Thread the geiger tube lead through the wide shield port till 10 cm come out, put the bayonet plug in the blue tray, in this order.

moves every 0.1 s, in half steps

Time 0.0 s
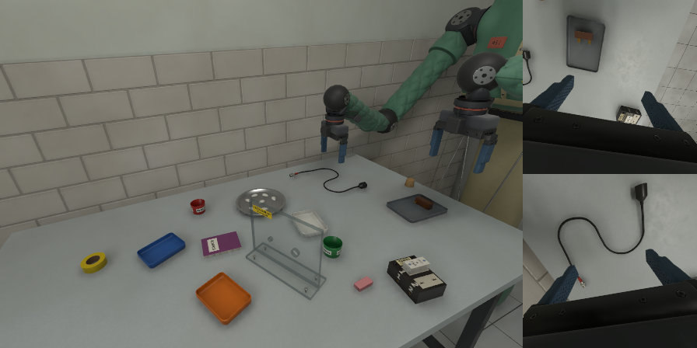C526 R564602477500600500531500405110e649592560 L623579403500600500531500405110e738535352

R503496504 L501496503
R502494501 L501492503
R502484501e494478490 L503482504e490492506
R501468503e496462491 L503470504e490476506
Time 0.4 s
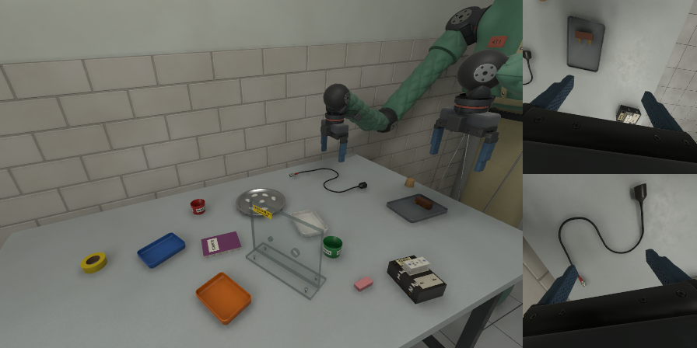C526 R564601477500600500531500405110e649591560 L623578403500600500531500405110e738534352

R503454504e495450493 L501456503e490464506
R503446504e494446490 L503446504e488460505
R503446504e492446489 L503444504e488460505
R502446501e492444489 L501446503e488460505
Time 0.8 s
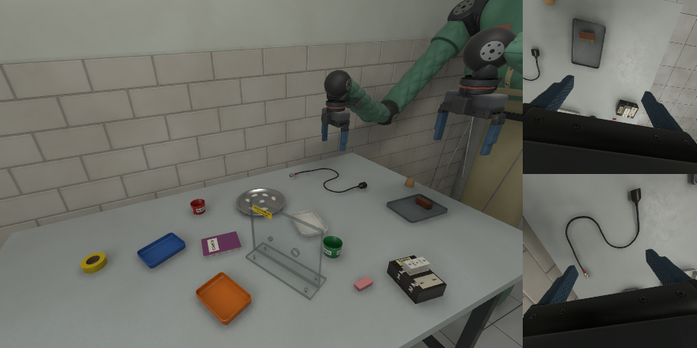C526 R564589477500600500531500405110e649582560 L623566403500600500531500405110e738524351

R502454501e494448490 L501454503e488462505
R501456503e494450490 L501456503e488464505
R501456503e493450492 L501456503e488464505
R501456503e493450492 L501456503e488466505
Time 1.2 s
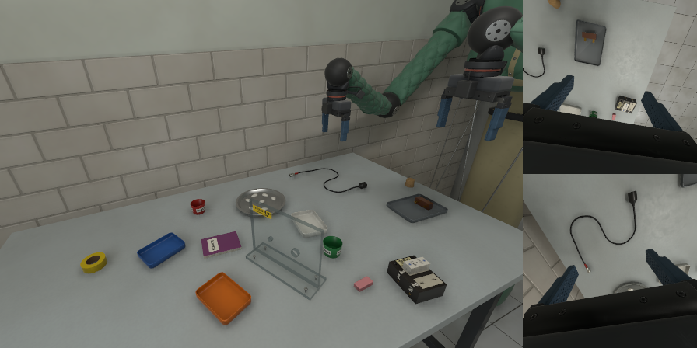C526 R564580477500600500531500405110e648573560 L623557403500600500531500405110e738515351

R501458503e494450490 L503456504e490466506
R503458504e494450490 L503456504e490464506
R504458502e494450490 L503458504e488464505
R501456503e494450490 L501456503e488466505
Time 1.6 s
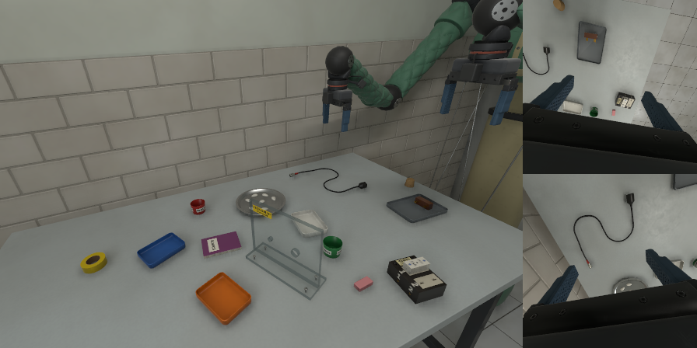C526 R564572477500600500531500405110e649564560 L623549403500600500531500405110e738506351

R501460503e494450490 L501460503e490468506
R501470503e497454492 L501470503e490470506
Re496470491
L503494504
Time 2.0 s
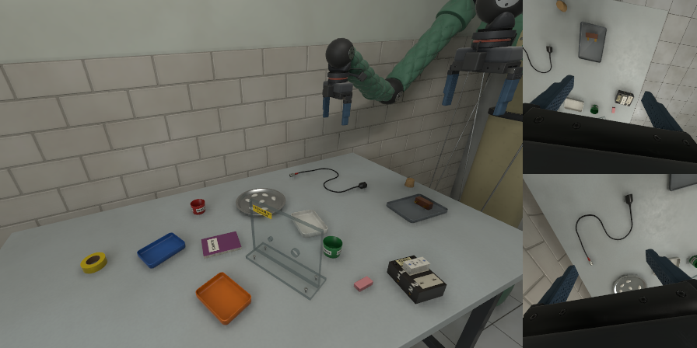C526 R564567477500600500531500405110e649557561 L623544403500600500531500405110e738500352

hold
hold
hold
R503494504
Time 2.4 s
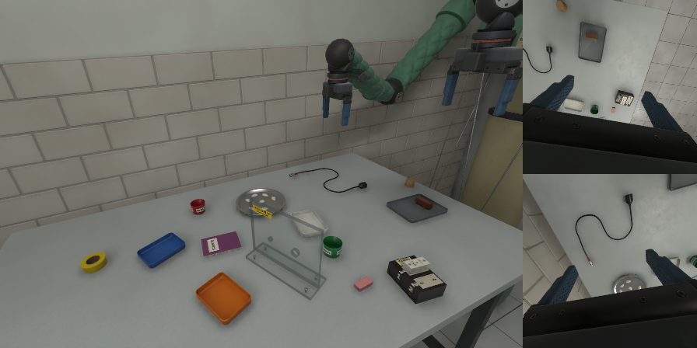C526 R564567477500600500531500405110e649557561 L623544403500600500531500405110e738500351

B500501499
B500503498
B500505496
B499508494
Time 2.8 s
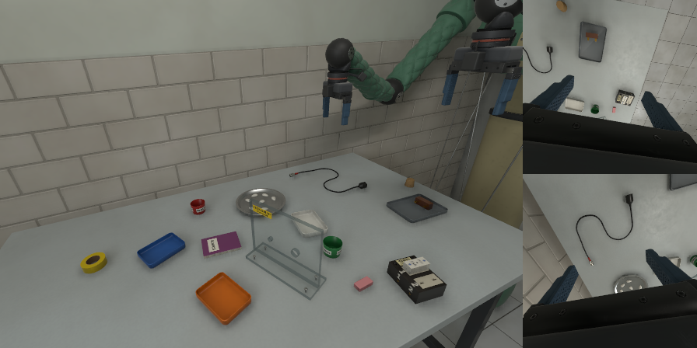C526 R564567478500600500531500405110e649557560 L623544403500600500531500405110e738500351

B499511493
B499513491
B499516489
B499518488
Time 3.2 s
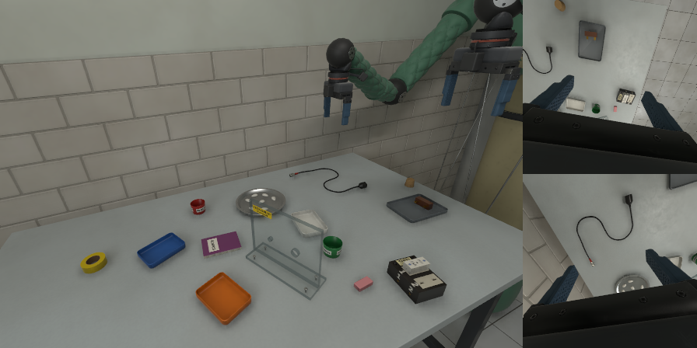C526 R565567478500600500528500404110e652557558 L621544402500600500528500404110e735500346

L501496503 B499520486
B499523484
B498526482
B498527481
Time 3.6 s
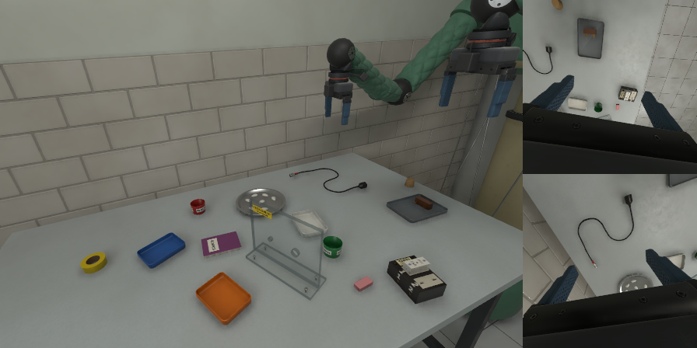C526 R565567479500600500524500403110e657557555 L619544400500600500524500403110e730500340

R504496502 B499530479
B499532479
B498534477
B498535476
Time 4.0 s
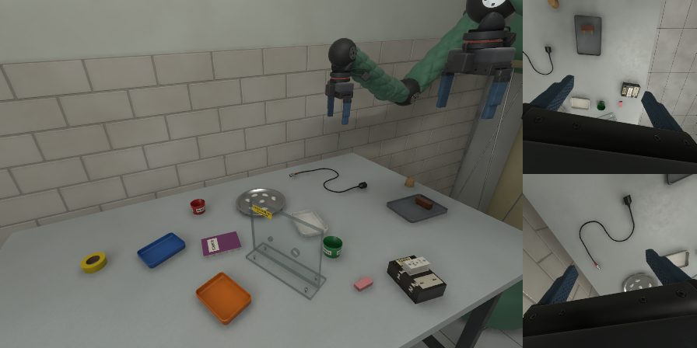C526 R567567480500600500517500402110e663557550 L615544398500600500517500402110e721500330

B498538474
B498540472
B498542471
B498543471
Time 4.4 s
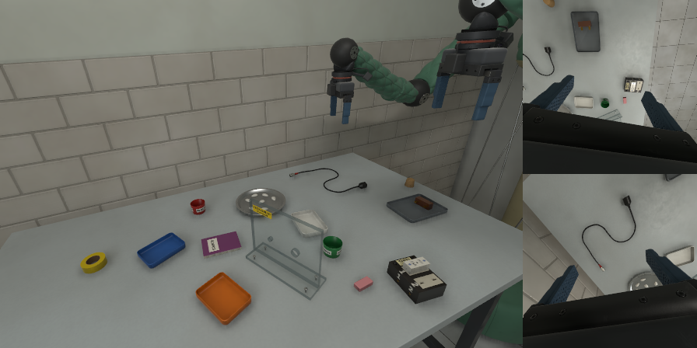C526 R569567482500600500509500400110e670557543 L610544396500600500509500400110e710500320

B498544470
B498546468
B498547467
B498548467
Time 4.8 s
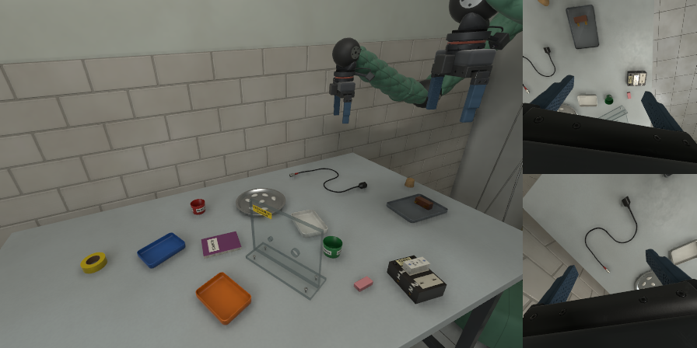C526 R571567483500600500499500400110e678557535 L603544393500600500499500400110e696500308

B498549466
B498552464
B498553464
B498553464
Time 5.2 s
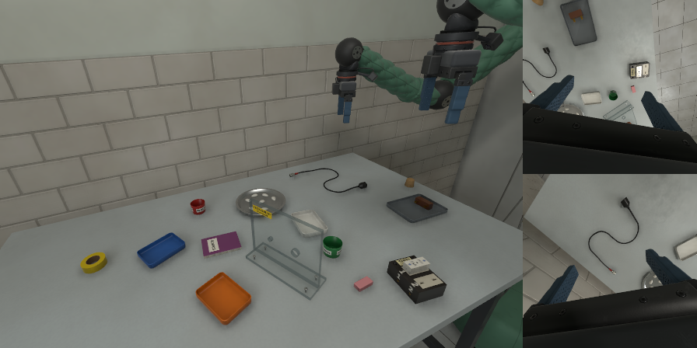C526 R574567484500600500488500401110e685557525 L596544392500600500488500401110e680500297

B498553463
B498554462
B498554462
B498554463
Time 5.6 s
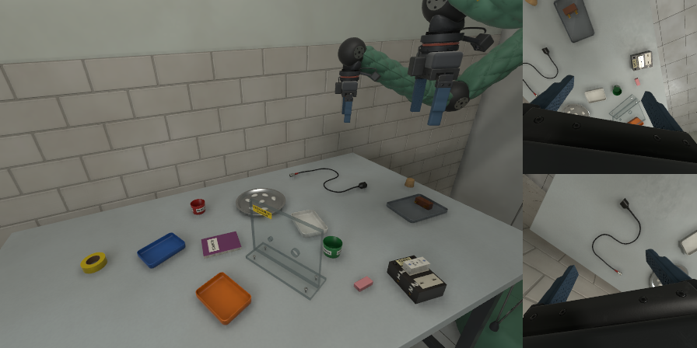C526 R577567485500600500477500403110e692557513 L588544391500600500477500403110e661500288

B497556462
B497556462
B498555462
B498556461
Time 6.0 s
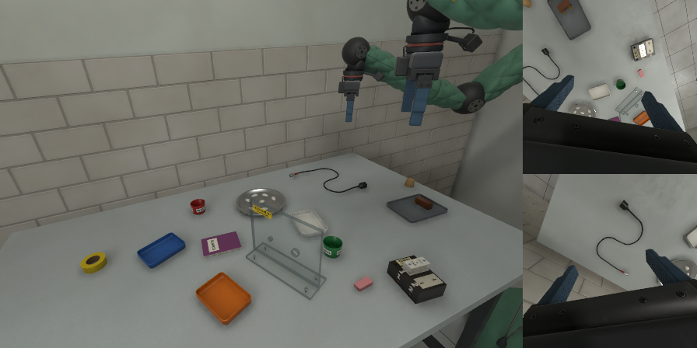C526 R580567486500600500466500406110e697557500 L581544391500600500466500406110e642500280

B498555462
B498554462
B498554463
B498553464
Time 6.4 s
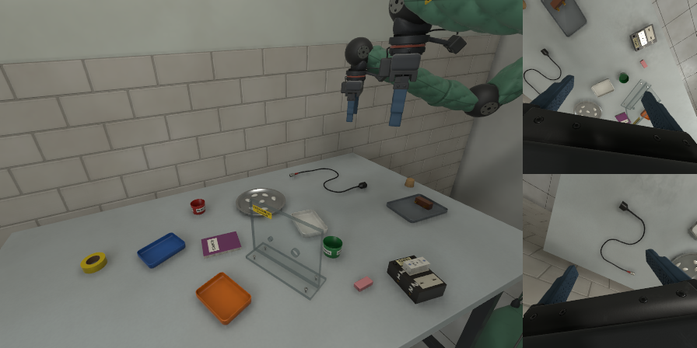C526 R583567486500600500456500410110e701557488 L573544392500600500456500410110e621500275

B498554463
B498552464
B498550465
B498550466
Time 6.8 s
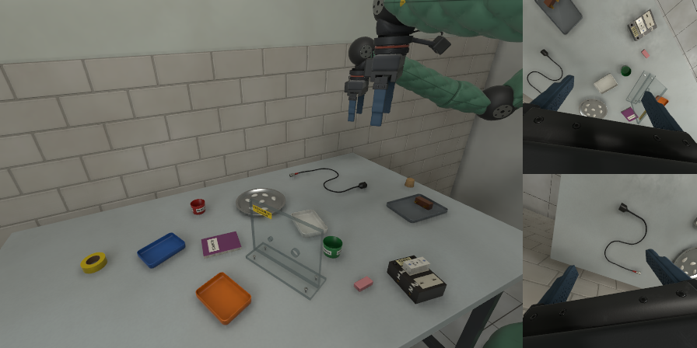C526 R586567486500600500446500416110e704557475 L566544393500600500446500416110e601500272

B498549467
B498547467
B498545469
B498544469
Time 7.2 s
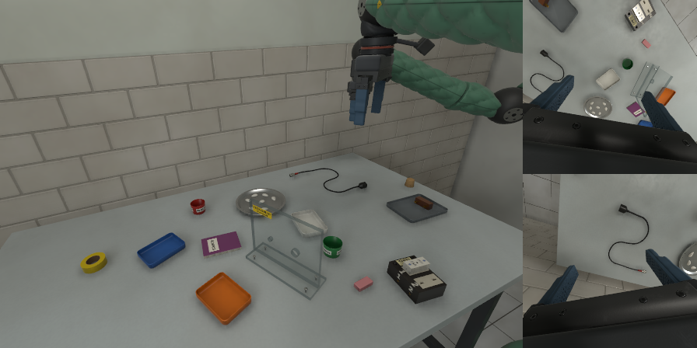C526 R588567486500600500439500421110e705557463 L559544395500600500439500421110e583500271

B498542470
B498540472
B498540473
B498537475
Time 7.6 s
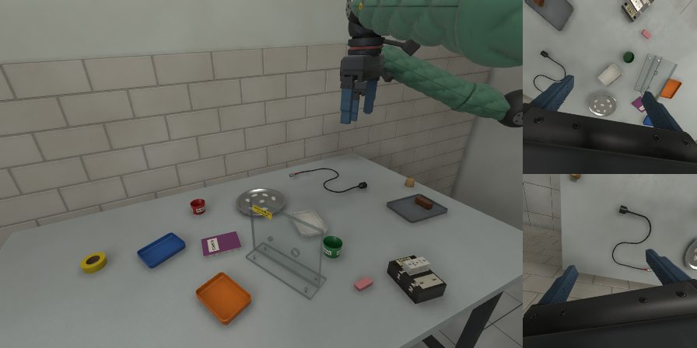C526 R591567486500600500432500427110e705557453 L554544398500600500432500427110e567500272

B499534476
B499533477
B498531479
B498529480
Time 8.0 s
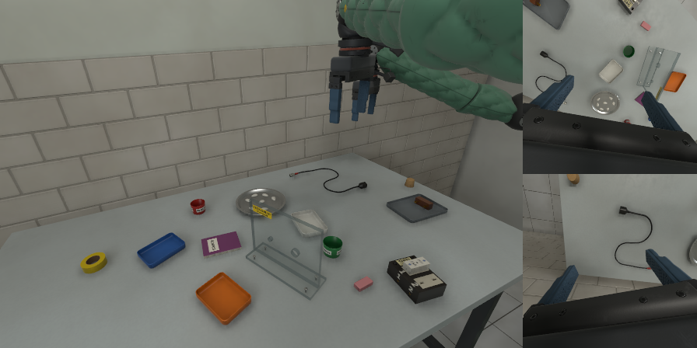C526 R592567485500600500427500431110e704557445 L550544400500600500427500431110e554500274

B499526482
B499524483
B498522485
B498520487
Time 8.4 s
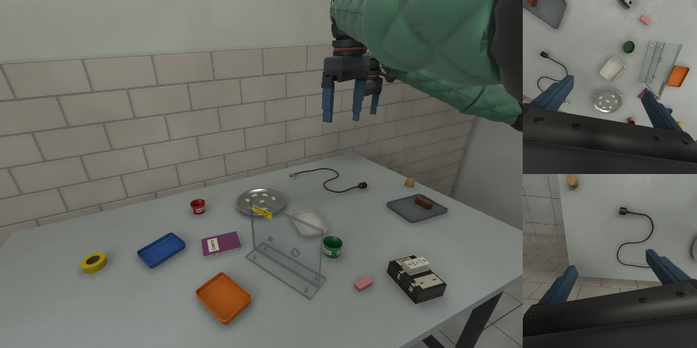C526 R594567485500600500424500435110e703557438 L547544402500600500424500435110e544500276

B499517488
B500515489
B499512492
B499510494
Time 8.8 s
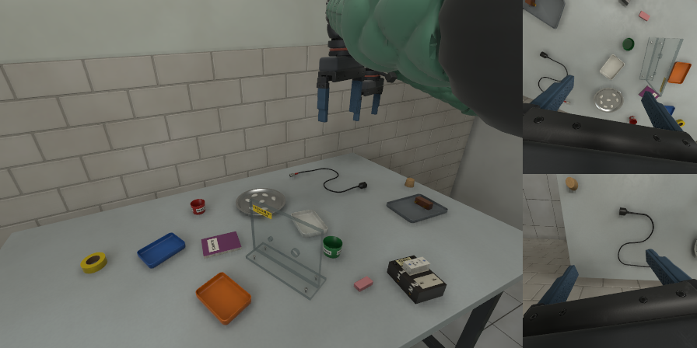C526 R594567484500600500422500437110e702557435 L546544403500600500422500437110e539500277

B500507495
B500504496
hold
B500502500
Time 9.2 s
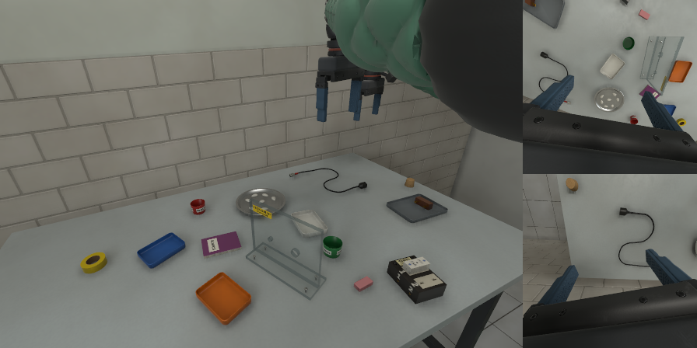C526 R595567484500600500422500438110e702557434 L545544403500600500422500438110e537500278

B501506500
B503510500
B504514500
B504519500
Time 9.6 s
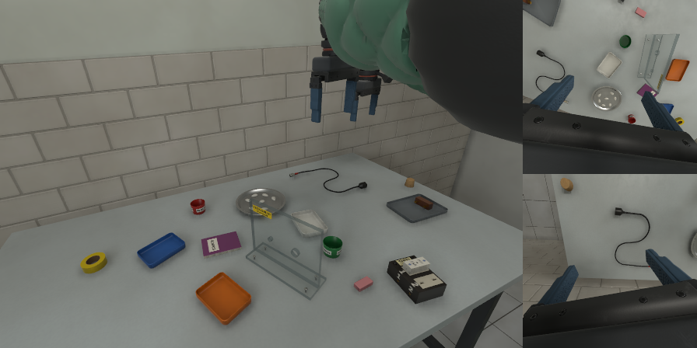C526 R590567482500600500422500438110e698557432 L541544401500600500422500438110e533500275

B505523500
B507527500
B508530500
B508535501
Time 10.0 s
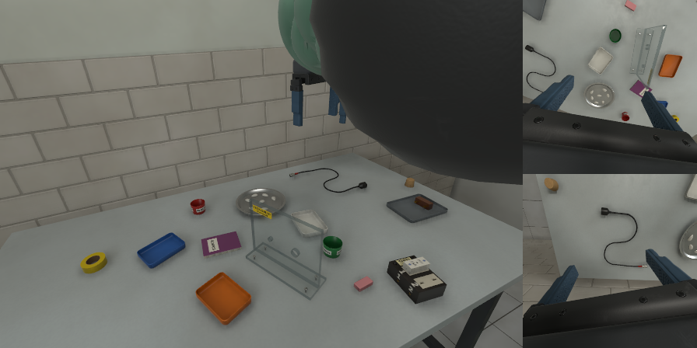C526 R579567477500600500422500438110e687557427 L529544396500600500422500438110e522500271

B509537501
B510541500
B510544500
B511546501
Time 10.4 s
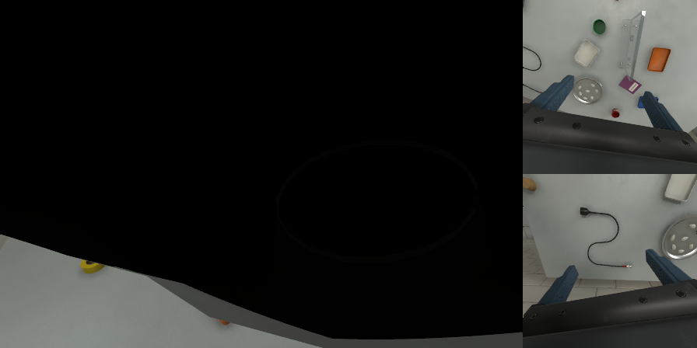C526 R564567470500600500422500438110e672557419 L515544389500600500422500438110e507500263

B512549501
B512550500
B512551500
B513552501
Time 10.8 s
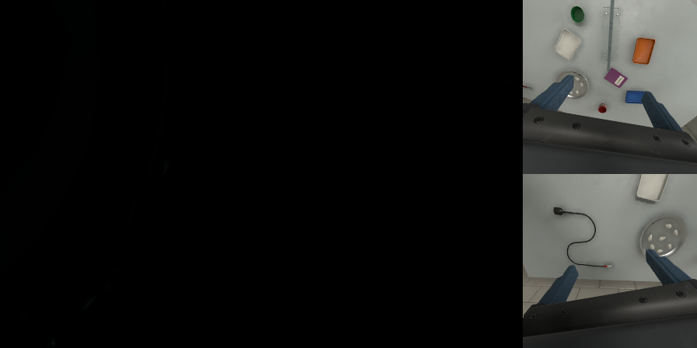C526 R541567459500600500422500437110e652557410 L493544378500600500422500437110e487500254

B513553500
B512552500
B512552501
B513552501
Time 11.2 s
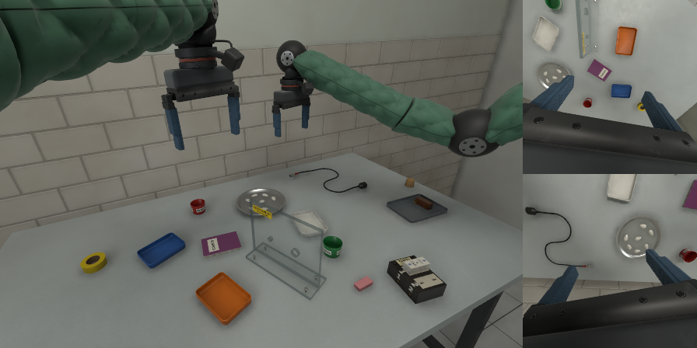C526 R520567449500600500422500437110e631557400 L472544368500600500422500437110e466500244

B513552500
B512549500
B511547500
B511547500
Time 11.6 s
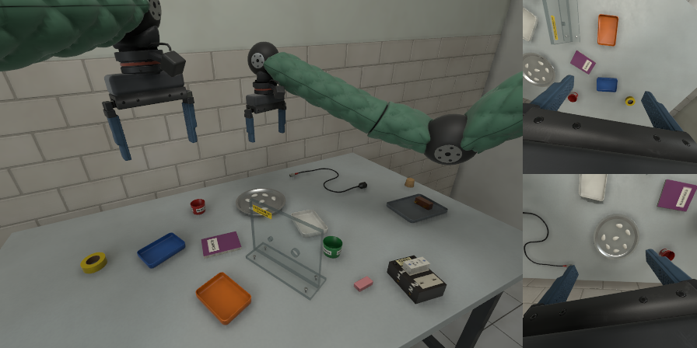C526 R501567440500600500422500437110e611557391 L452544359500600500422500437110e446500234

B511544500
B510541501
B509538501
B508534500
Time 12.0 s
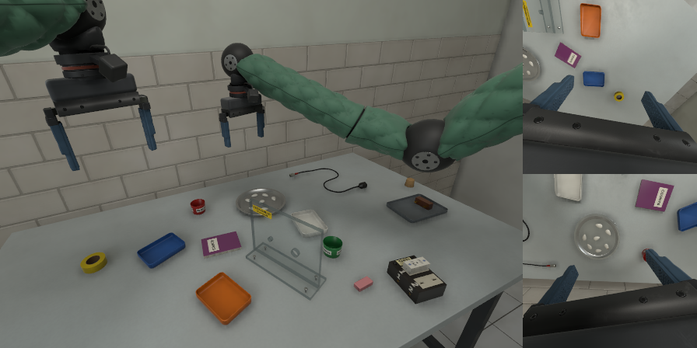C526 R484567433500600500422500437110e594558383 L436544351500600500422500437110e430500226

B507530500
B507527500
B506523500
B504519500
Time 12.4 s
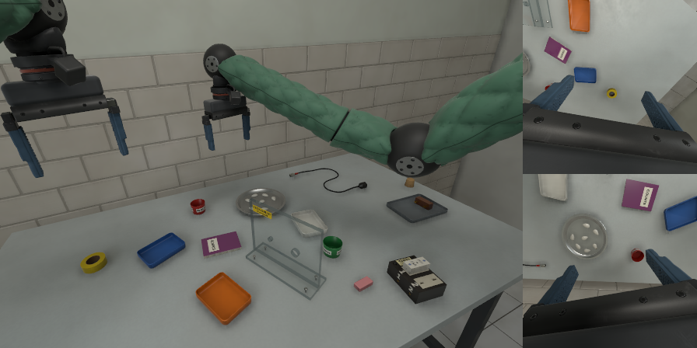C526 R474567428500600500422500437110e584558378 L426544347500600500422500437110e419500221

B503515500
B503510500
B502506500
hold
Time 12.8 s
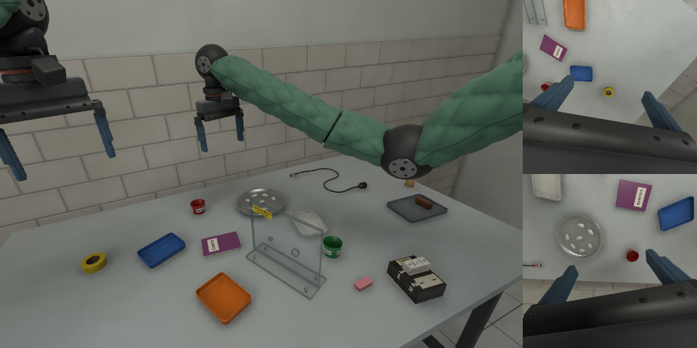C526 R471567426500600500422500437110e579558376 L422544345500600500422500437110e414500219

hold
hold
hold
hold
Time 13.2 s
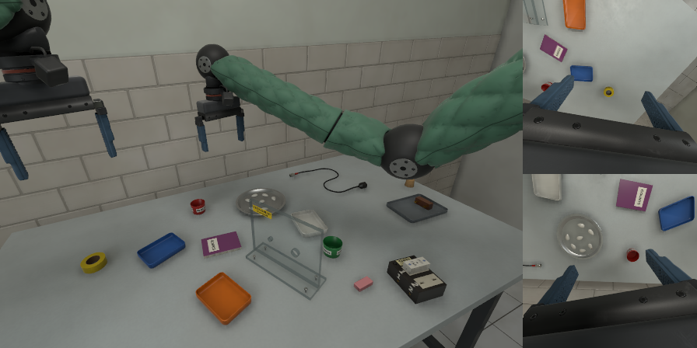C526 R471567426500600500422500437110e579557376 L422544345500600500422500437110e414500219

R510502505499506499500 L509502498499494499500
R522510518496512498491e498490513 L520506495497488497492
R539520535492524494500e514484531 L539514495493478495500
R554528551488534492483e523480541 L553522496491468492491
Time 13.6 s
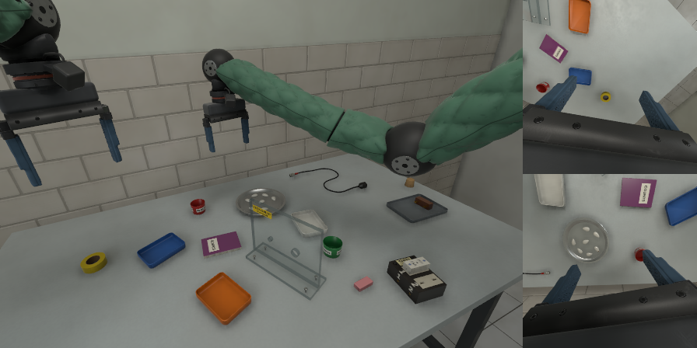C526 R476571431503600496414501448093e581557379 L427547344503600497430500428095e415502220

R563536562486542494500e526482538 L564528494489462488500
R567542566483546493492e521486530 L571532490490456485492
R569542565482548495500e513488521 L574534490490454482500
R567540563480548496492 L573536491491454481493
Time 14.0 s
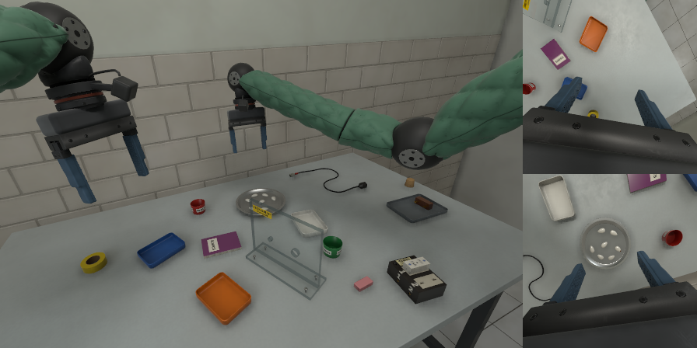C526 R490580446504598481402500480077e589556384 L442554343517598492457500410080e417508221

R566540565482548498500 L573534491494452481500
R563542565483546499492 L573534491495454483492
R566542568482546500500 L574534493497454481500
R564542569481546503492 L572532497498454480493
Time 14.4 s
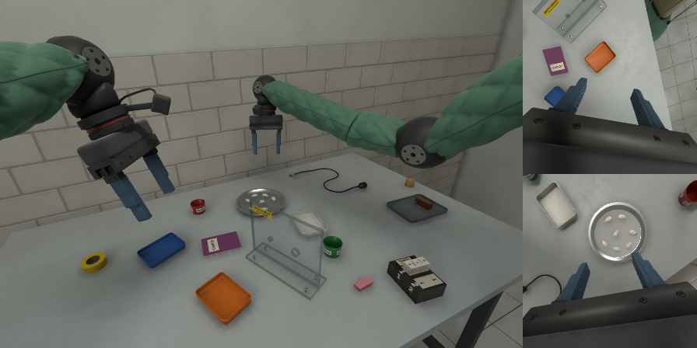C526 R504589460495594467401500515061e593557386 L457562341532595497491500400065e420516218

R564542569483548505500 L572534497500454482500
R564542569483548505492 L575534497501452480492
R563540570483548508500 L574534499504452480500
R560538570484548509492 L571532498505454482493
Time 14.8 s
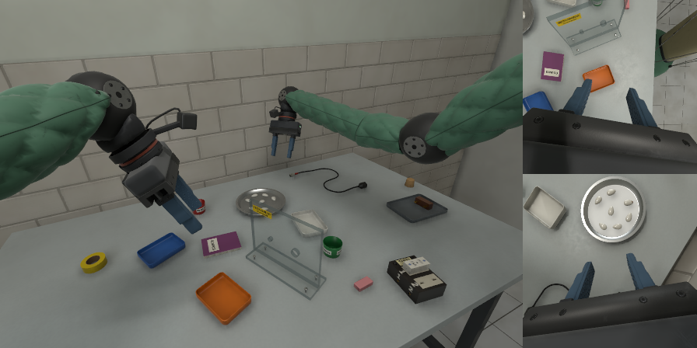C526 R517599475477589459413500549045e597555389 L472570341543589512526500403050e425524211

R561540571485548510500 L571534498505454482500e523536466
R560540570488548511492 L568532501508454482493e525536465
R560542573488548513500 L571534501511452482500e529540461
R556538568488544513496 L567534500511454485494
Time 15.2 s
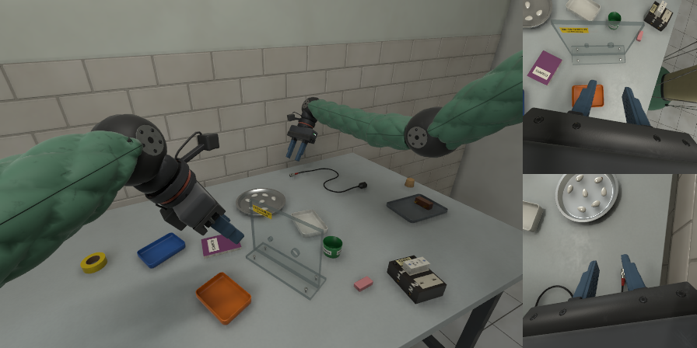C526 R527607489459582461432500573037e602554394 L485577341547583530554500416043e430531201

R549530561491538511500 L558530499511460488500
R534520544497528508500 L547522501510468491500
R524512527500518506500 L531512499507478493500
R515506514500510503500 L517508498504486496500
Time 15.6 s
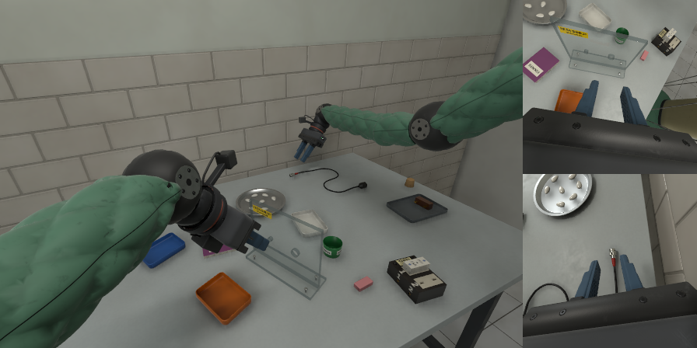C526 R536613500445577468450500587033e606551397 L495583341544577547573500432037e436538194

R507500505 L507502499
R501498501500502500500
hold
hold
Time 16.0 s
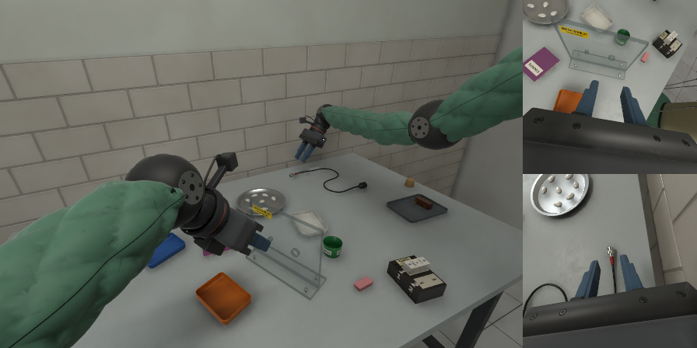C526 R536614500444577468451501587033e606550398 L495583341543577548574500433037e437538193

hold
hold
R502496496 L504496496
R502496496
L503496497
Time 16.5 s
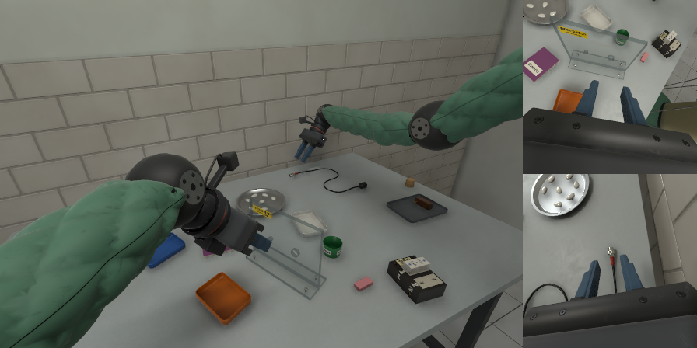C526 R536613500444577469451500587033e606551398 L496583341543577548574500433037e437538193

hold
hold
hold
R503506497501500501497
R503516497501502501496
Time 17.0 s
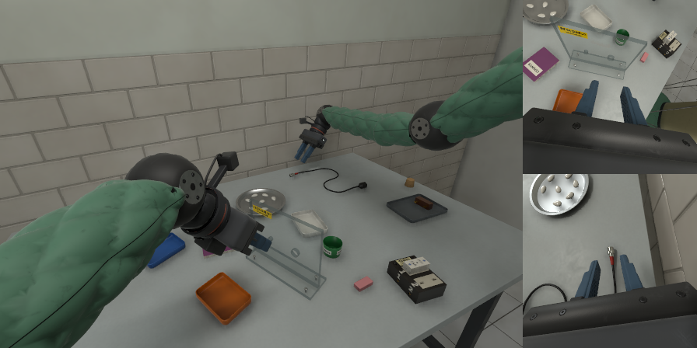C526 R536615500444577469451500587033e606551398 L496583341543577548574500433037e437538193

R503532495500504500500
R503542495500504500500
R503546495500504500500
R504538496501504501497
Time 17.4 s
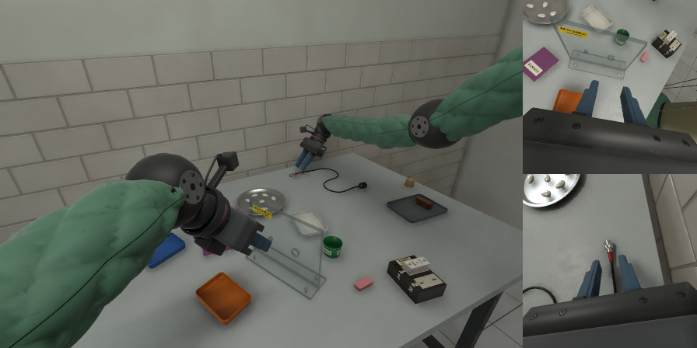C526 R536624500443577470454500589026e606550398 L496583341543577548574500433037e437538193

R503528495501504501500
R503516495
R503506495
R504502496
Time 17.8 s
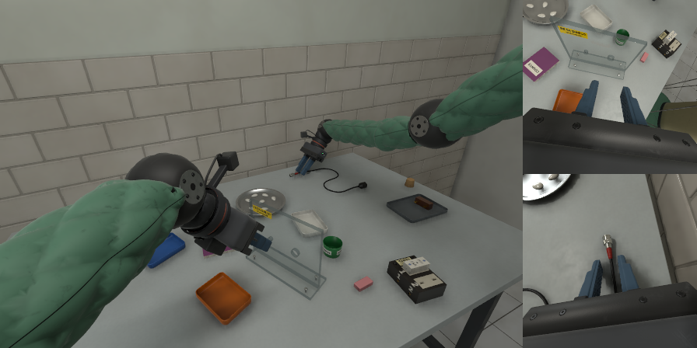C526 R536628499442576471455500589026e606550398 L496583341543577548574500433037e437538193

hold
hold
R500494497500500500474
hold
hold
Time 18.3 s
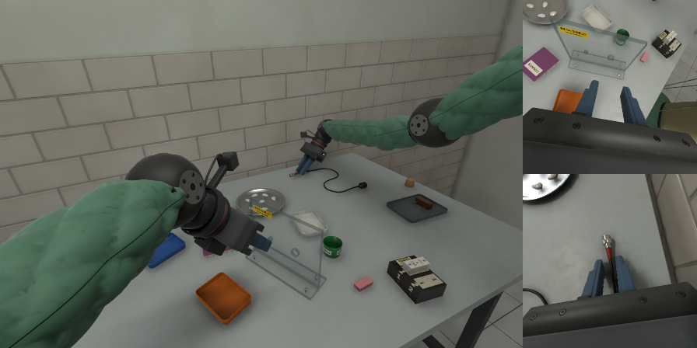C526 R536629499442577471455500589020e606549399 L496583341543577548574500433037e437538193

hold
hold
hold
R506484495
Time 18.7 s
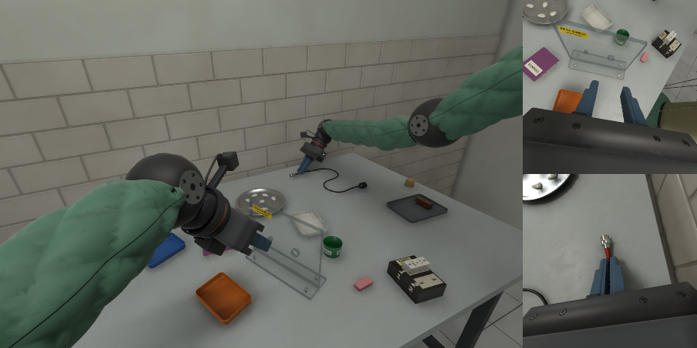C526 R536628499442577471455500589004e606550399 L496583341543577548574500433037e437538193

R512470492
R519444488
R525422483
R532404479499498501500
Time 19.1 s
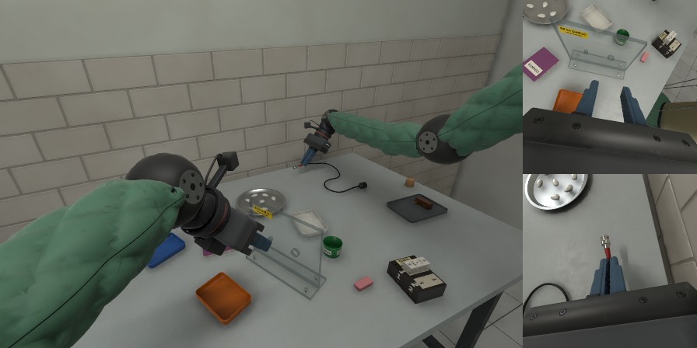C526 R540616497442577472455499589004e609558392 L496583341543577548574500433037e437538193

R537396478
R535392479499496501500e520508495
R534396478
R537392478
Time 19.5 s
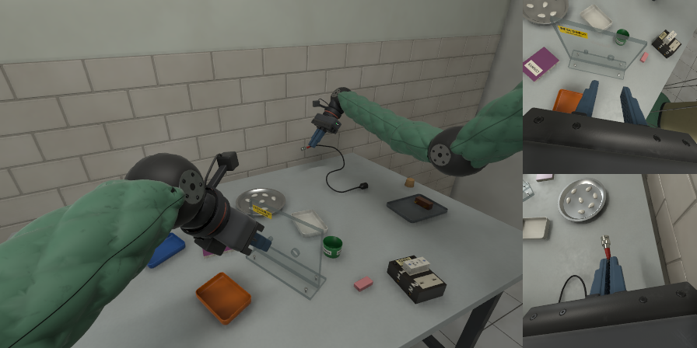C526 R548594492443577471454499589004e614564387 L496583341543577548574500433037e437538193

R537394478497496500500e523496511
R538392480e555490526
R539394478e582484534
R541392477499496501500e593476541
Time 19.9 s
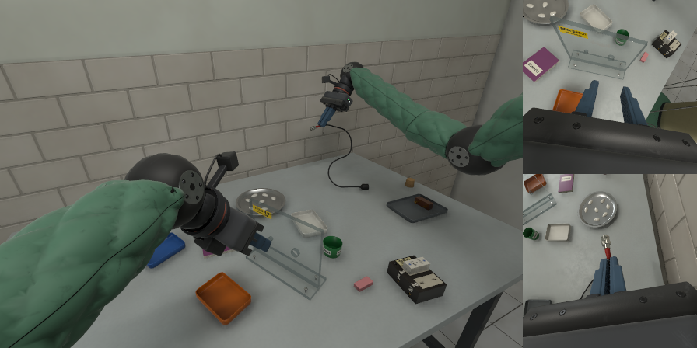C526 R555571487444577470452500588004e626564389 L496583341543577548574500433037e437538193

R541392477e594466545
R541394477499496501500e596456548
R540392475499496501500e598446549
R537396475497496503500e598438549
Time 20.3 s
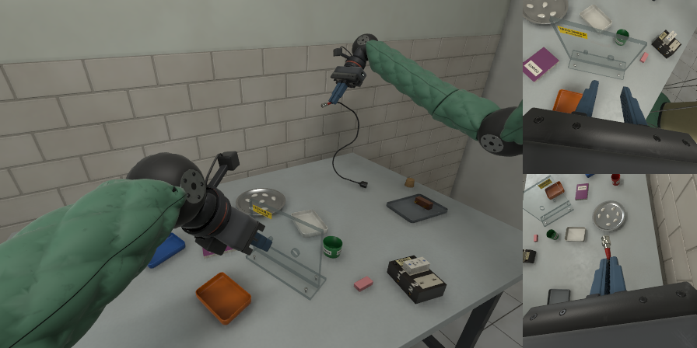C526 R562552483445577468450500587004e648557397 L496583341543577548574500433037e437538193

R540394475499496501500e599428551
R541392474499496501500e599418548
R541394474499496501500e595410547
R543392473500494503500e595400544
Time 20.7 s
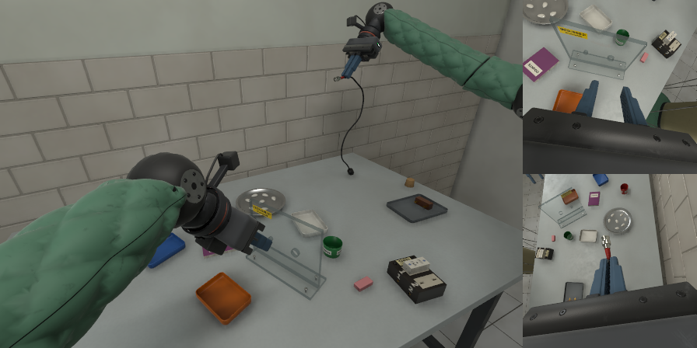C526 R571528477446577466447500585004e672540406 L496583341543577548574500433037e437538193

R540394473e590392541
R537400475499496501500e572400532
R534412478e555412526
R522436483499498501500e530442516
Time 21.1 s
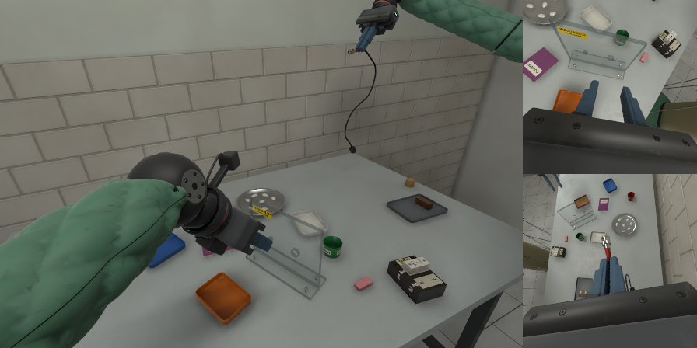C526 R579509472447577465445500583004e691519412 L496583341543577548574500433037e437538193

R516456488
R506478492500498500500
hold
hold
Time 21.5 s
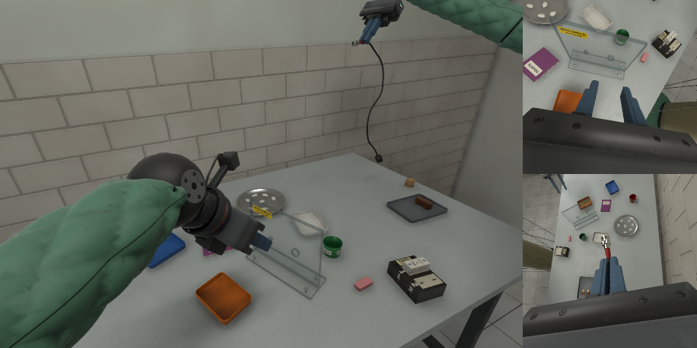C526 R580505472447577464444500583004e694515412 L496583341543577548574500433037e437538193

hold
hold
hold
R500494494
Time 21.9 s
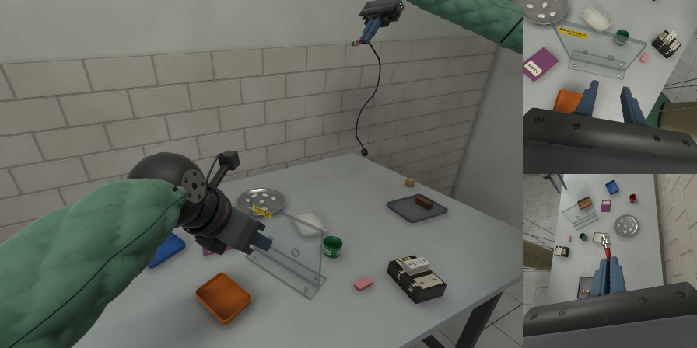C526 R580505472447577464444500583004e694515412 L496583341543577548574500433037e437538193

R499492493
R499494493
R500496494
hold
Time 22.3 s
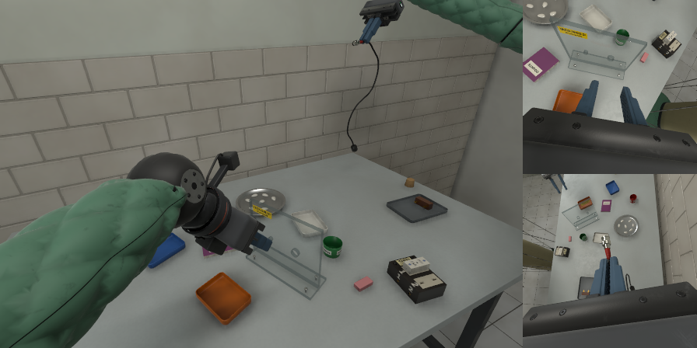C526 R580505471447577464444500583004e694515412 L496583341543577548574500433037e437538193

hold
hold
hold
hold
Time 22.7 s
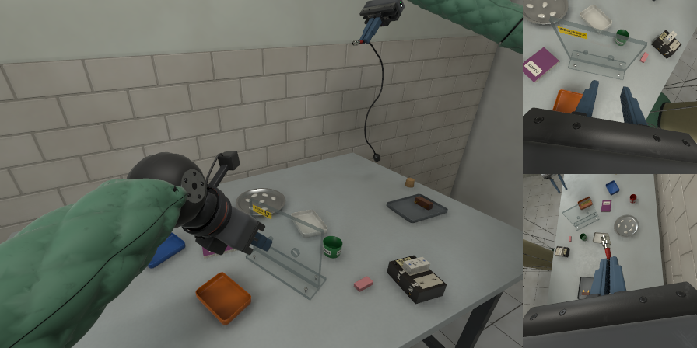C526 R580505471447577464444500583004e694515412 L496583341543577548574500433037e437538193

hold
hold
hold
hold
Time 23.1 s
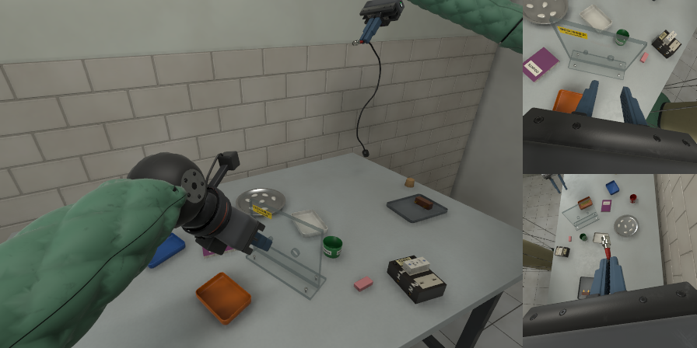C526 R580505471447577464444500583004e694515412 L496583341543577548574500433037e437538193

hold
hold
hold
hold
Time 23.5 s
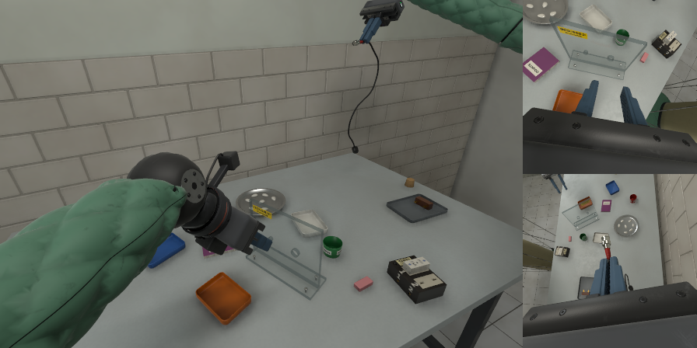C526 R580505471447577464444500583004e694515412 L496583341543577548574500433037e437538193

hold
hold
hold
hold
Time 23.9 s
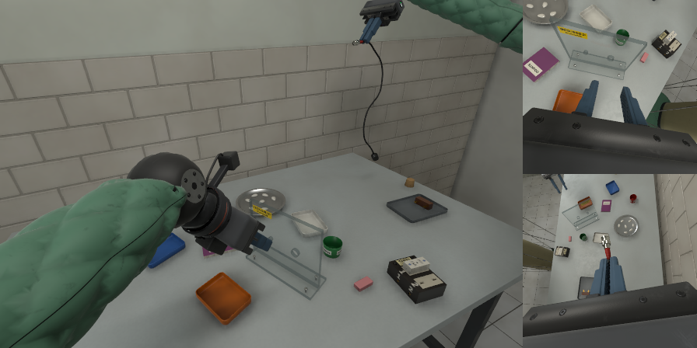C526 R580505471447577464444500583004e694515412 L496583341543577548574500433037e437538193

hold
hold
hold
hold
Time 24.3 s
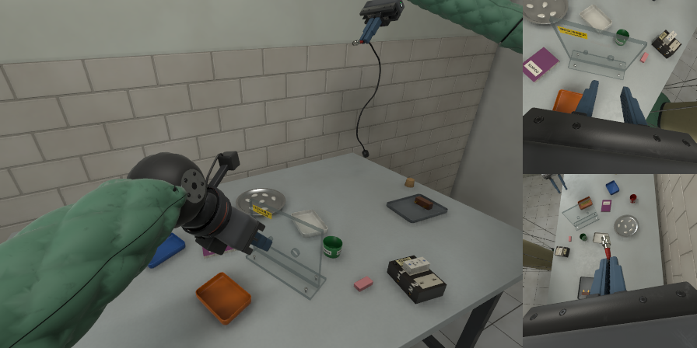C526 R580505471447577464444500583004e694515412 L496583341543577548574500433037e437538193

hold
hold
hold
hold
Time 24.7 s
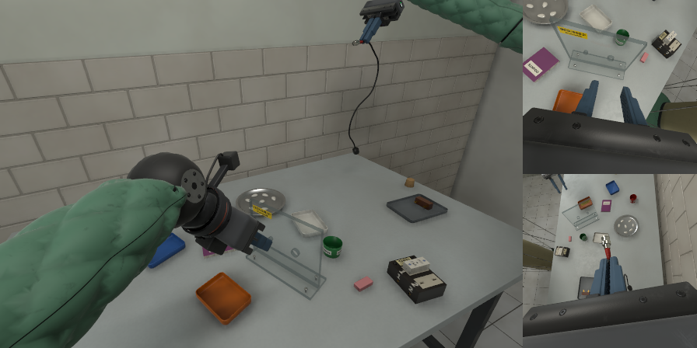C526 R580505471447577464444500583004e694515412 L496583341543577548574500433037e437538193

hold
hold
hold
hold
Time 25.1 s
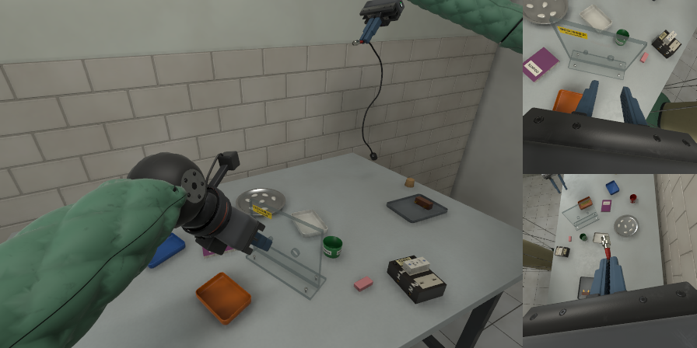C526 R580505471447577464444500583004e694515412 L496583341543577548574500433037e437538193

hold
hold
hold
hold
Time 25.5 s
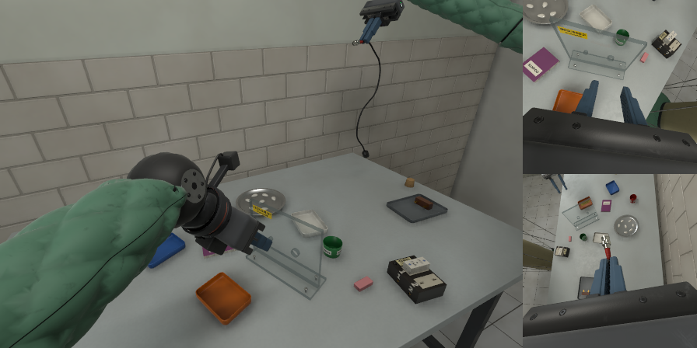C526 R580505471447577464444500583004e694515412 L496583341543577548574500433037e437538193

hold
hold
hold
hold
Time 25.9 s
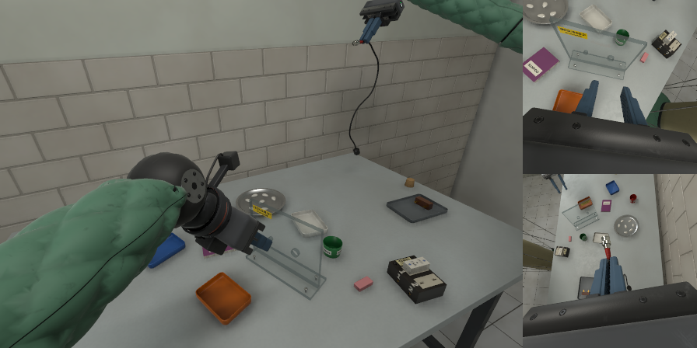C526 R580505471447577464444500583004e694515412 L496583341543577548574500433037e437538193

hold
hold
hold
hold
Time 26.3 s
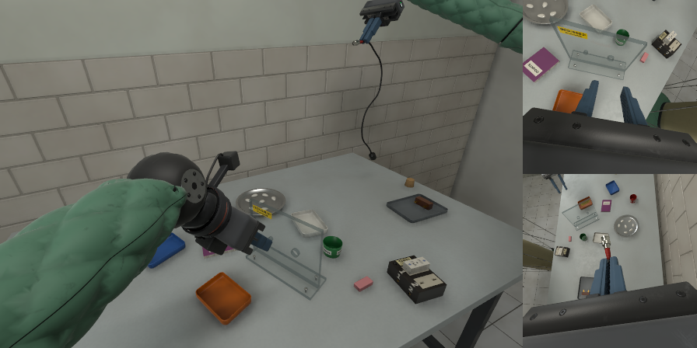C526 R580505471447577464444500583004e694515412 L496583341543577548574500433037e437538193

hold
hold
hold
hold
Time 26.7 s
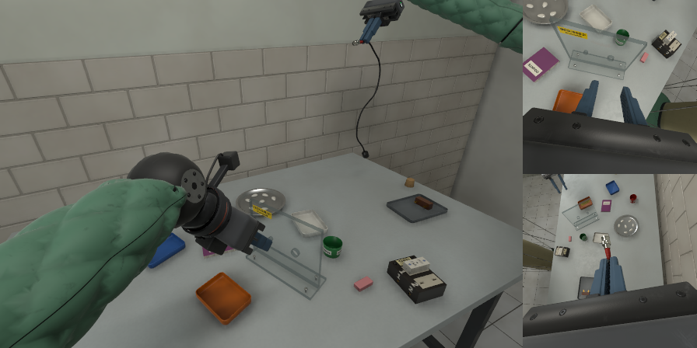C526 R580505471447577464444500583004e694515412 L496583341543577548574500433037e437538193

hold
hold
hold
hold
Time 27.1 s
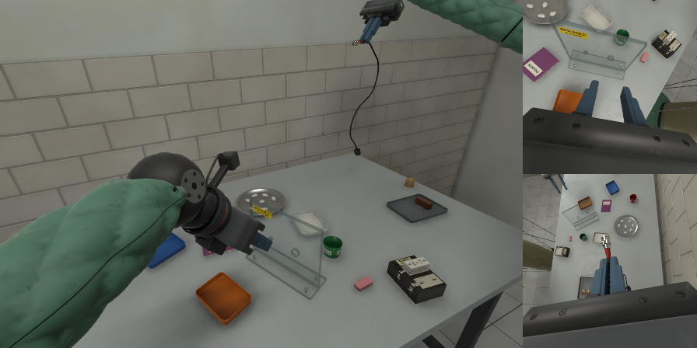C526 R580505471447577464444500583004e694515412 L496583341543577548574500433037e437538193

hold
hold
hold
hold
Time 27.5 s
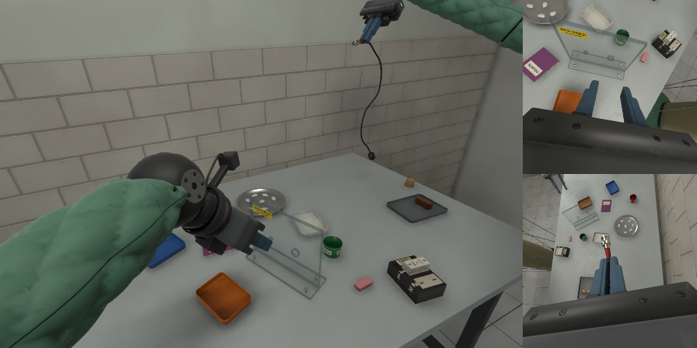C526 R580505471447577464444500583004e694515412 L496583341543577548574500433037e437538193

hold
hold
hold
hold
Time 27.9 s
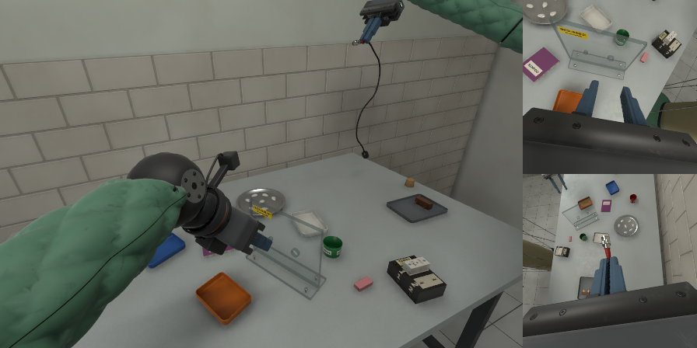C526 R580505471447577464444500583004e694515412 L496583341543577548574500433037e437538193

hold
hold
hold
hold
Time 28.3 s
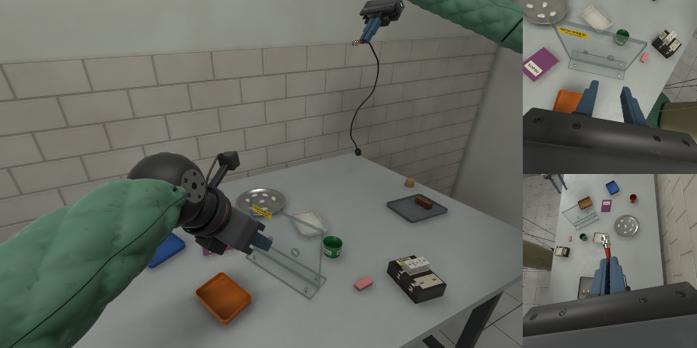C526 R580505471447577464444500583004e694515412 L496583341543577548574500433037e437538193

hold
hold
hold
hold
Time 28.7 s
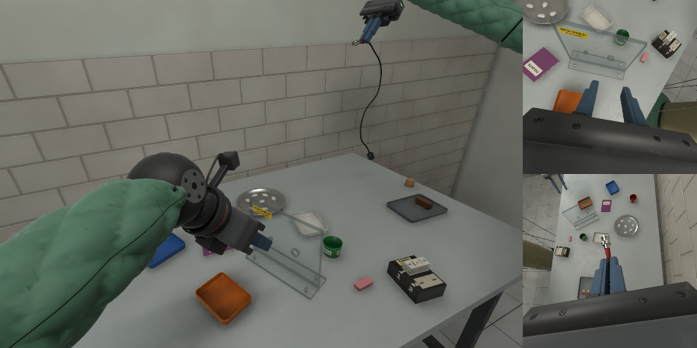C526 R580505471447577464444500583004e694515412 L496583341543577548574500433037e437538193

hold
hold
hold
hold
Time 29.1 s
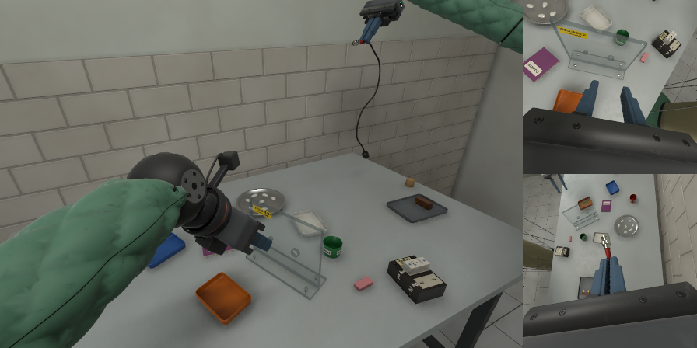C526 R580505471447577464444500583004e694515412 L496583341543577548574500433037e437538193

hold
hold
hold
hold
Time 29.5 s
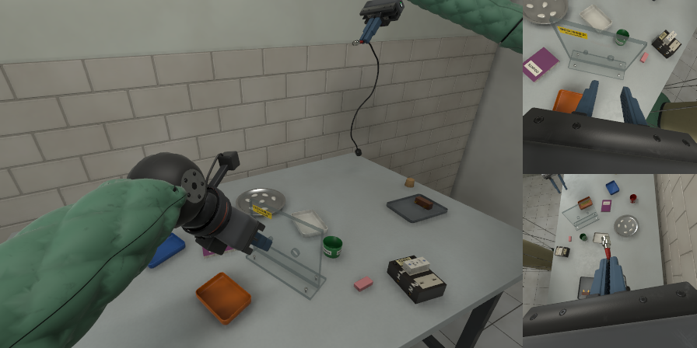C526 R580505471447577464444500583004e694515412 L496583341543577548574500433037e437538193

hold
hold
hold
hold
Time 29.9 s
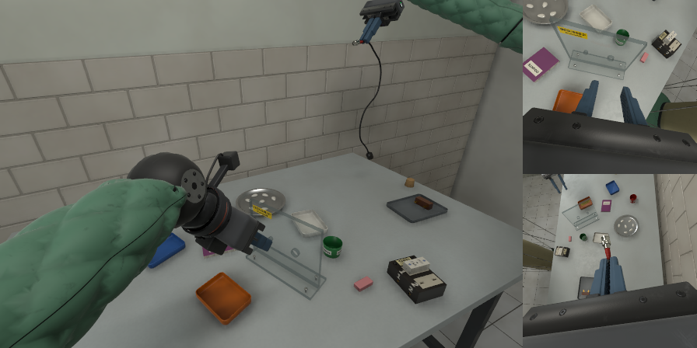C526 R580505471447577464444500583004e694515412 L496583341543577548574500433037e437538193

hold
hold
hold
hold
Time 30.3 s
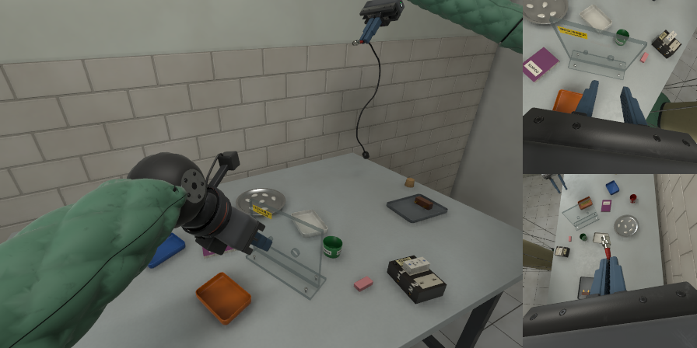C526 R580505471447577464444500583004e694515412 L496583341543577548574500433037e437538193

hold
hold
hold
hold
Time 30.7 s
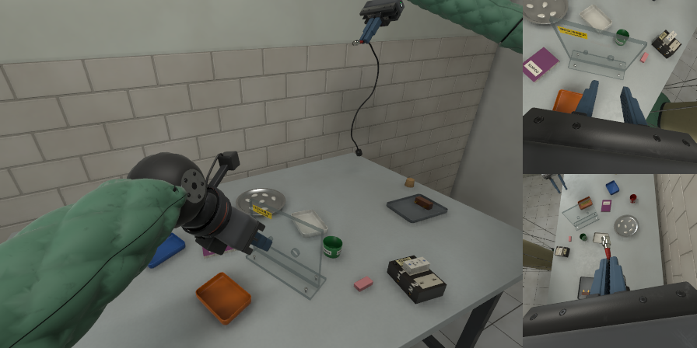C526 R580505471447577464444500583004e694515412 L496583341543577548574500433037e437538193

hold
hold
hold
hold
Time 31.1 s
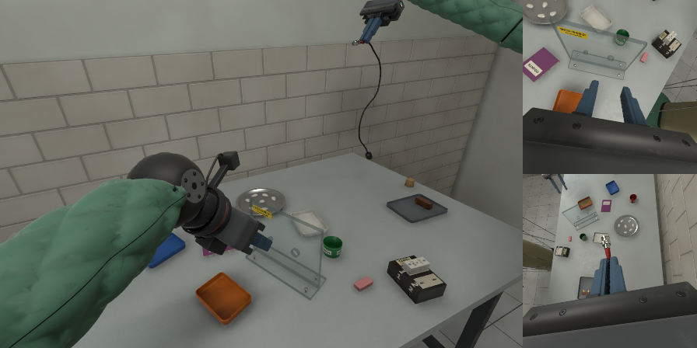C526 R580505471447577464444500583004e694515412 L496583341543577548574500433037e437538193

hold
hold
hold
hold
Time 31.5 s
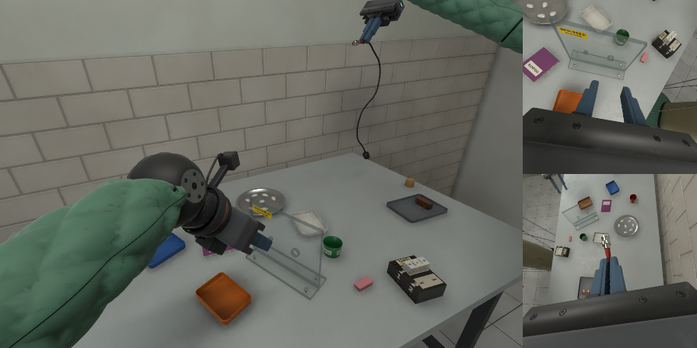C526 R580505471447577464444500583004e694515412 L496583341543577548574500433037e437538193

hold
hold
hold
hold
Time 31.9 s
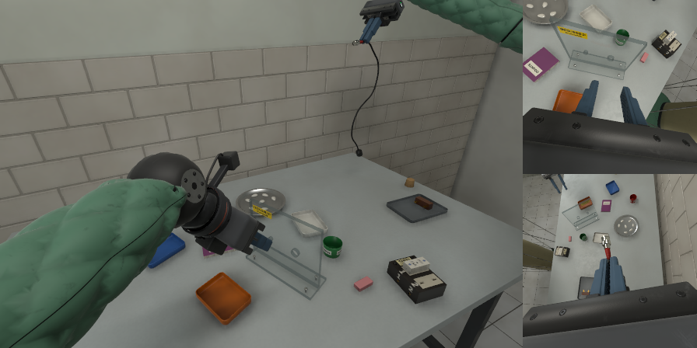C526 R580505471447577464444500583004e694515412 L496583341543577548574500433037e437538193

hold
hold
hold
hold
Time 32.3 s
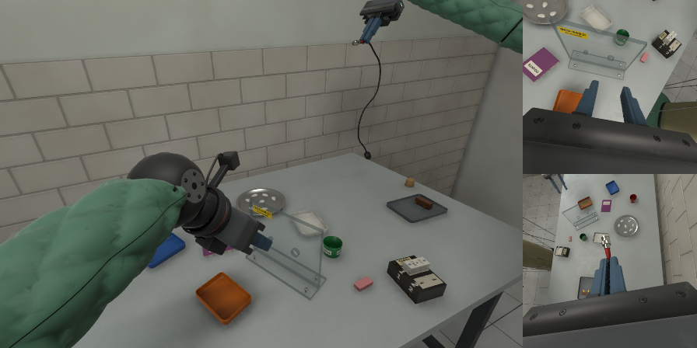C526 R580505471447577464444500583004e694515412 L496583341543577548574500433037e437538193

hold
hold
hold
hold
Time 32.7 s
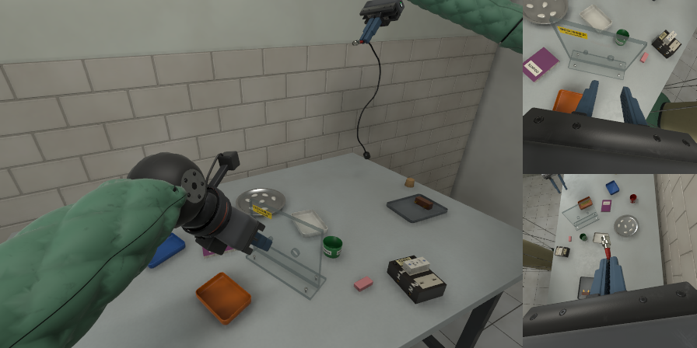C526 R580505471447577464444500583004e694515412 L496583341543577548574500433037e437538193

hold
hold
hold
hold
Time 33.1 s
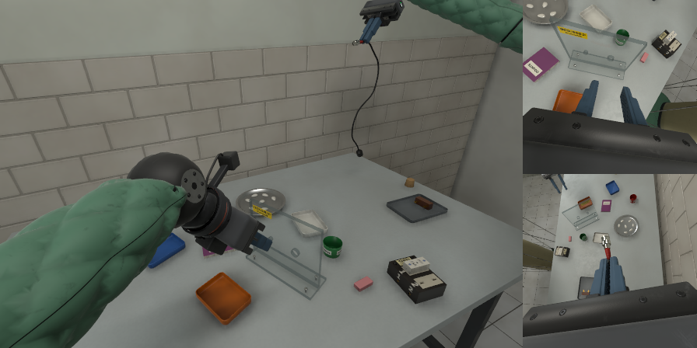C526 R580505471447577464444500583004e694515412 L496583341543577548574500433037e437538193

hold
hold
hold
hold
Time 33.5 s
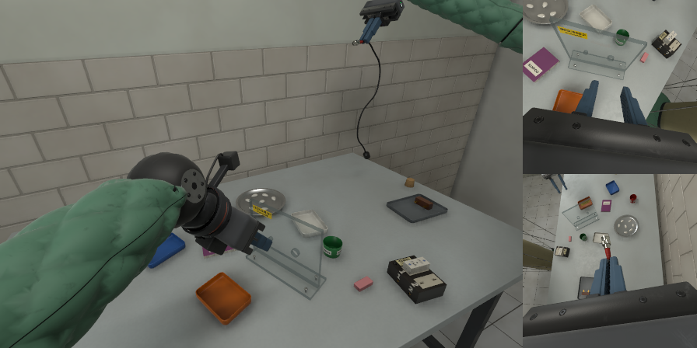C526 R580505471447577464444500583004e694515412 L496583341543577548574500433037e437538193

hold
hold
hold
hold
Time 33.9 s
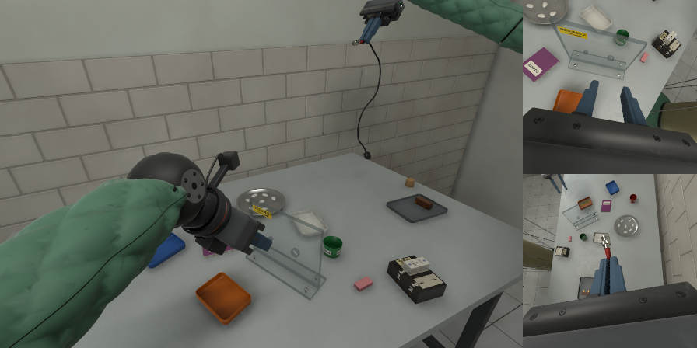C526 R580505471447577464444500583004e694515412 L496583341543577548574500433037e437538193

hold
hold
hold
hold
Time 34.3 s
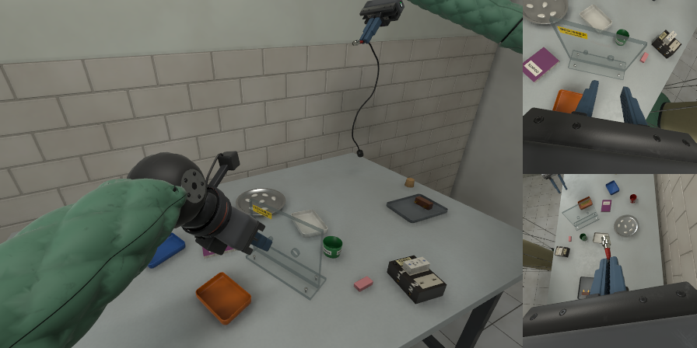C526 R580505471447577464444500583004e694515412 L496583341543577548574500433037e437538193

hold
hold
hold
hold
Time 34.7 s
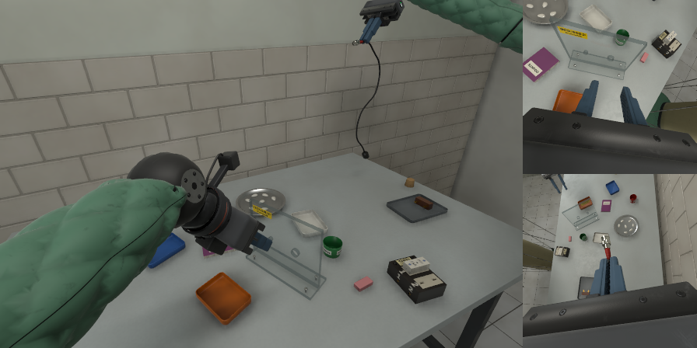C526 R580505471447577464444500583004e694515412 L496583341543577548574500433037e437538193

hold
hold
hold
hold
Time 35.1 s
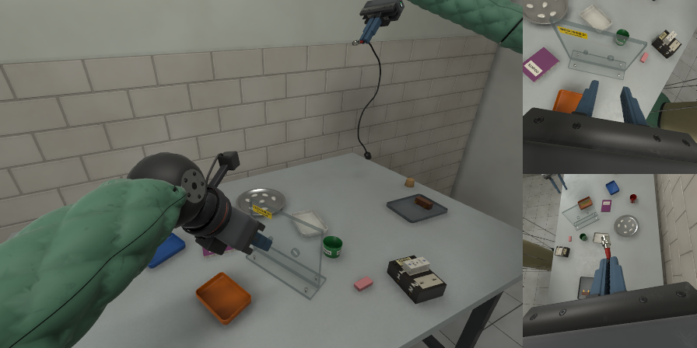C526 R580505471447577464444500583004e694515412 L496583341543577548574500433037e437538193

hold
hold
hold
hold
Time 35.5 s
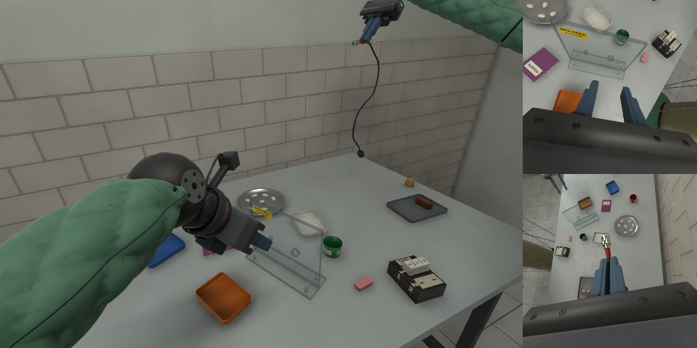C526 R580505471447577464444500583004e694515412 L496583341543577548574500433037e437538193

hold
hold
hold
hold
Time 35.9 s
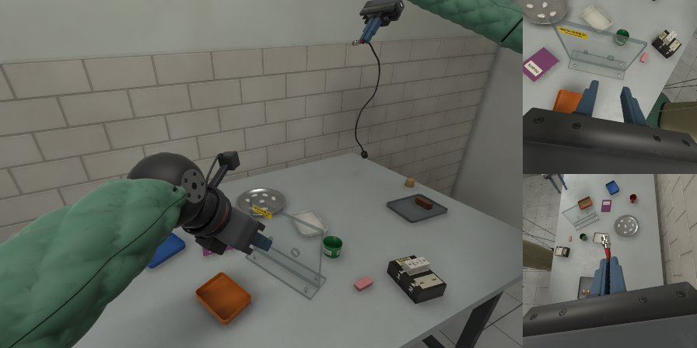C526 R580505471447577464444500583004e694515412 L496583341543577548574500433037e437538193

hold
hold
hold
hold
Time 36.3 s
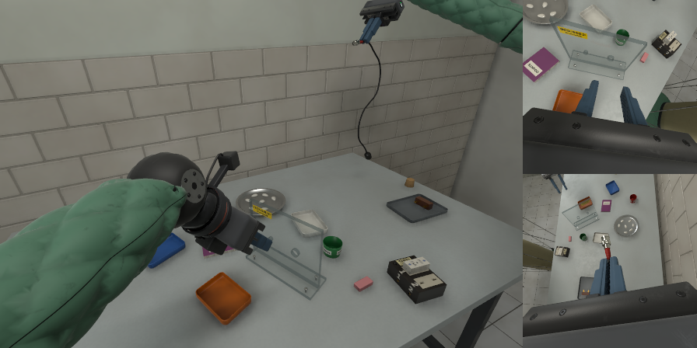C526 R580505471447577464444500583004e694515412 L496583341543577548574500433037e437538193

hold
hold
hold
hold
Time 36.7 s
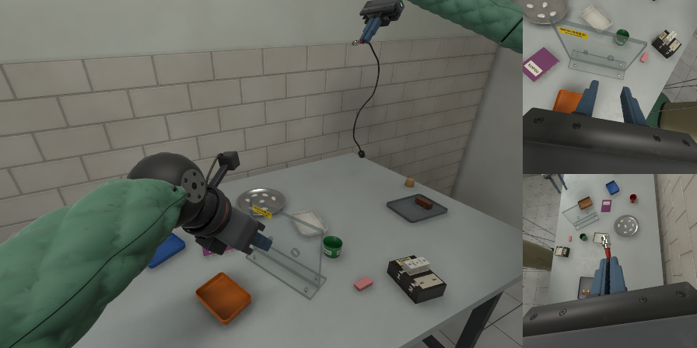C526 R580505471447577464444500583004e694515412 L496583341543577548574500433037e437538193

hold
hold
hold
hold
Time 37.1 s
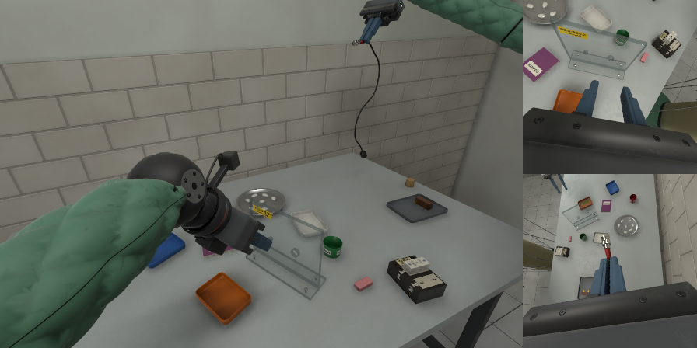C526 R580505471447577464444500583004e694515412 L496583341543577548574500433037e437538193

hold
hold
hold
hold
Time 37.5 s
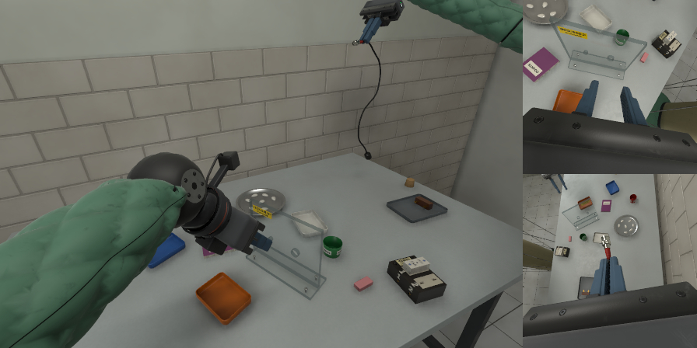C526 R580505471447577464444500583004e694515412 L496583341543577548574500433037e437538193

hold
hold
hold
hold
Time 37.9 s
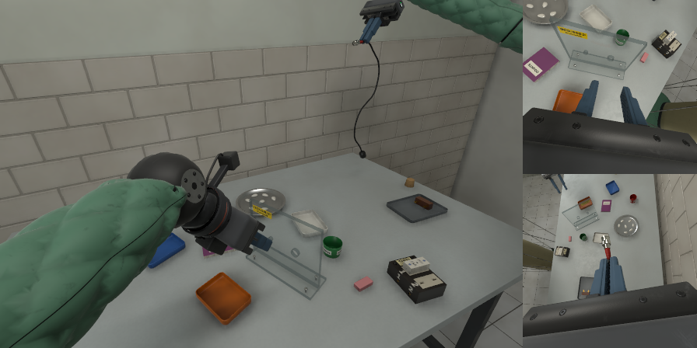C526 R580505471447577464444500583004e694515412 L496583341543577548574500433037e437538193

hold
hold
hold
hold
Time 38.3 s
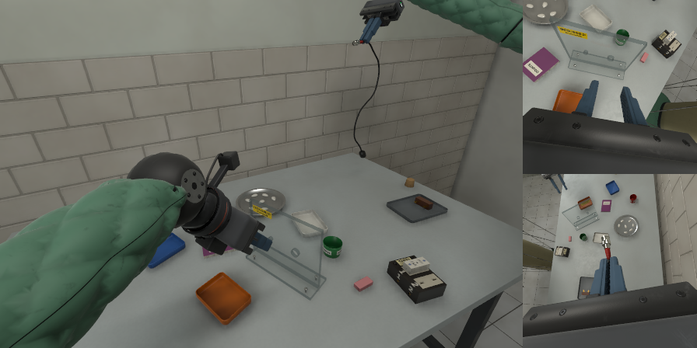C526 R580505471447577464444500583004e694515412 L496583341543577548574500433037e437538193

hold
hold
hold
hold
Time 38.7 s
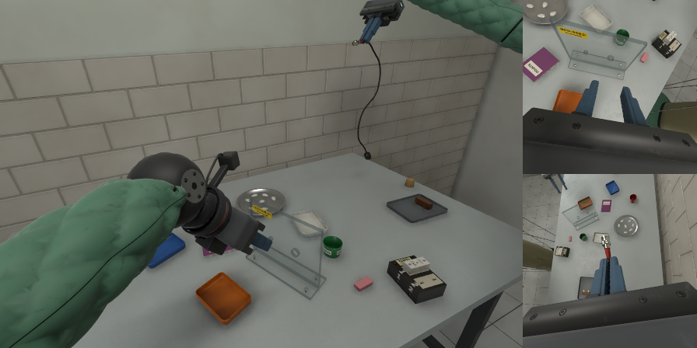C526 R580505471447577464444500583004e694515412 L496583341543577548574500433037e437538193

hold
hold
hold
R500496494
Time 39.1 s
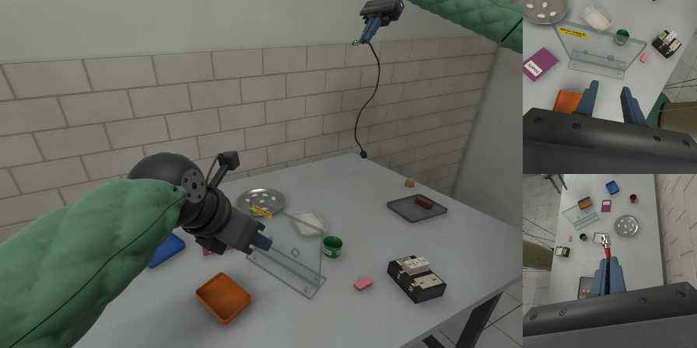C526 R580505471447577464444500583004e694515412 L496583341543577548574500433037e437538193

R501496483 L501498499
R500496467500498500500 L501500499
R499496442500496500500 L501502499
R499496418500494500500 L501504499
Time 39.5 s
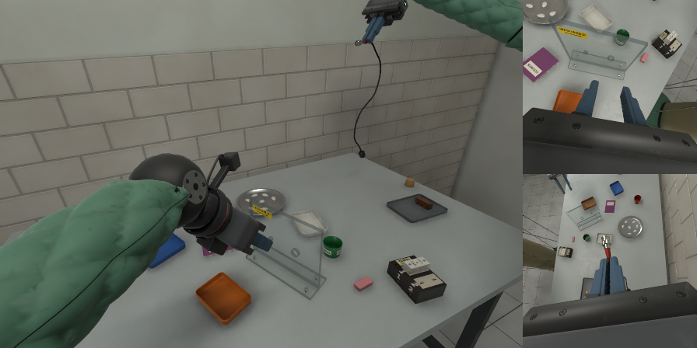C526 R580505465447577463443500582004e697515411 L496583341543577548574500433037e437538193

R500496398500492500500 L503508500
R501496390500490500500 L504510502
R499498385499490501500 L507512505
R499500385499490501500 L507514505
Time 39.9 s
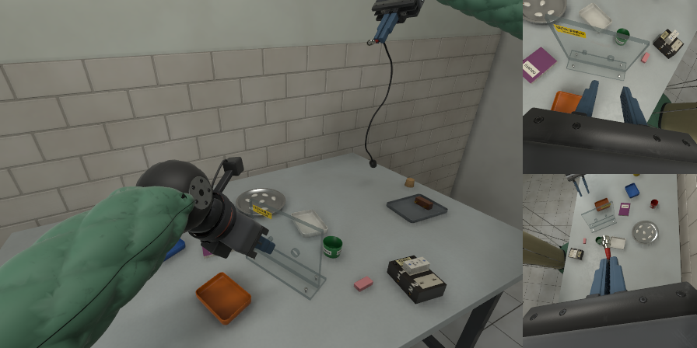C526 R580505439450577460437500578004e706516405 L498586342543577548574500433037e438540194

R498502389499490501500e517514483 L505518506
R495508389500490500500e509518484 L507520507
R488520393500490500500 L509522508
R483534397499490499500 L509524508
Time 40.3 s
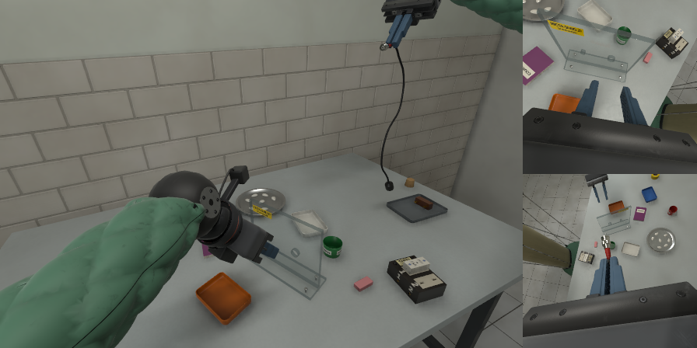C526 R578509417453577457432499573004e711518401 L499591344543577548574500433037e440543197

R478552410497492500500 L508526509
R472566423499494501500 L509526510
R467578439e476558482 L512526511
R462588451500496500500 L512528511
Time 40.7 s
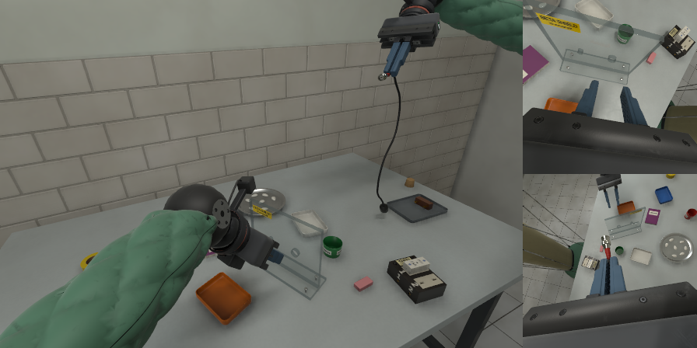C526 R571524402454576454429500570004e710526396 L502597347543577548574500433037e442548199

R459592467 L511528509
R457594476 L509526508
R459594481501498501500 L509526508e509512519
R460596479 L509524508
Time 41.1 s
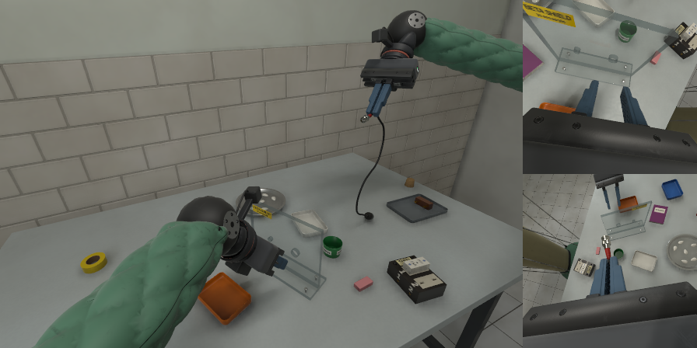C526 R562545397455576453427500569004e705537392 L504603349543577548574500433037e445551202

R459596481e459560475 L509520508
R457598479500500500500 L508520506
R459596481 L508518506
R457596482500498500500 L508518506
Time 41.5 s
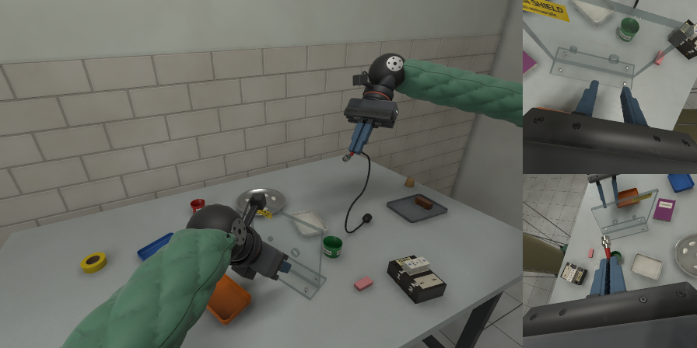C526 R554564394455576452427500569004e698549386 L505608351543577548574500433037e447554204

R458594483 L504514504
R457594482 L503512503
R457594479501500501500 L505510503
R456594475 L505508503
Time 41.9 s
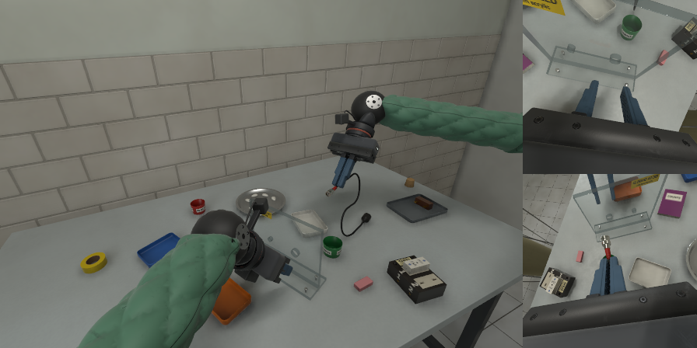C526 R544588390456575451426500568004e690558381 L506611353543577548574500433037e448556205

R455592471 L504504502
R454586466499500501500 L503504500
R453572459 L503504500
R454558455497500503500 L503504500
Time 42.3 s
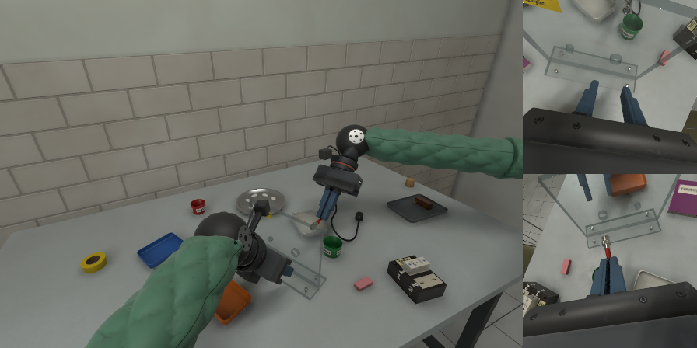C526 R533606383455574450426501567004e680567375 L507613353543577548574500433037e449557206

R461538460498500504500
R475524469 L501500499
R483512478
R492506488 L503500500
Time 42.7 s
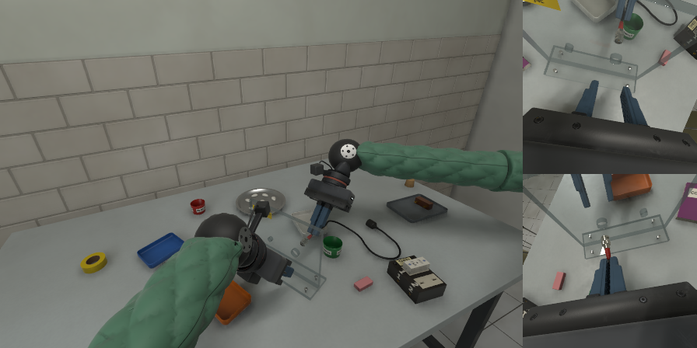C526 R528611377454573450426500567004e675572371 L507613353543577548574500433037e449557206

hold
L501498499
hold
hold
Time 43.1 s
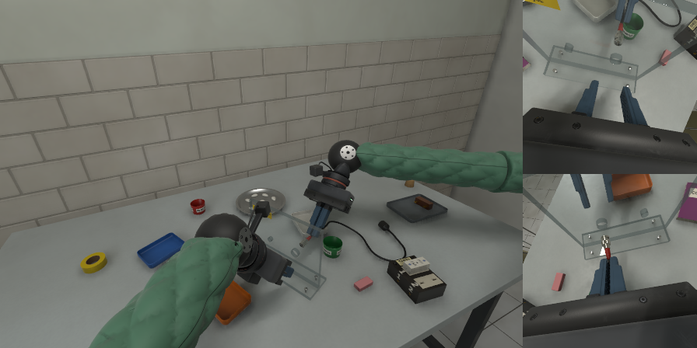C526 R527611377454573450426500567004e675572371 L507613353543577548574500433037e449557206

hold
hold
hold
R501498501
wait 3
R500498497 L503498500
R499498493 L504496502
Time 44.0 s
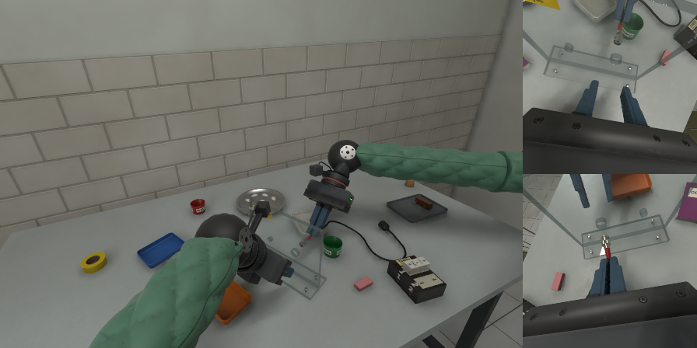C526 R527612377454573450426500567004e674572371 L507613354543577548574500433037e449557207

R494500487 L505496503
R490500482 L507496505
R487498479 L509496508
R486496478501500499500 L512496511
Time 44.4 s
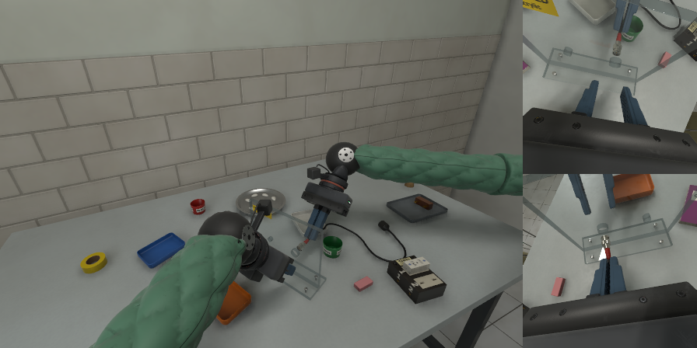C526 R525612374454573450426500567004e673573370 L508613355543577548574500433037e450558208

R484498479 L515494511
R484498479 L515494511500500500497
R484496479 L513494512
R484496479 L513496512
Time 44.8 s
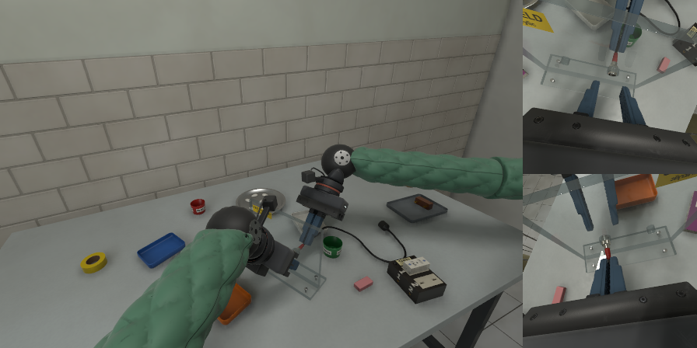C526 R522612370455574450426500567004e670575368 L511613357543577548574500433034e451560211

R486498481 L511496509
R487498482 L508496506e499502514
R491496487 L507496505e498500513
R495496491 Le500502508
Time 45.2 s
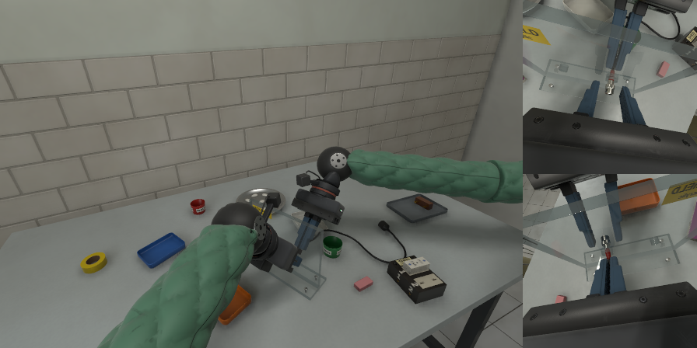C526 R519612366455574450426500567004e667576367 L512612359543577548574500433034e452560213

hold
hold
L501496499500498500466
hold
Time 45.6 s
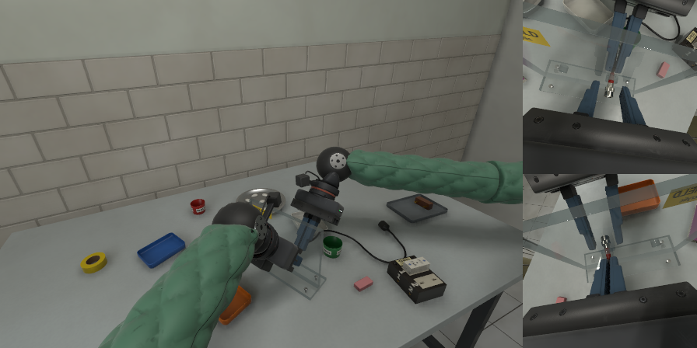C526 R518612366455574450426500567004e667577367 L513612360543577548575500433034e452561213

hold
hold
R501498499
hold
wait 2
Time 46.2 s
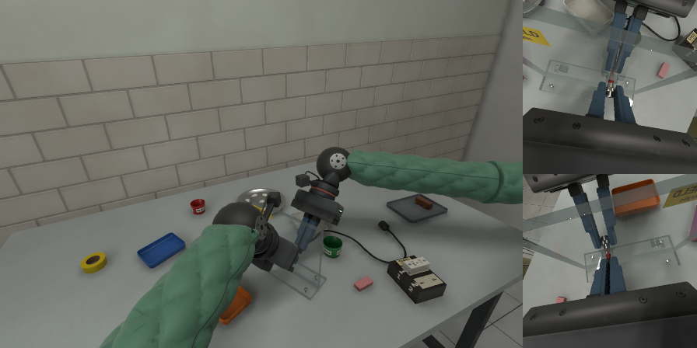C526 R518612366455574450426500567004e667577367 L513612360543577548575500434014e452561213

hold
hold
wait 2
R501498499500500500526
hold
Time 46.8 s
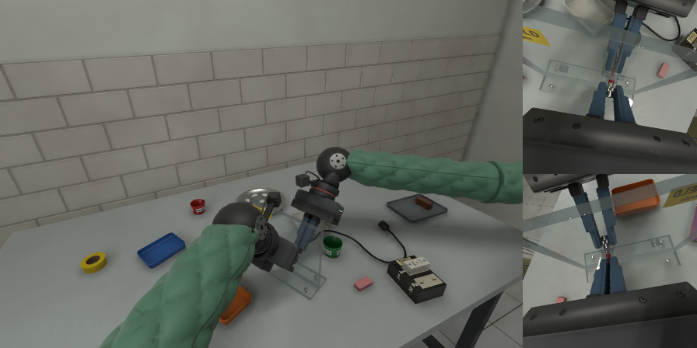C526 R518612366455574450426500567004e667577367 L513612360543577548575500434014e452561213

hold
hold
hold
hold
R504492502
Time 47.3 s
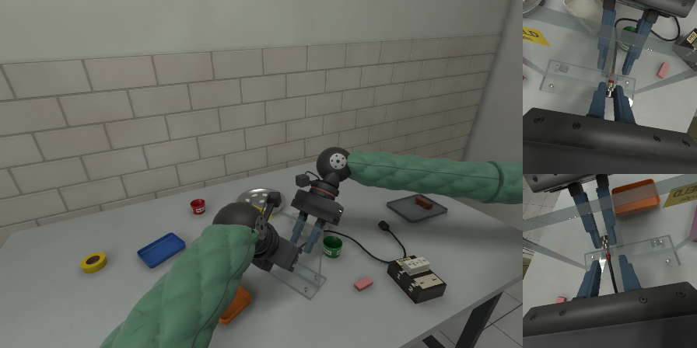C526 R518612366455574450426500567030e667577367 L513612360543577548575500434014e452561213

R509482508501496499500
R522462518503490497506
R532442530506486495500
R551434543510480494505
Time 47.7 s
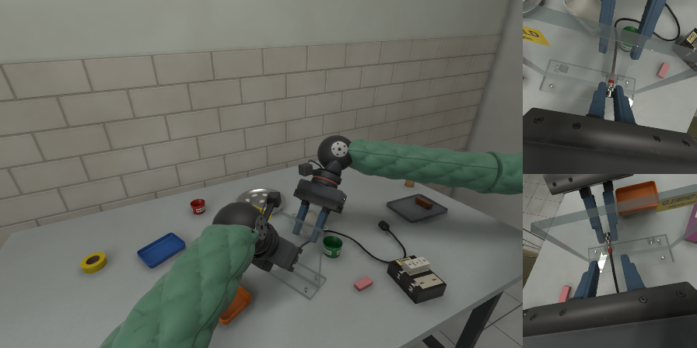C526 R522605370460576449422500563036e668573373 L513612360543577548575500434014e452561213

R571438549513470491500
R590456553518462490500
R605480551520456490500
R612504547523454490504
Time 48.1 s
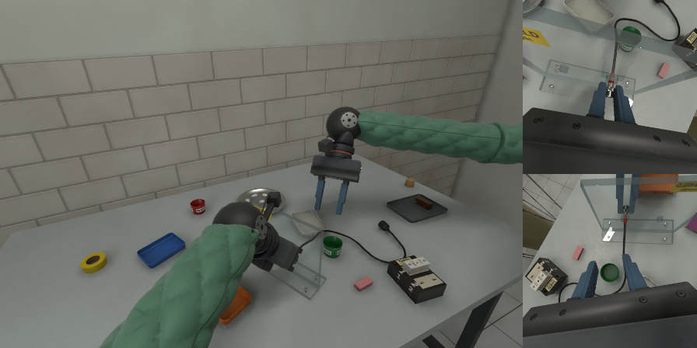C526 R540596381478585452409499541040e676561386 L513612360543577548575500434014e452561213

R614516543525454491500
R611524543523454493500
R608528543523456496500
R604534547524458497500
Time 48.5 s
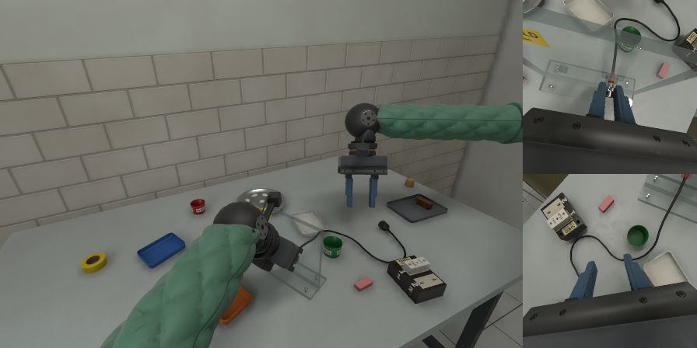C526 R564601390496593463400499508044e691547392 L513612360543577548575500434014e452561213

R597540545523462498500
R585540542518468500500
R569534535514474501500
R547526525511482501500 L500498497
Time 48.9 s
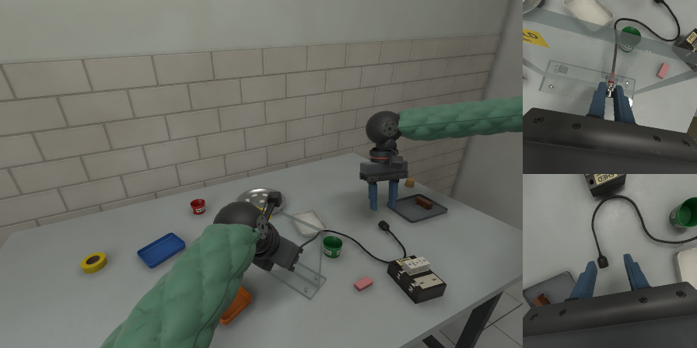C526 R582610400503597476401500484044e703537393 L513612360543577548575500434014e452561213

R526514514506490500500
R510504505503496500500
R503500500
R500498497
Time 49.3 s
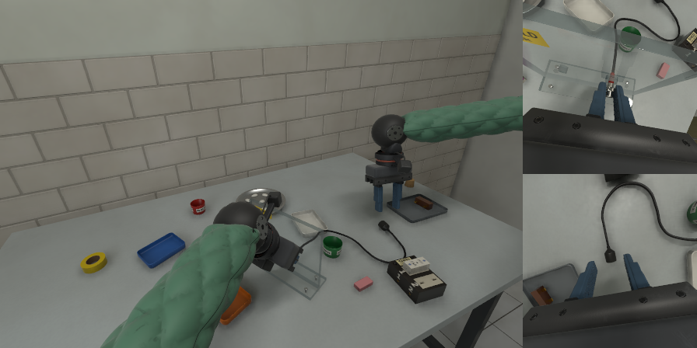C526 R585612402504598479402500479044e706536393 L513612360543577548575500434014e452561213

hold
hold
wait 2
R499496496
hold
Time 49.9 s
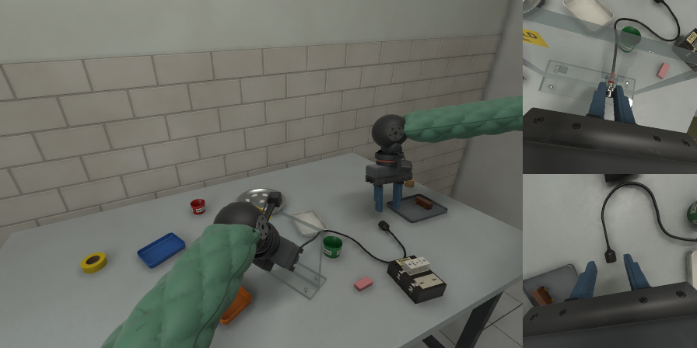C526 R585612402504598479402500479044e706536393 L513612360543577548575500434014e452561213

hold
hold
R500510497
R500526497
R501546499
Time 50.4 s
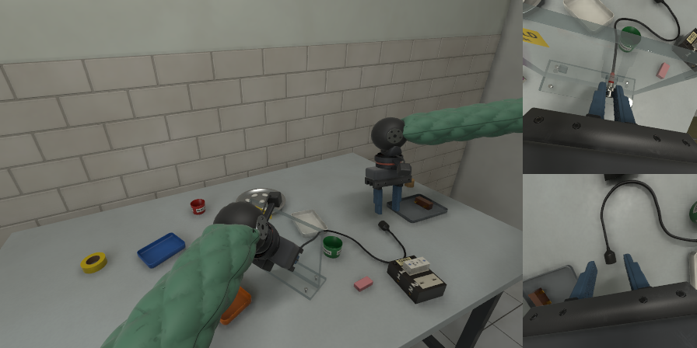C526 R585615402504598479402500479044e705537392 L513612360543577548575500434014e452561213

R503558497500502500500
R503554497
R503540497503502500500
R501524499
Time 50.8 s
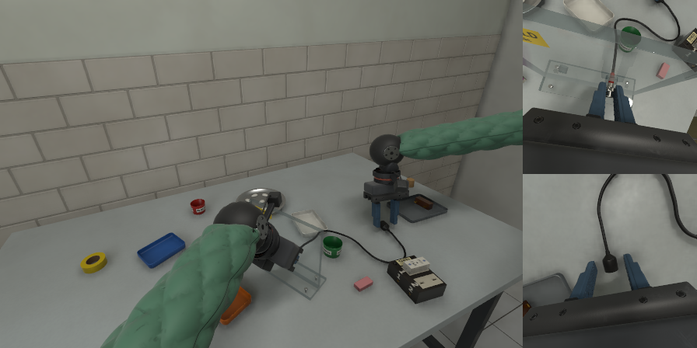C526 R586627402504598479402500480044e704541390 L513612360543577548575500434014e452561213

R500512497
hold
hold
R500496497500500500460
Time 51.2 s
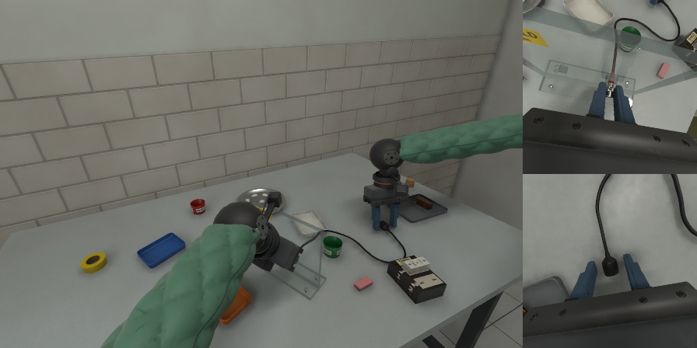C526 R586628402504598480402500480044e703542389 L513612360543577548575500434014e452561213

R500496497500500500460
R499496499500500500460
R499498499500500500462
hold
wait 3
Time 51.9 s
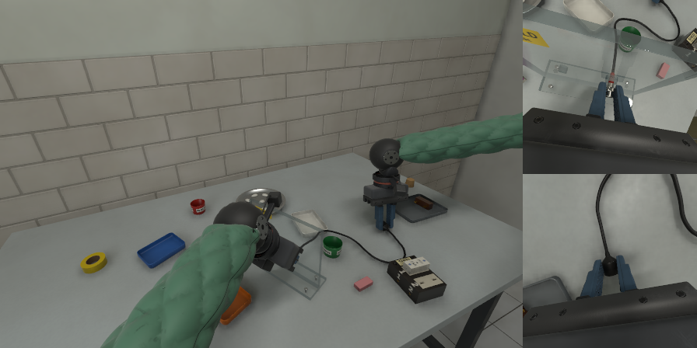C526 R586628402504598480402500480022e703542389 L513612360543577548575500434014e452561213

R500476497500508500500
R500452497500520500500
R499418499500534500500
R500394497500546500500
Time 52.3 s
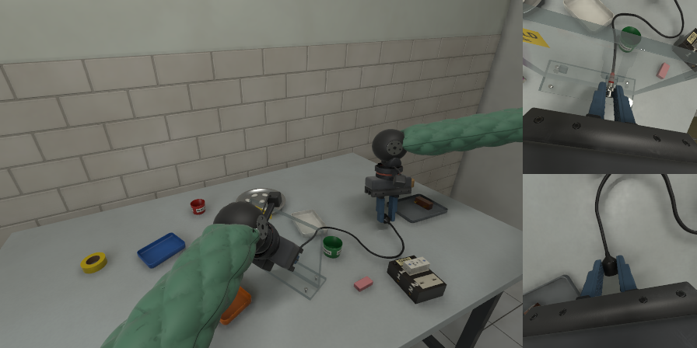C526 R586619402501598479400500494022e706539389 L513612360543577548575500434014e452561213

R507382502500552500500e532456512
R517386507500556500500
R527392516500558500500
R538402522499558501500
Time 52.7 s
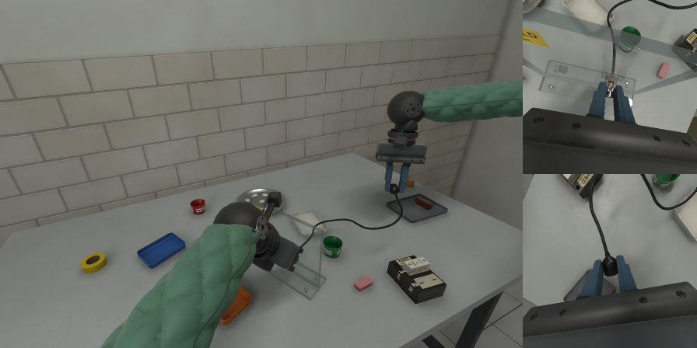C526 R589596404493598481406500534022e716527391 L513612360543577548575500434014e452561213

R551410530499558501500
R558420532499556499500
R562422533499558499500
R559426533500556500500
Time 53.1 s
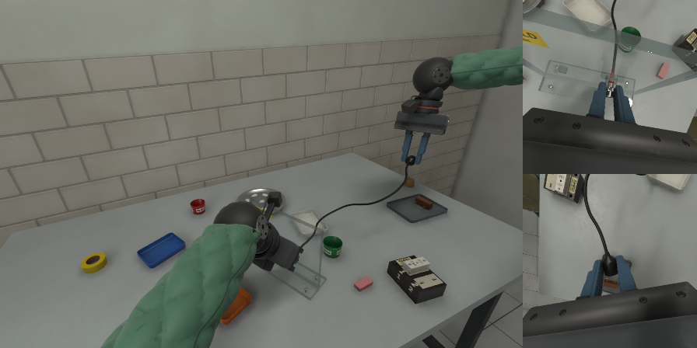C526 R601578411486598485429500570022e730506390 L513612360543577548575500434014e452561213

R547440528500544500500 L497496494
R526462517500530500500 L494496490501502501500
R496492504 L481492479501506501500
R468512494500500500500 L468488464500508500500
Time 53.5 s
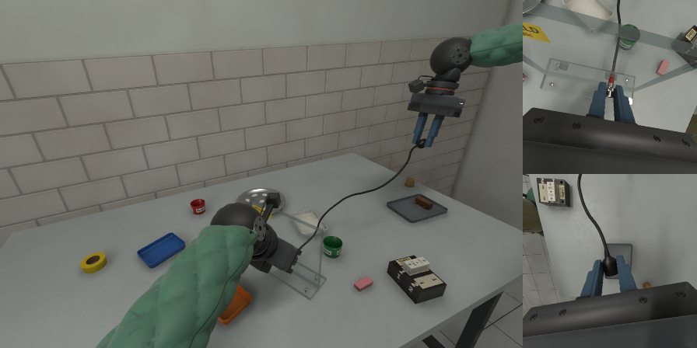C526 R606570415482598489448500585022e736491391 L511611358543577548574501432014e451559211

R443528487500494500500 L453482448500512500500e461454465
R427534482503494500500 L441478434500516500500
R422536476503494500500 L424476436500520500500
R426534475500494500500 L416478451501520499500
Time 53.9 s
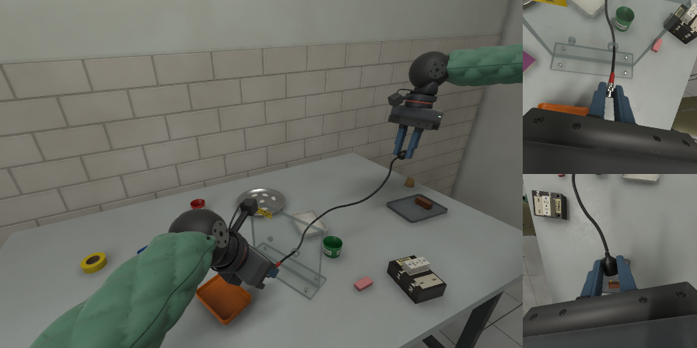C526 R594577413483598488444500583022e725516391 L501608347547577543567501426014e442548201

R435532478500494500500 L412482477500520497500
R440528478 L407486498499518499500
R444524480501496501500 L404488516500516500500
R445524477500496503500 L405490526500516500500
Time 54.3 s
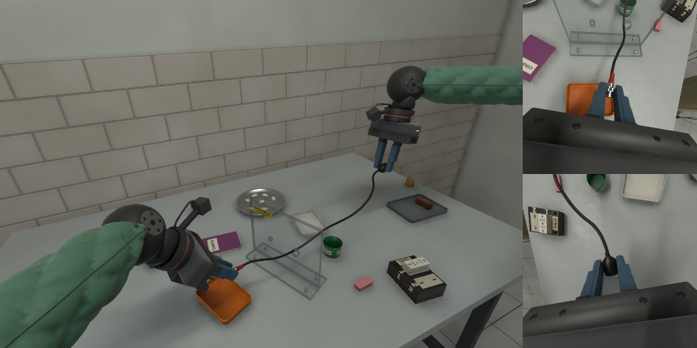C526 R579585408483598488441500581022e712532391 L479605345554576536555500416014e436540201

R445524474497494505500 L411492529499516501500
R442524471494494508500 L409490527500514503500
R439526468491494511500 L408490529501514501500
R438526464491494514500 L408492529500516500500e488492564
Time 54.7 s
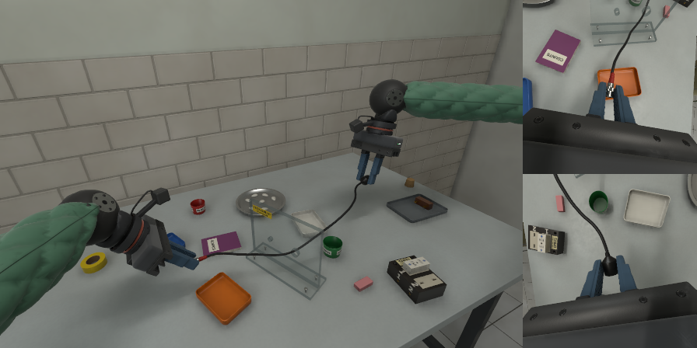C526 R566591402479596482437501578022e702543390 L459604351558576529545500411014e433539211

R437524462488494516500 L408492529500516500500e487490570
R434526459486494518500 L406490530501516501500
R436526458486494518500 L408492529500514503500
R435524454485492519500 L405490529500514503500
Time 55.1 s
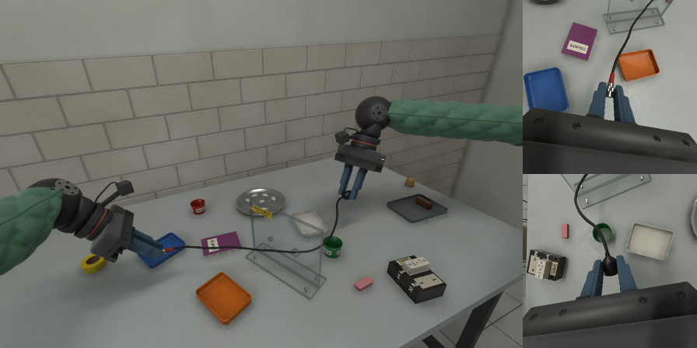C526 R551597394469591472434500575022e693553385 L439603358561576522534500406014e431536224

R436524450485492516500e447544483 L408492529499514501500
R436524447486494515500 L409492530500516500500
R438522448489494512500 L411492529501516501500
R439522447492492509500 L411490529500514503500
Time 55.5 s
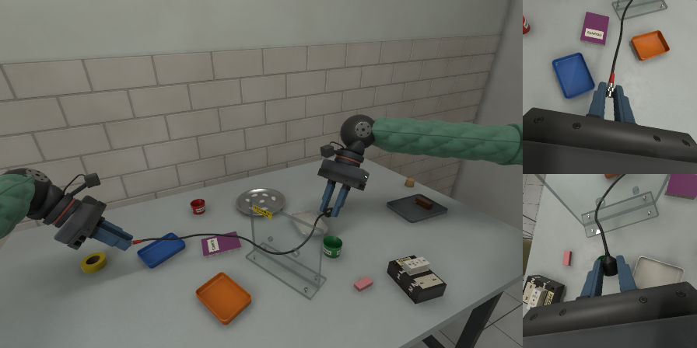C526 R537603384461584461430500571022e683562381 L418602365563576515523501403014e430533241

R439522444497492505500 L408490532500514503500
R444522446499494501500 L413494535499514501500
R459528457499494501500 L447510542499510501500
R473534470 L486526553500504500500
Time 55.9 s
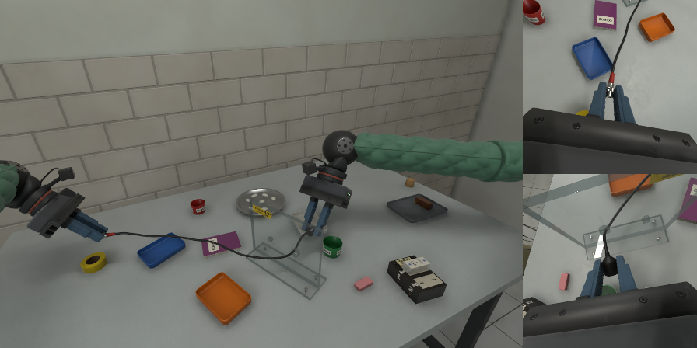C526 R526607374462582458426500568022e672569377 L402601372565575510514500401014e432528264

R487542479 L537538550500496500500e536504586
R495544488 L573540540500490500500
R496540490 L585540529501486499500
R496534493 L583538527501486499500
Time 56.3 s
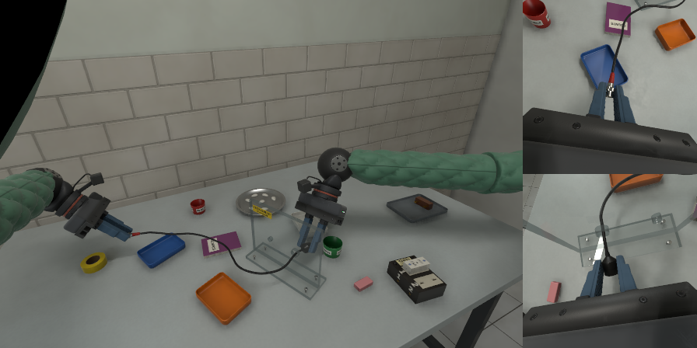C526 R523618370461582457426500567022e669572373 L413611382565575513519500402014e437533269

R499522496 L564530523501490499500
R501512499501500499518 L546520518501494499500
R501506501 L525510510
L510502502500498500500
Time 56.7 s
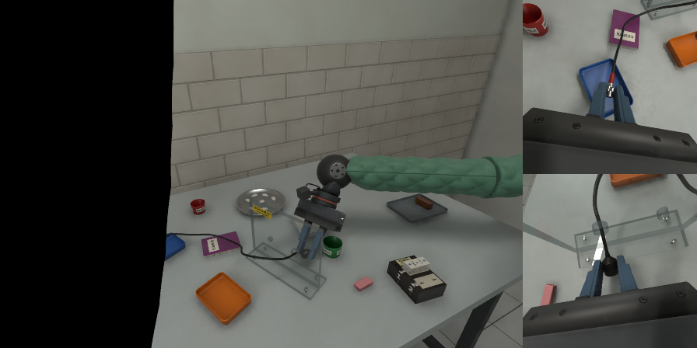C526 R522621370461582457426500567024e668573372 L422616386565574516524500403014e440538268

hold
hold
hold
hold
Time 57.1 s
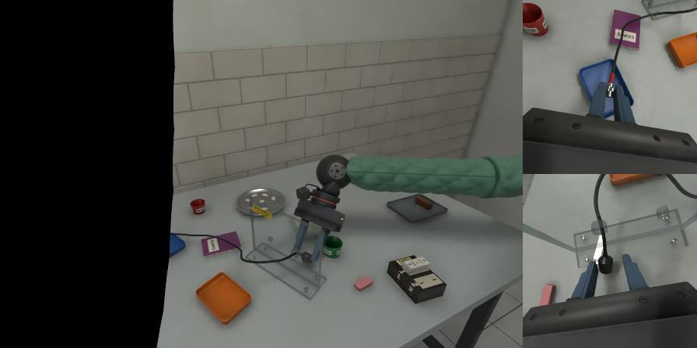C526 R522622370462582457426500567040e668573372 L423616386565574517524500403014e440538267

L501496499
hold
hold
hold
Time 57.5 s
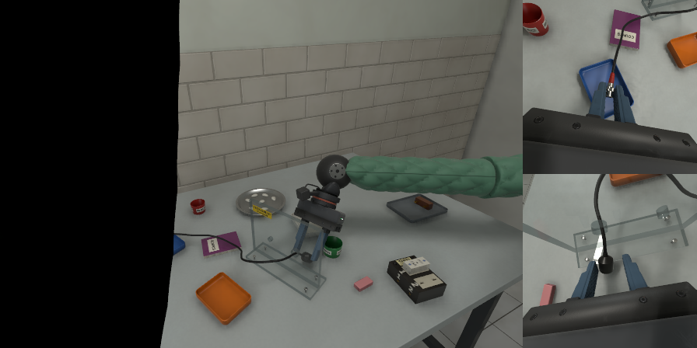C526 R522622370462582457426500567040e668573372 L422616386565574517524500403014e440538267

hold
R504498499
hold
hold
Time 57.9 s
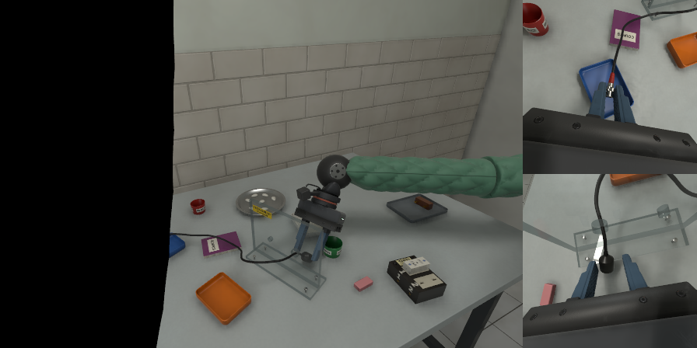C526 R523622370462582457426500567040e669573372 L422616386565574517524500403014e440538267

hold
R504488502 L501500499
R508474506 L503506497500500497500
R513452512 L503514497502500496500
R517432517 L503522497502500496500
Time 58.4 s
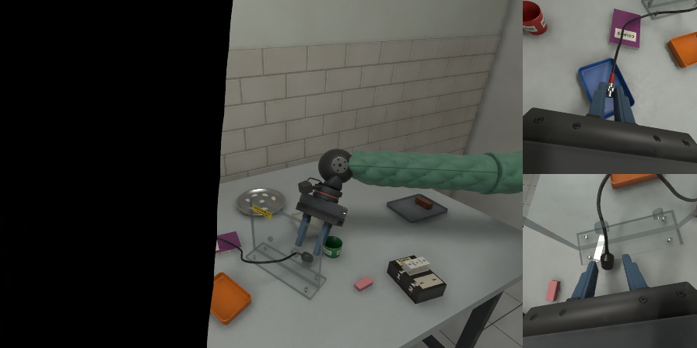C526 R524617372462582457426500567040e670571374 L423618386566573517524500403014e441539269

R519420521e505474536 L503526497502500496500
R520416522 L506526497502498496500
R519430518 L504522496502498496500
R513442512 L503518495500500497500
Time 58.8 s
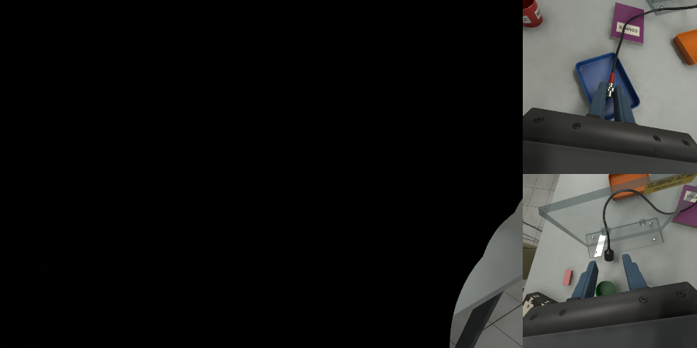C526 R528600376462582457426500567040e674566380 L423624386569570518525500403014e445541272

R509460508 L503510497
R505474503 L503506497501500499500
R506486500
R503492500 L502500496
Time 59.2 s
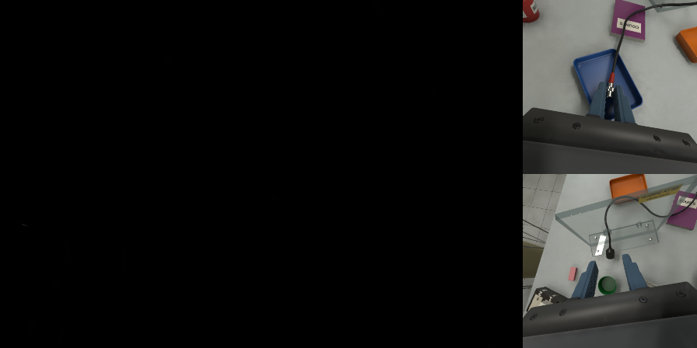C526 R529594378462582457426500567040e675564382 L423627386570569518525500403014e446541274

hold
hold
R501496499
hold
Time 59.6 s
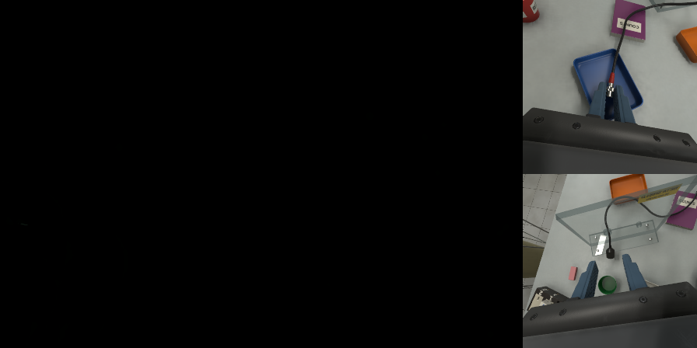C526 R529594378462582457426500567040e675564383 L423627386570569518525500403014e446541274

L503496497499500499510
hold
L501496499500500500500
hold
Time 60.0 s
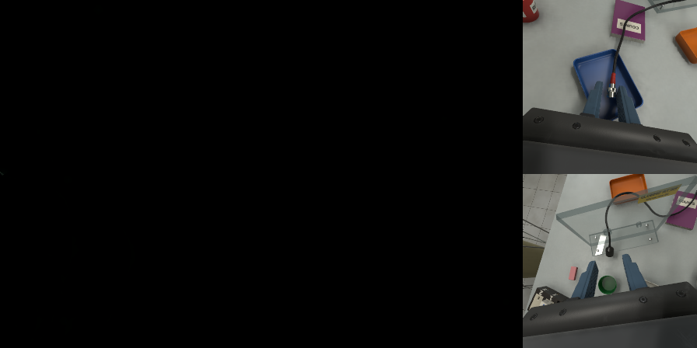C526 R529594378462582457426500567040e675564383 L423627386570569518525500403024e446541275

hold
L502492496
L502488496
L502480496
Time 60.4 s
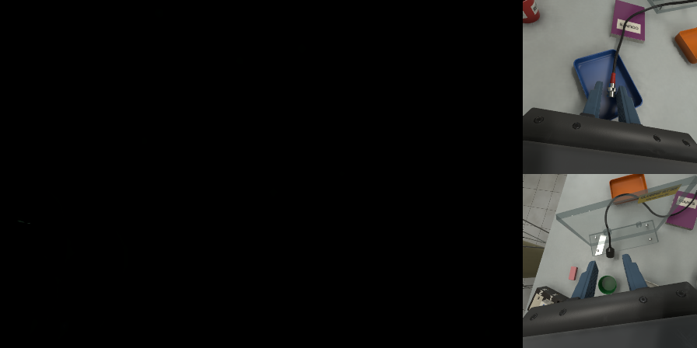C526 R529594378462582457426500567040e675564383 L423627386570569518525500403024e446541274

L503472497e498484518
L503460497
L501444499
L500428497
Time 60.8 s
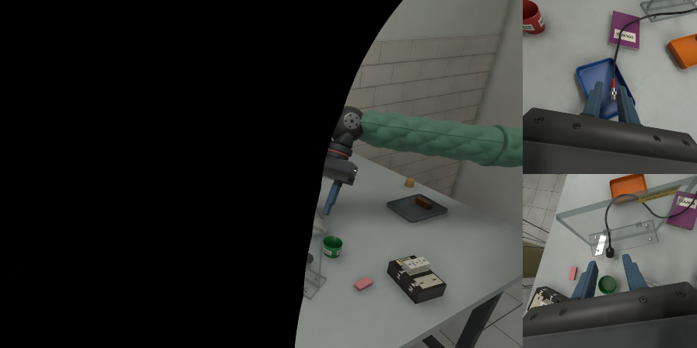C526 R529594378462582457426500567040e675564383 L423620386570569518525500403024e442539269

L501414499
L500414497
L501422499500500500503
L501440499e488478508
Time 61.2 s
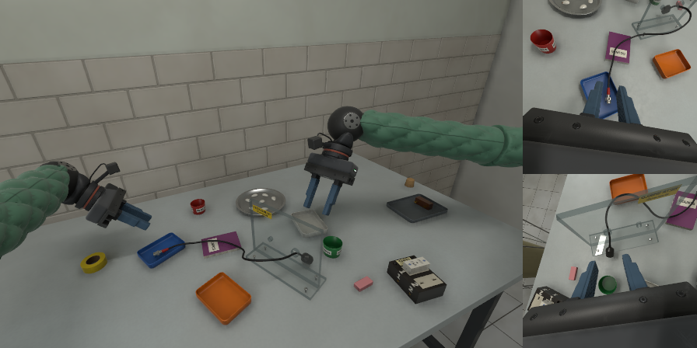C526 R529594378462582457426500567040e675564383 L423604386570570518525500403024e437535263

L503462500
L501482499
hold
hold
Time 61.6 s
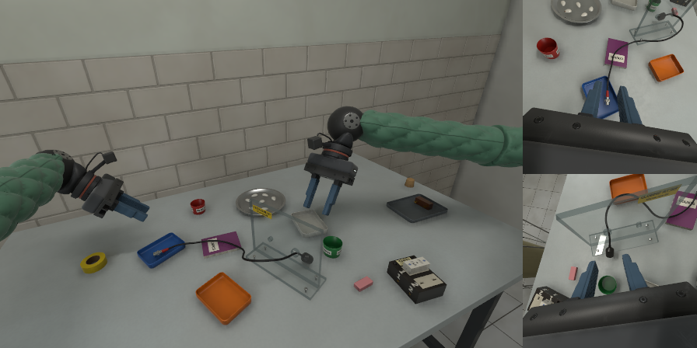C526 R529594378462582457426500567040e675564383 L423597386570570518525500403027e435533262

hold
hold
hold
hold
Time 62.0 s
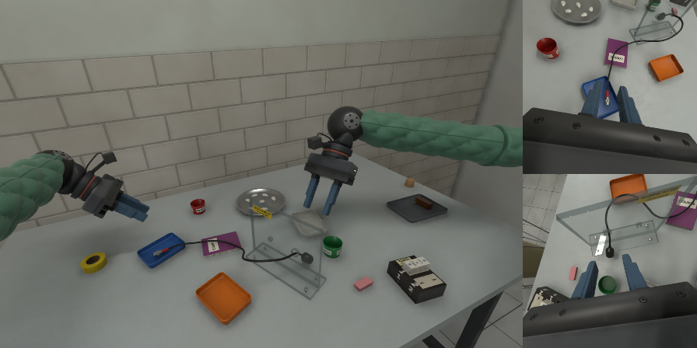C526 R529594378462582457426500567040e675564383 L423597386570569518525500403027e435533261

hold
hold
hold
hold
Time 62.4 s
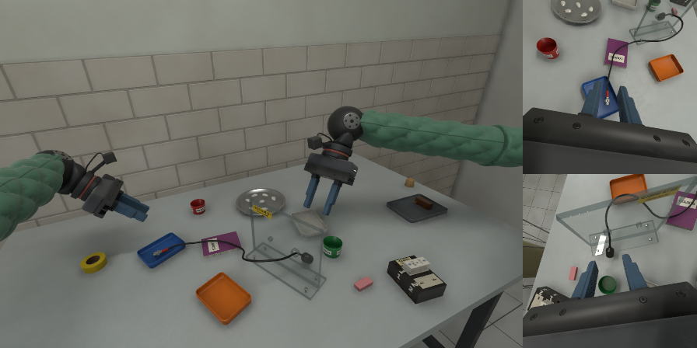C526 R529594378462582457426500567040e675564383 L423597386570569518525500403027e435533261

done
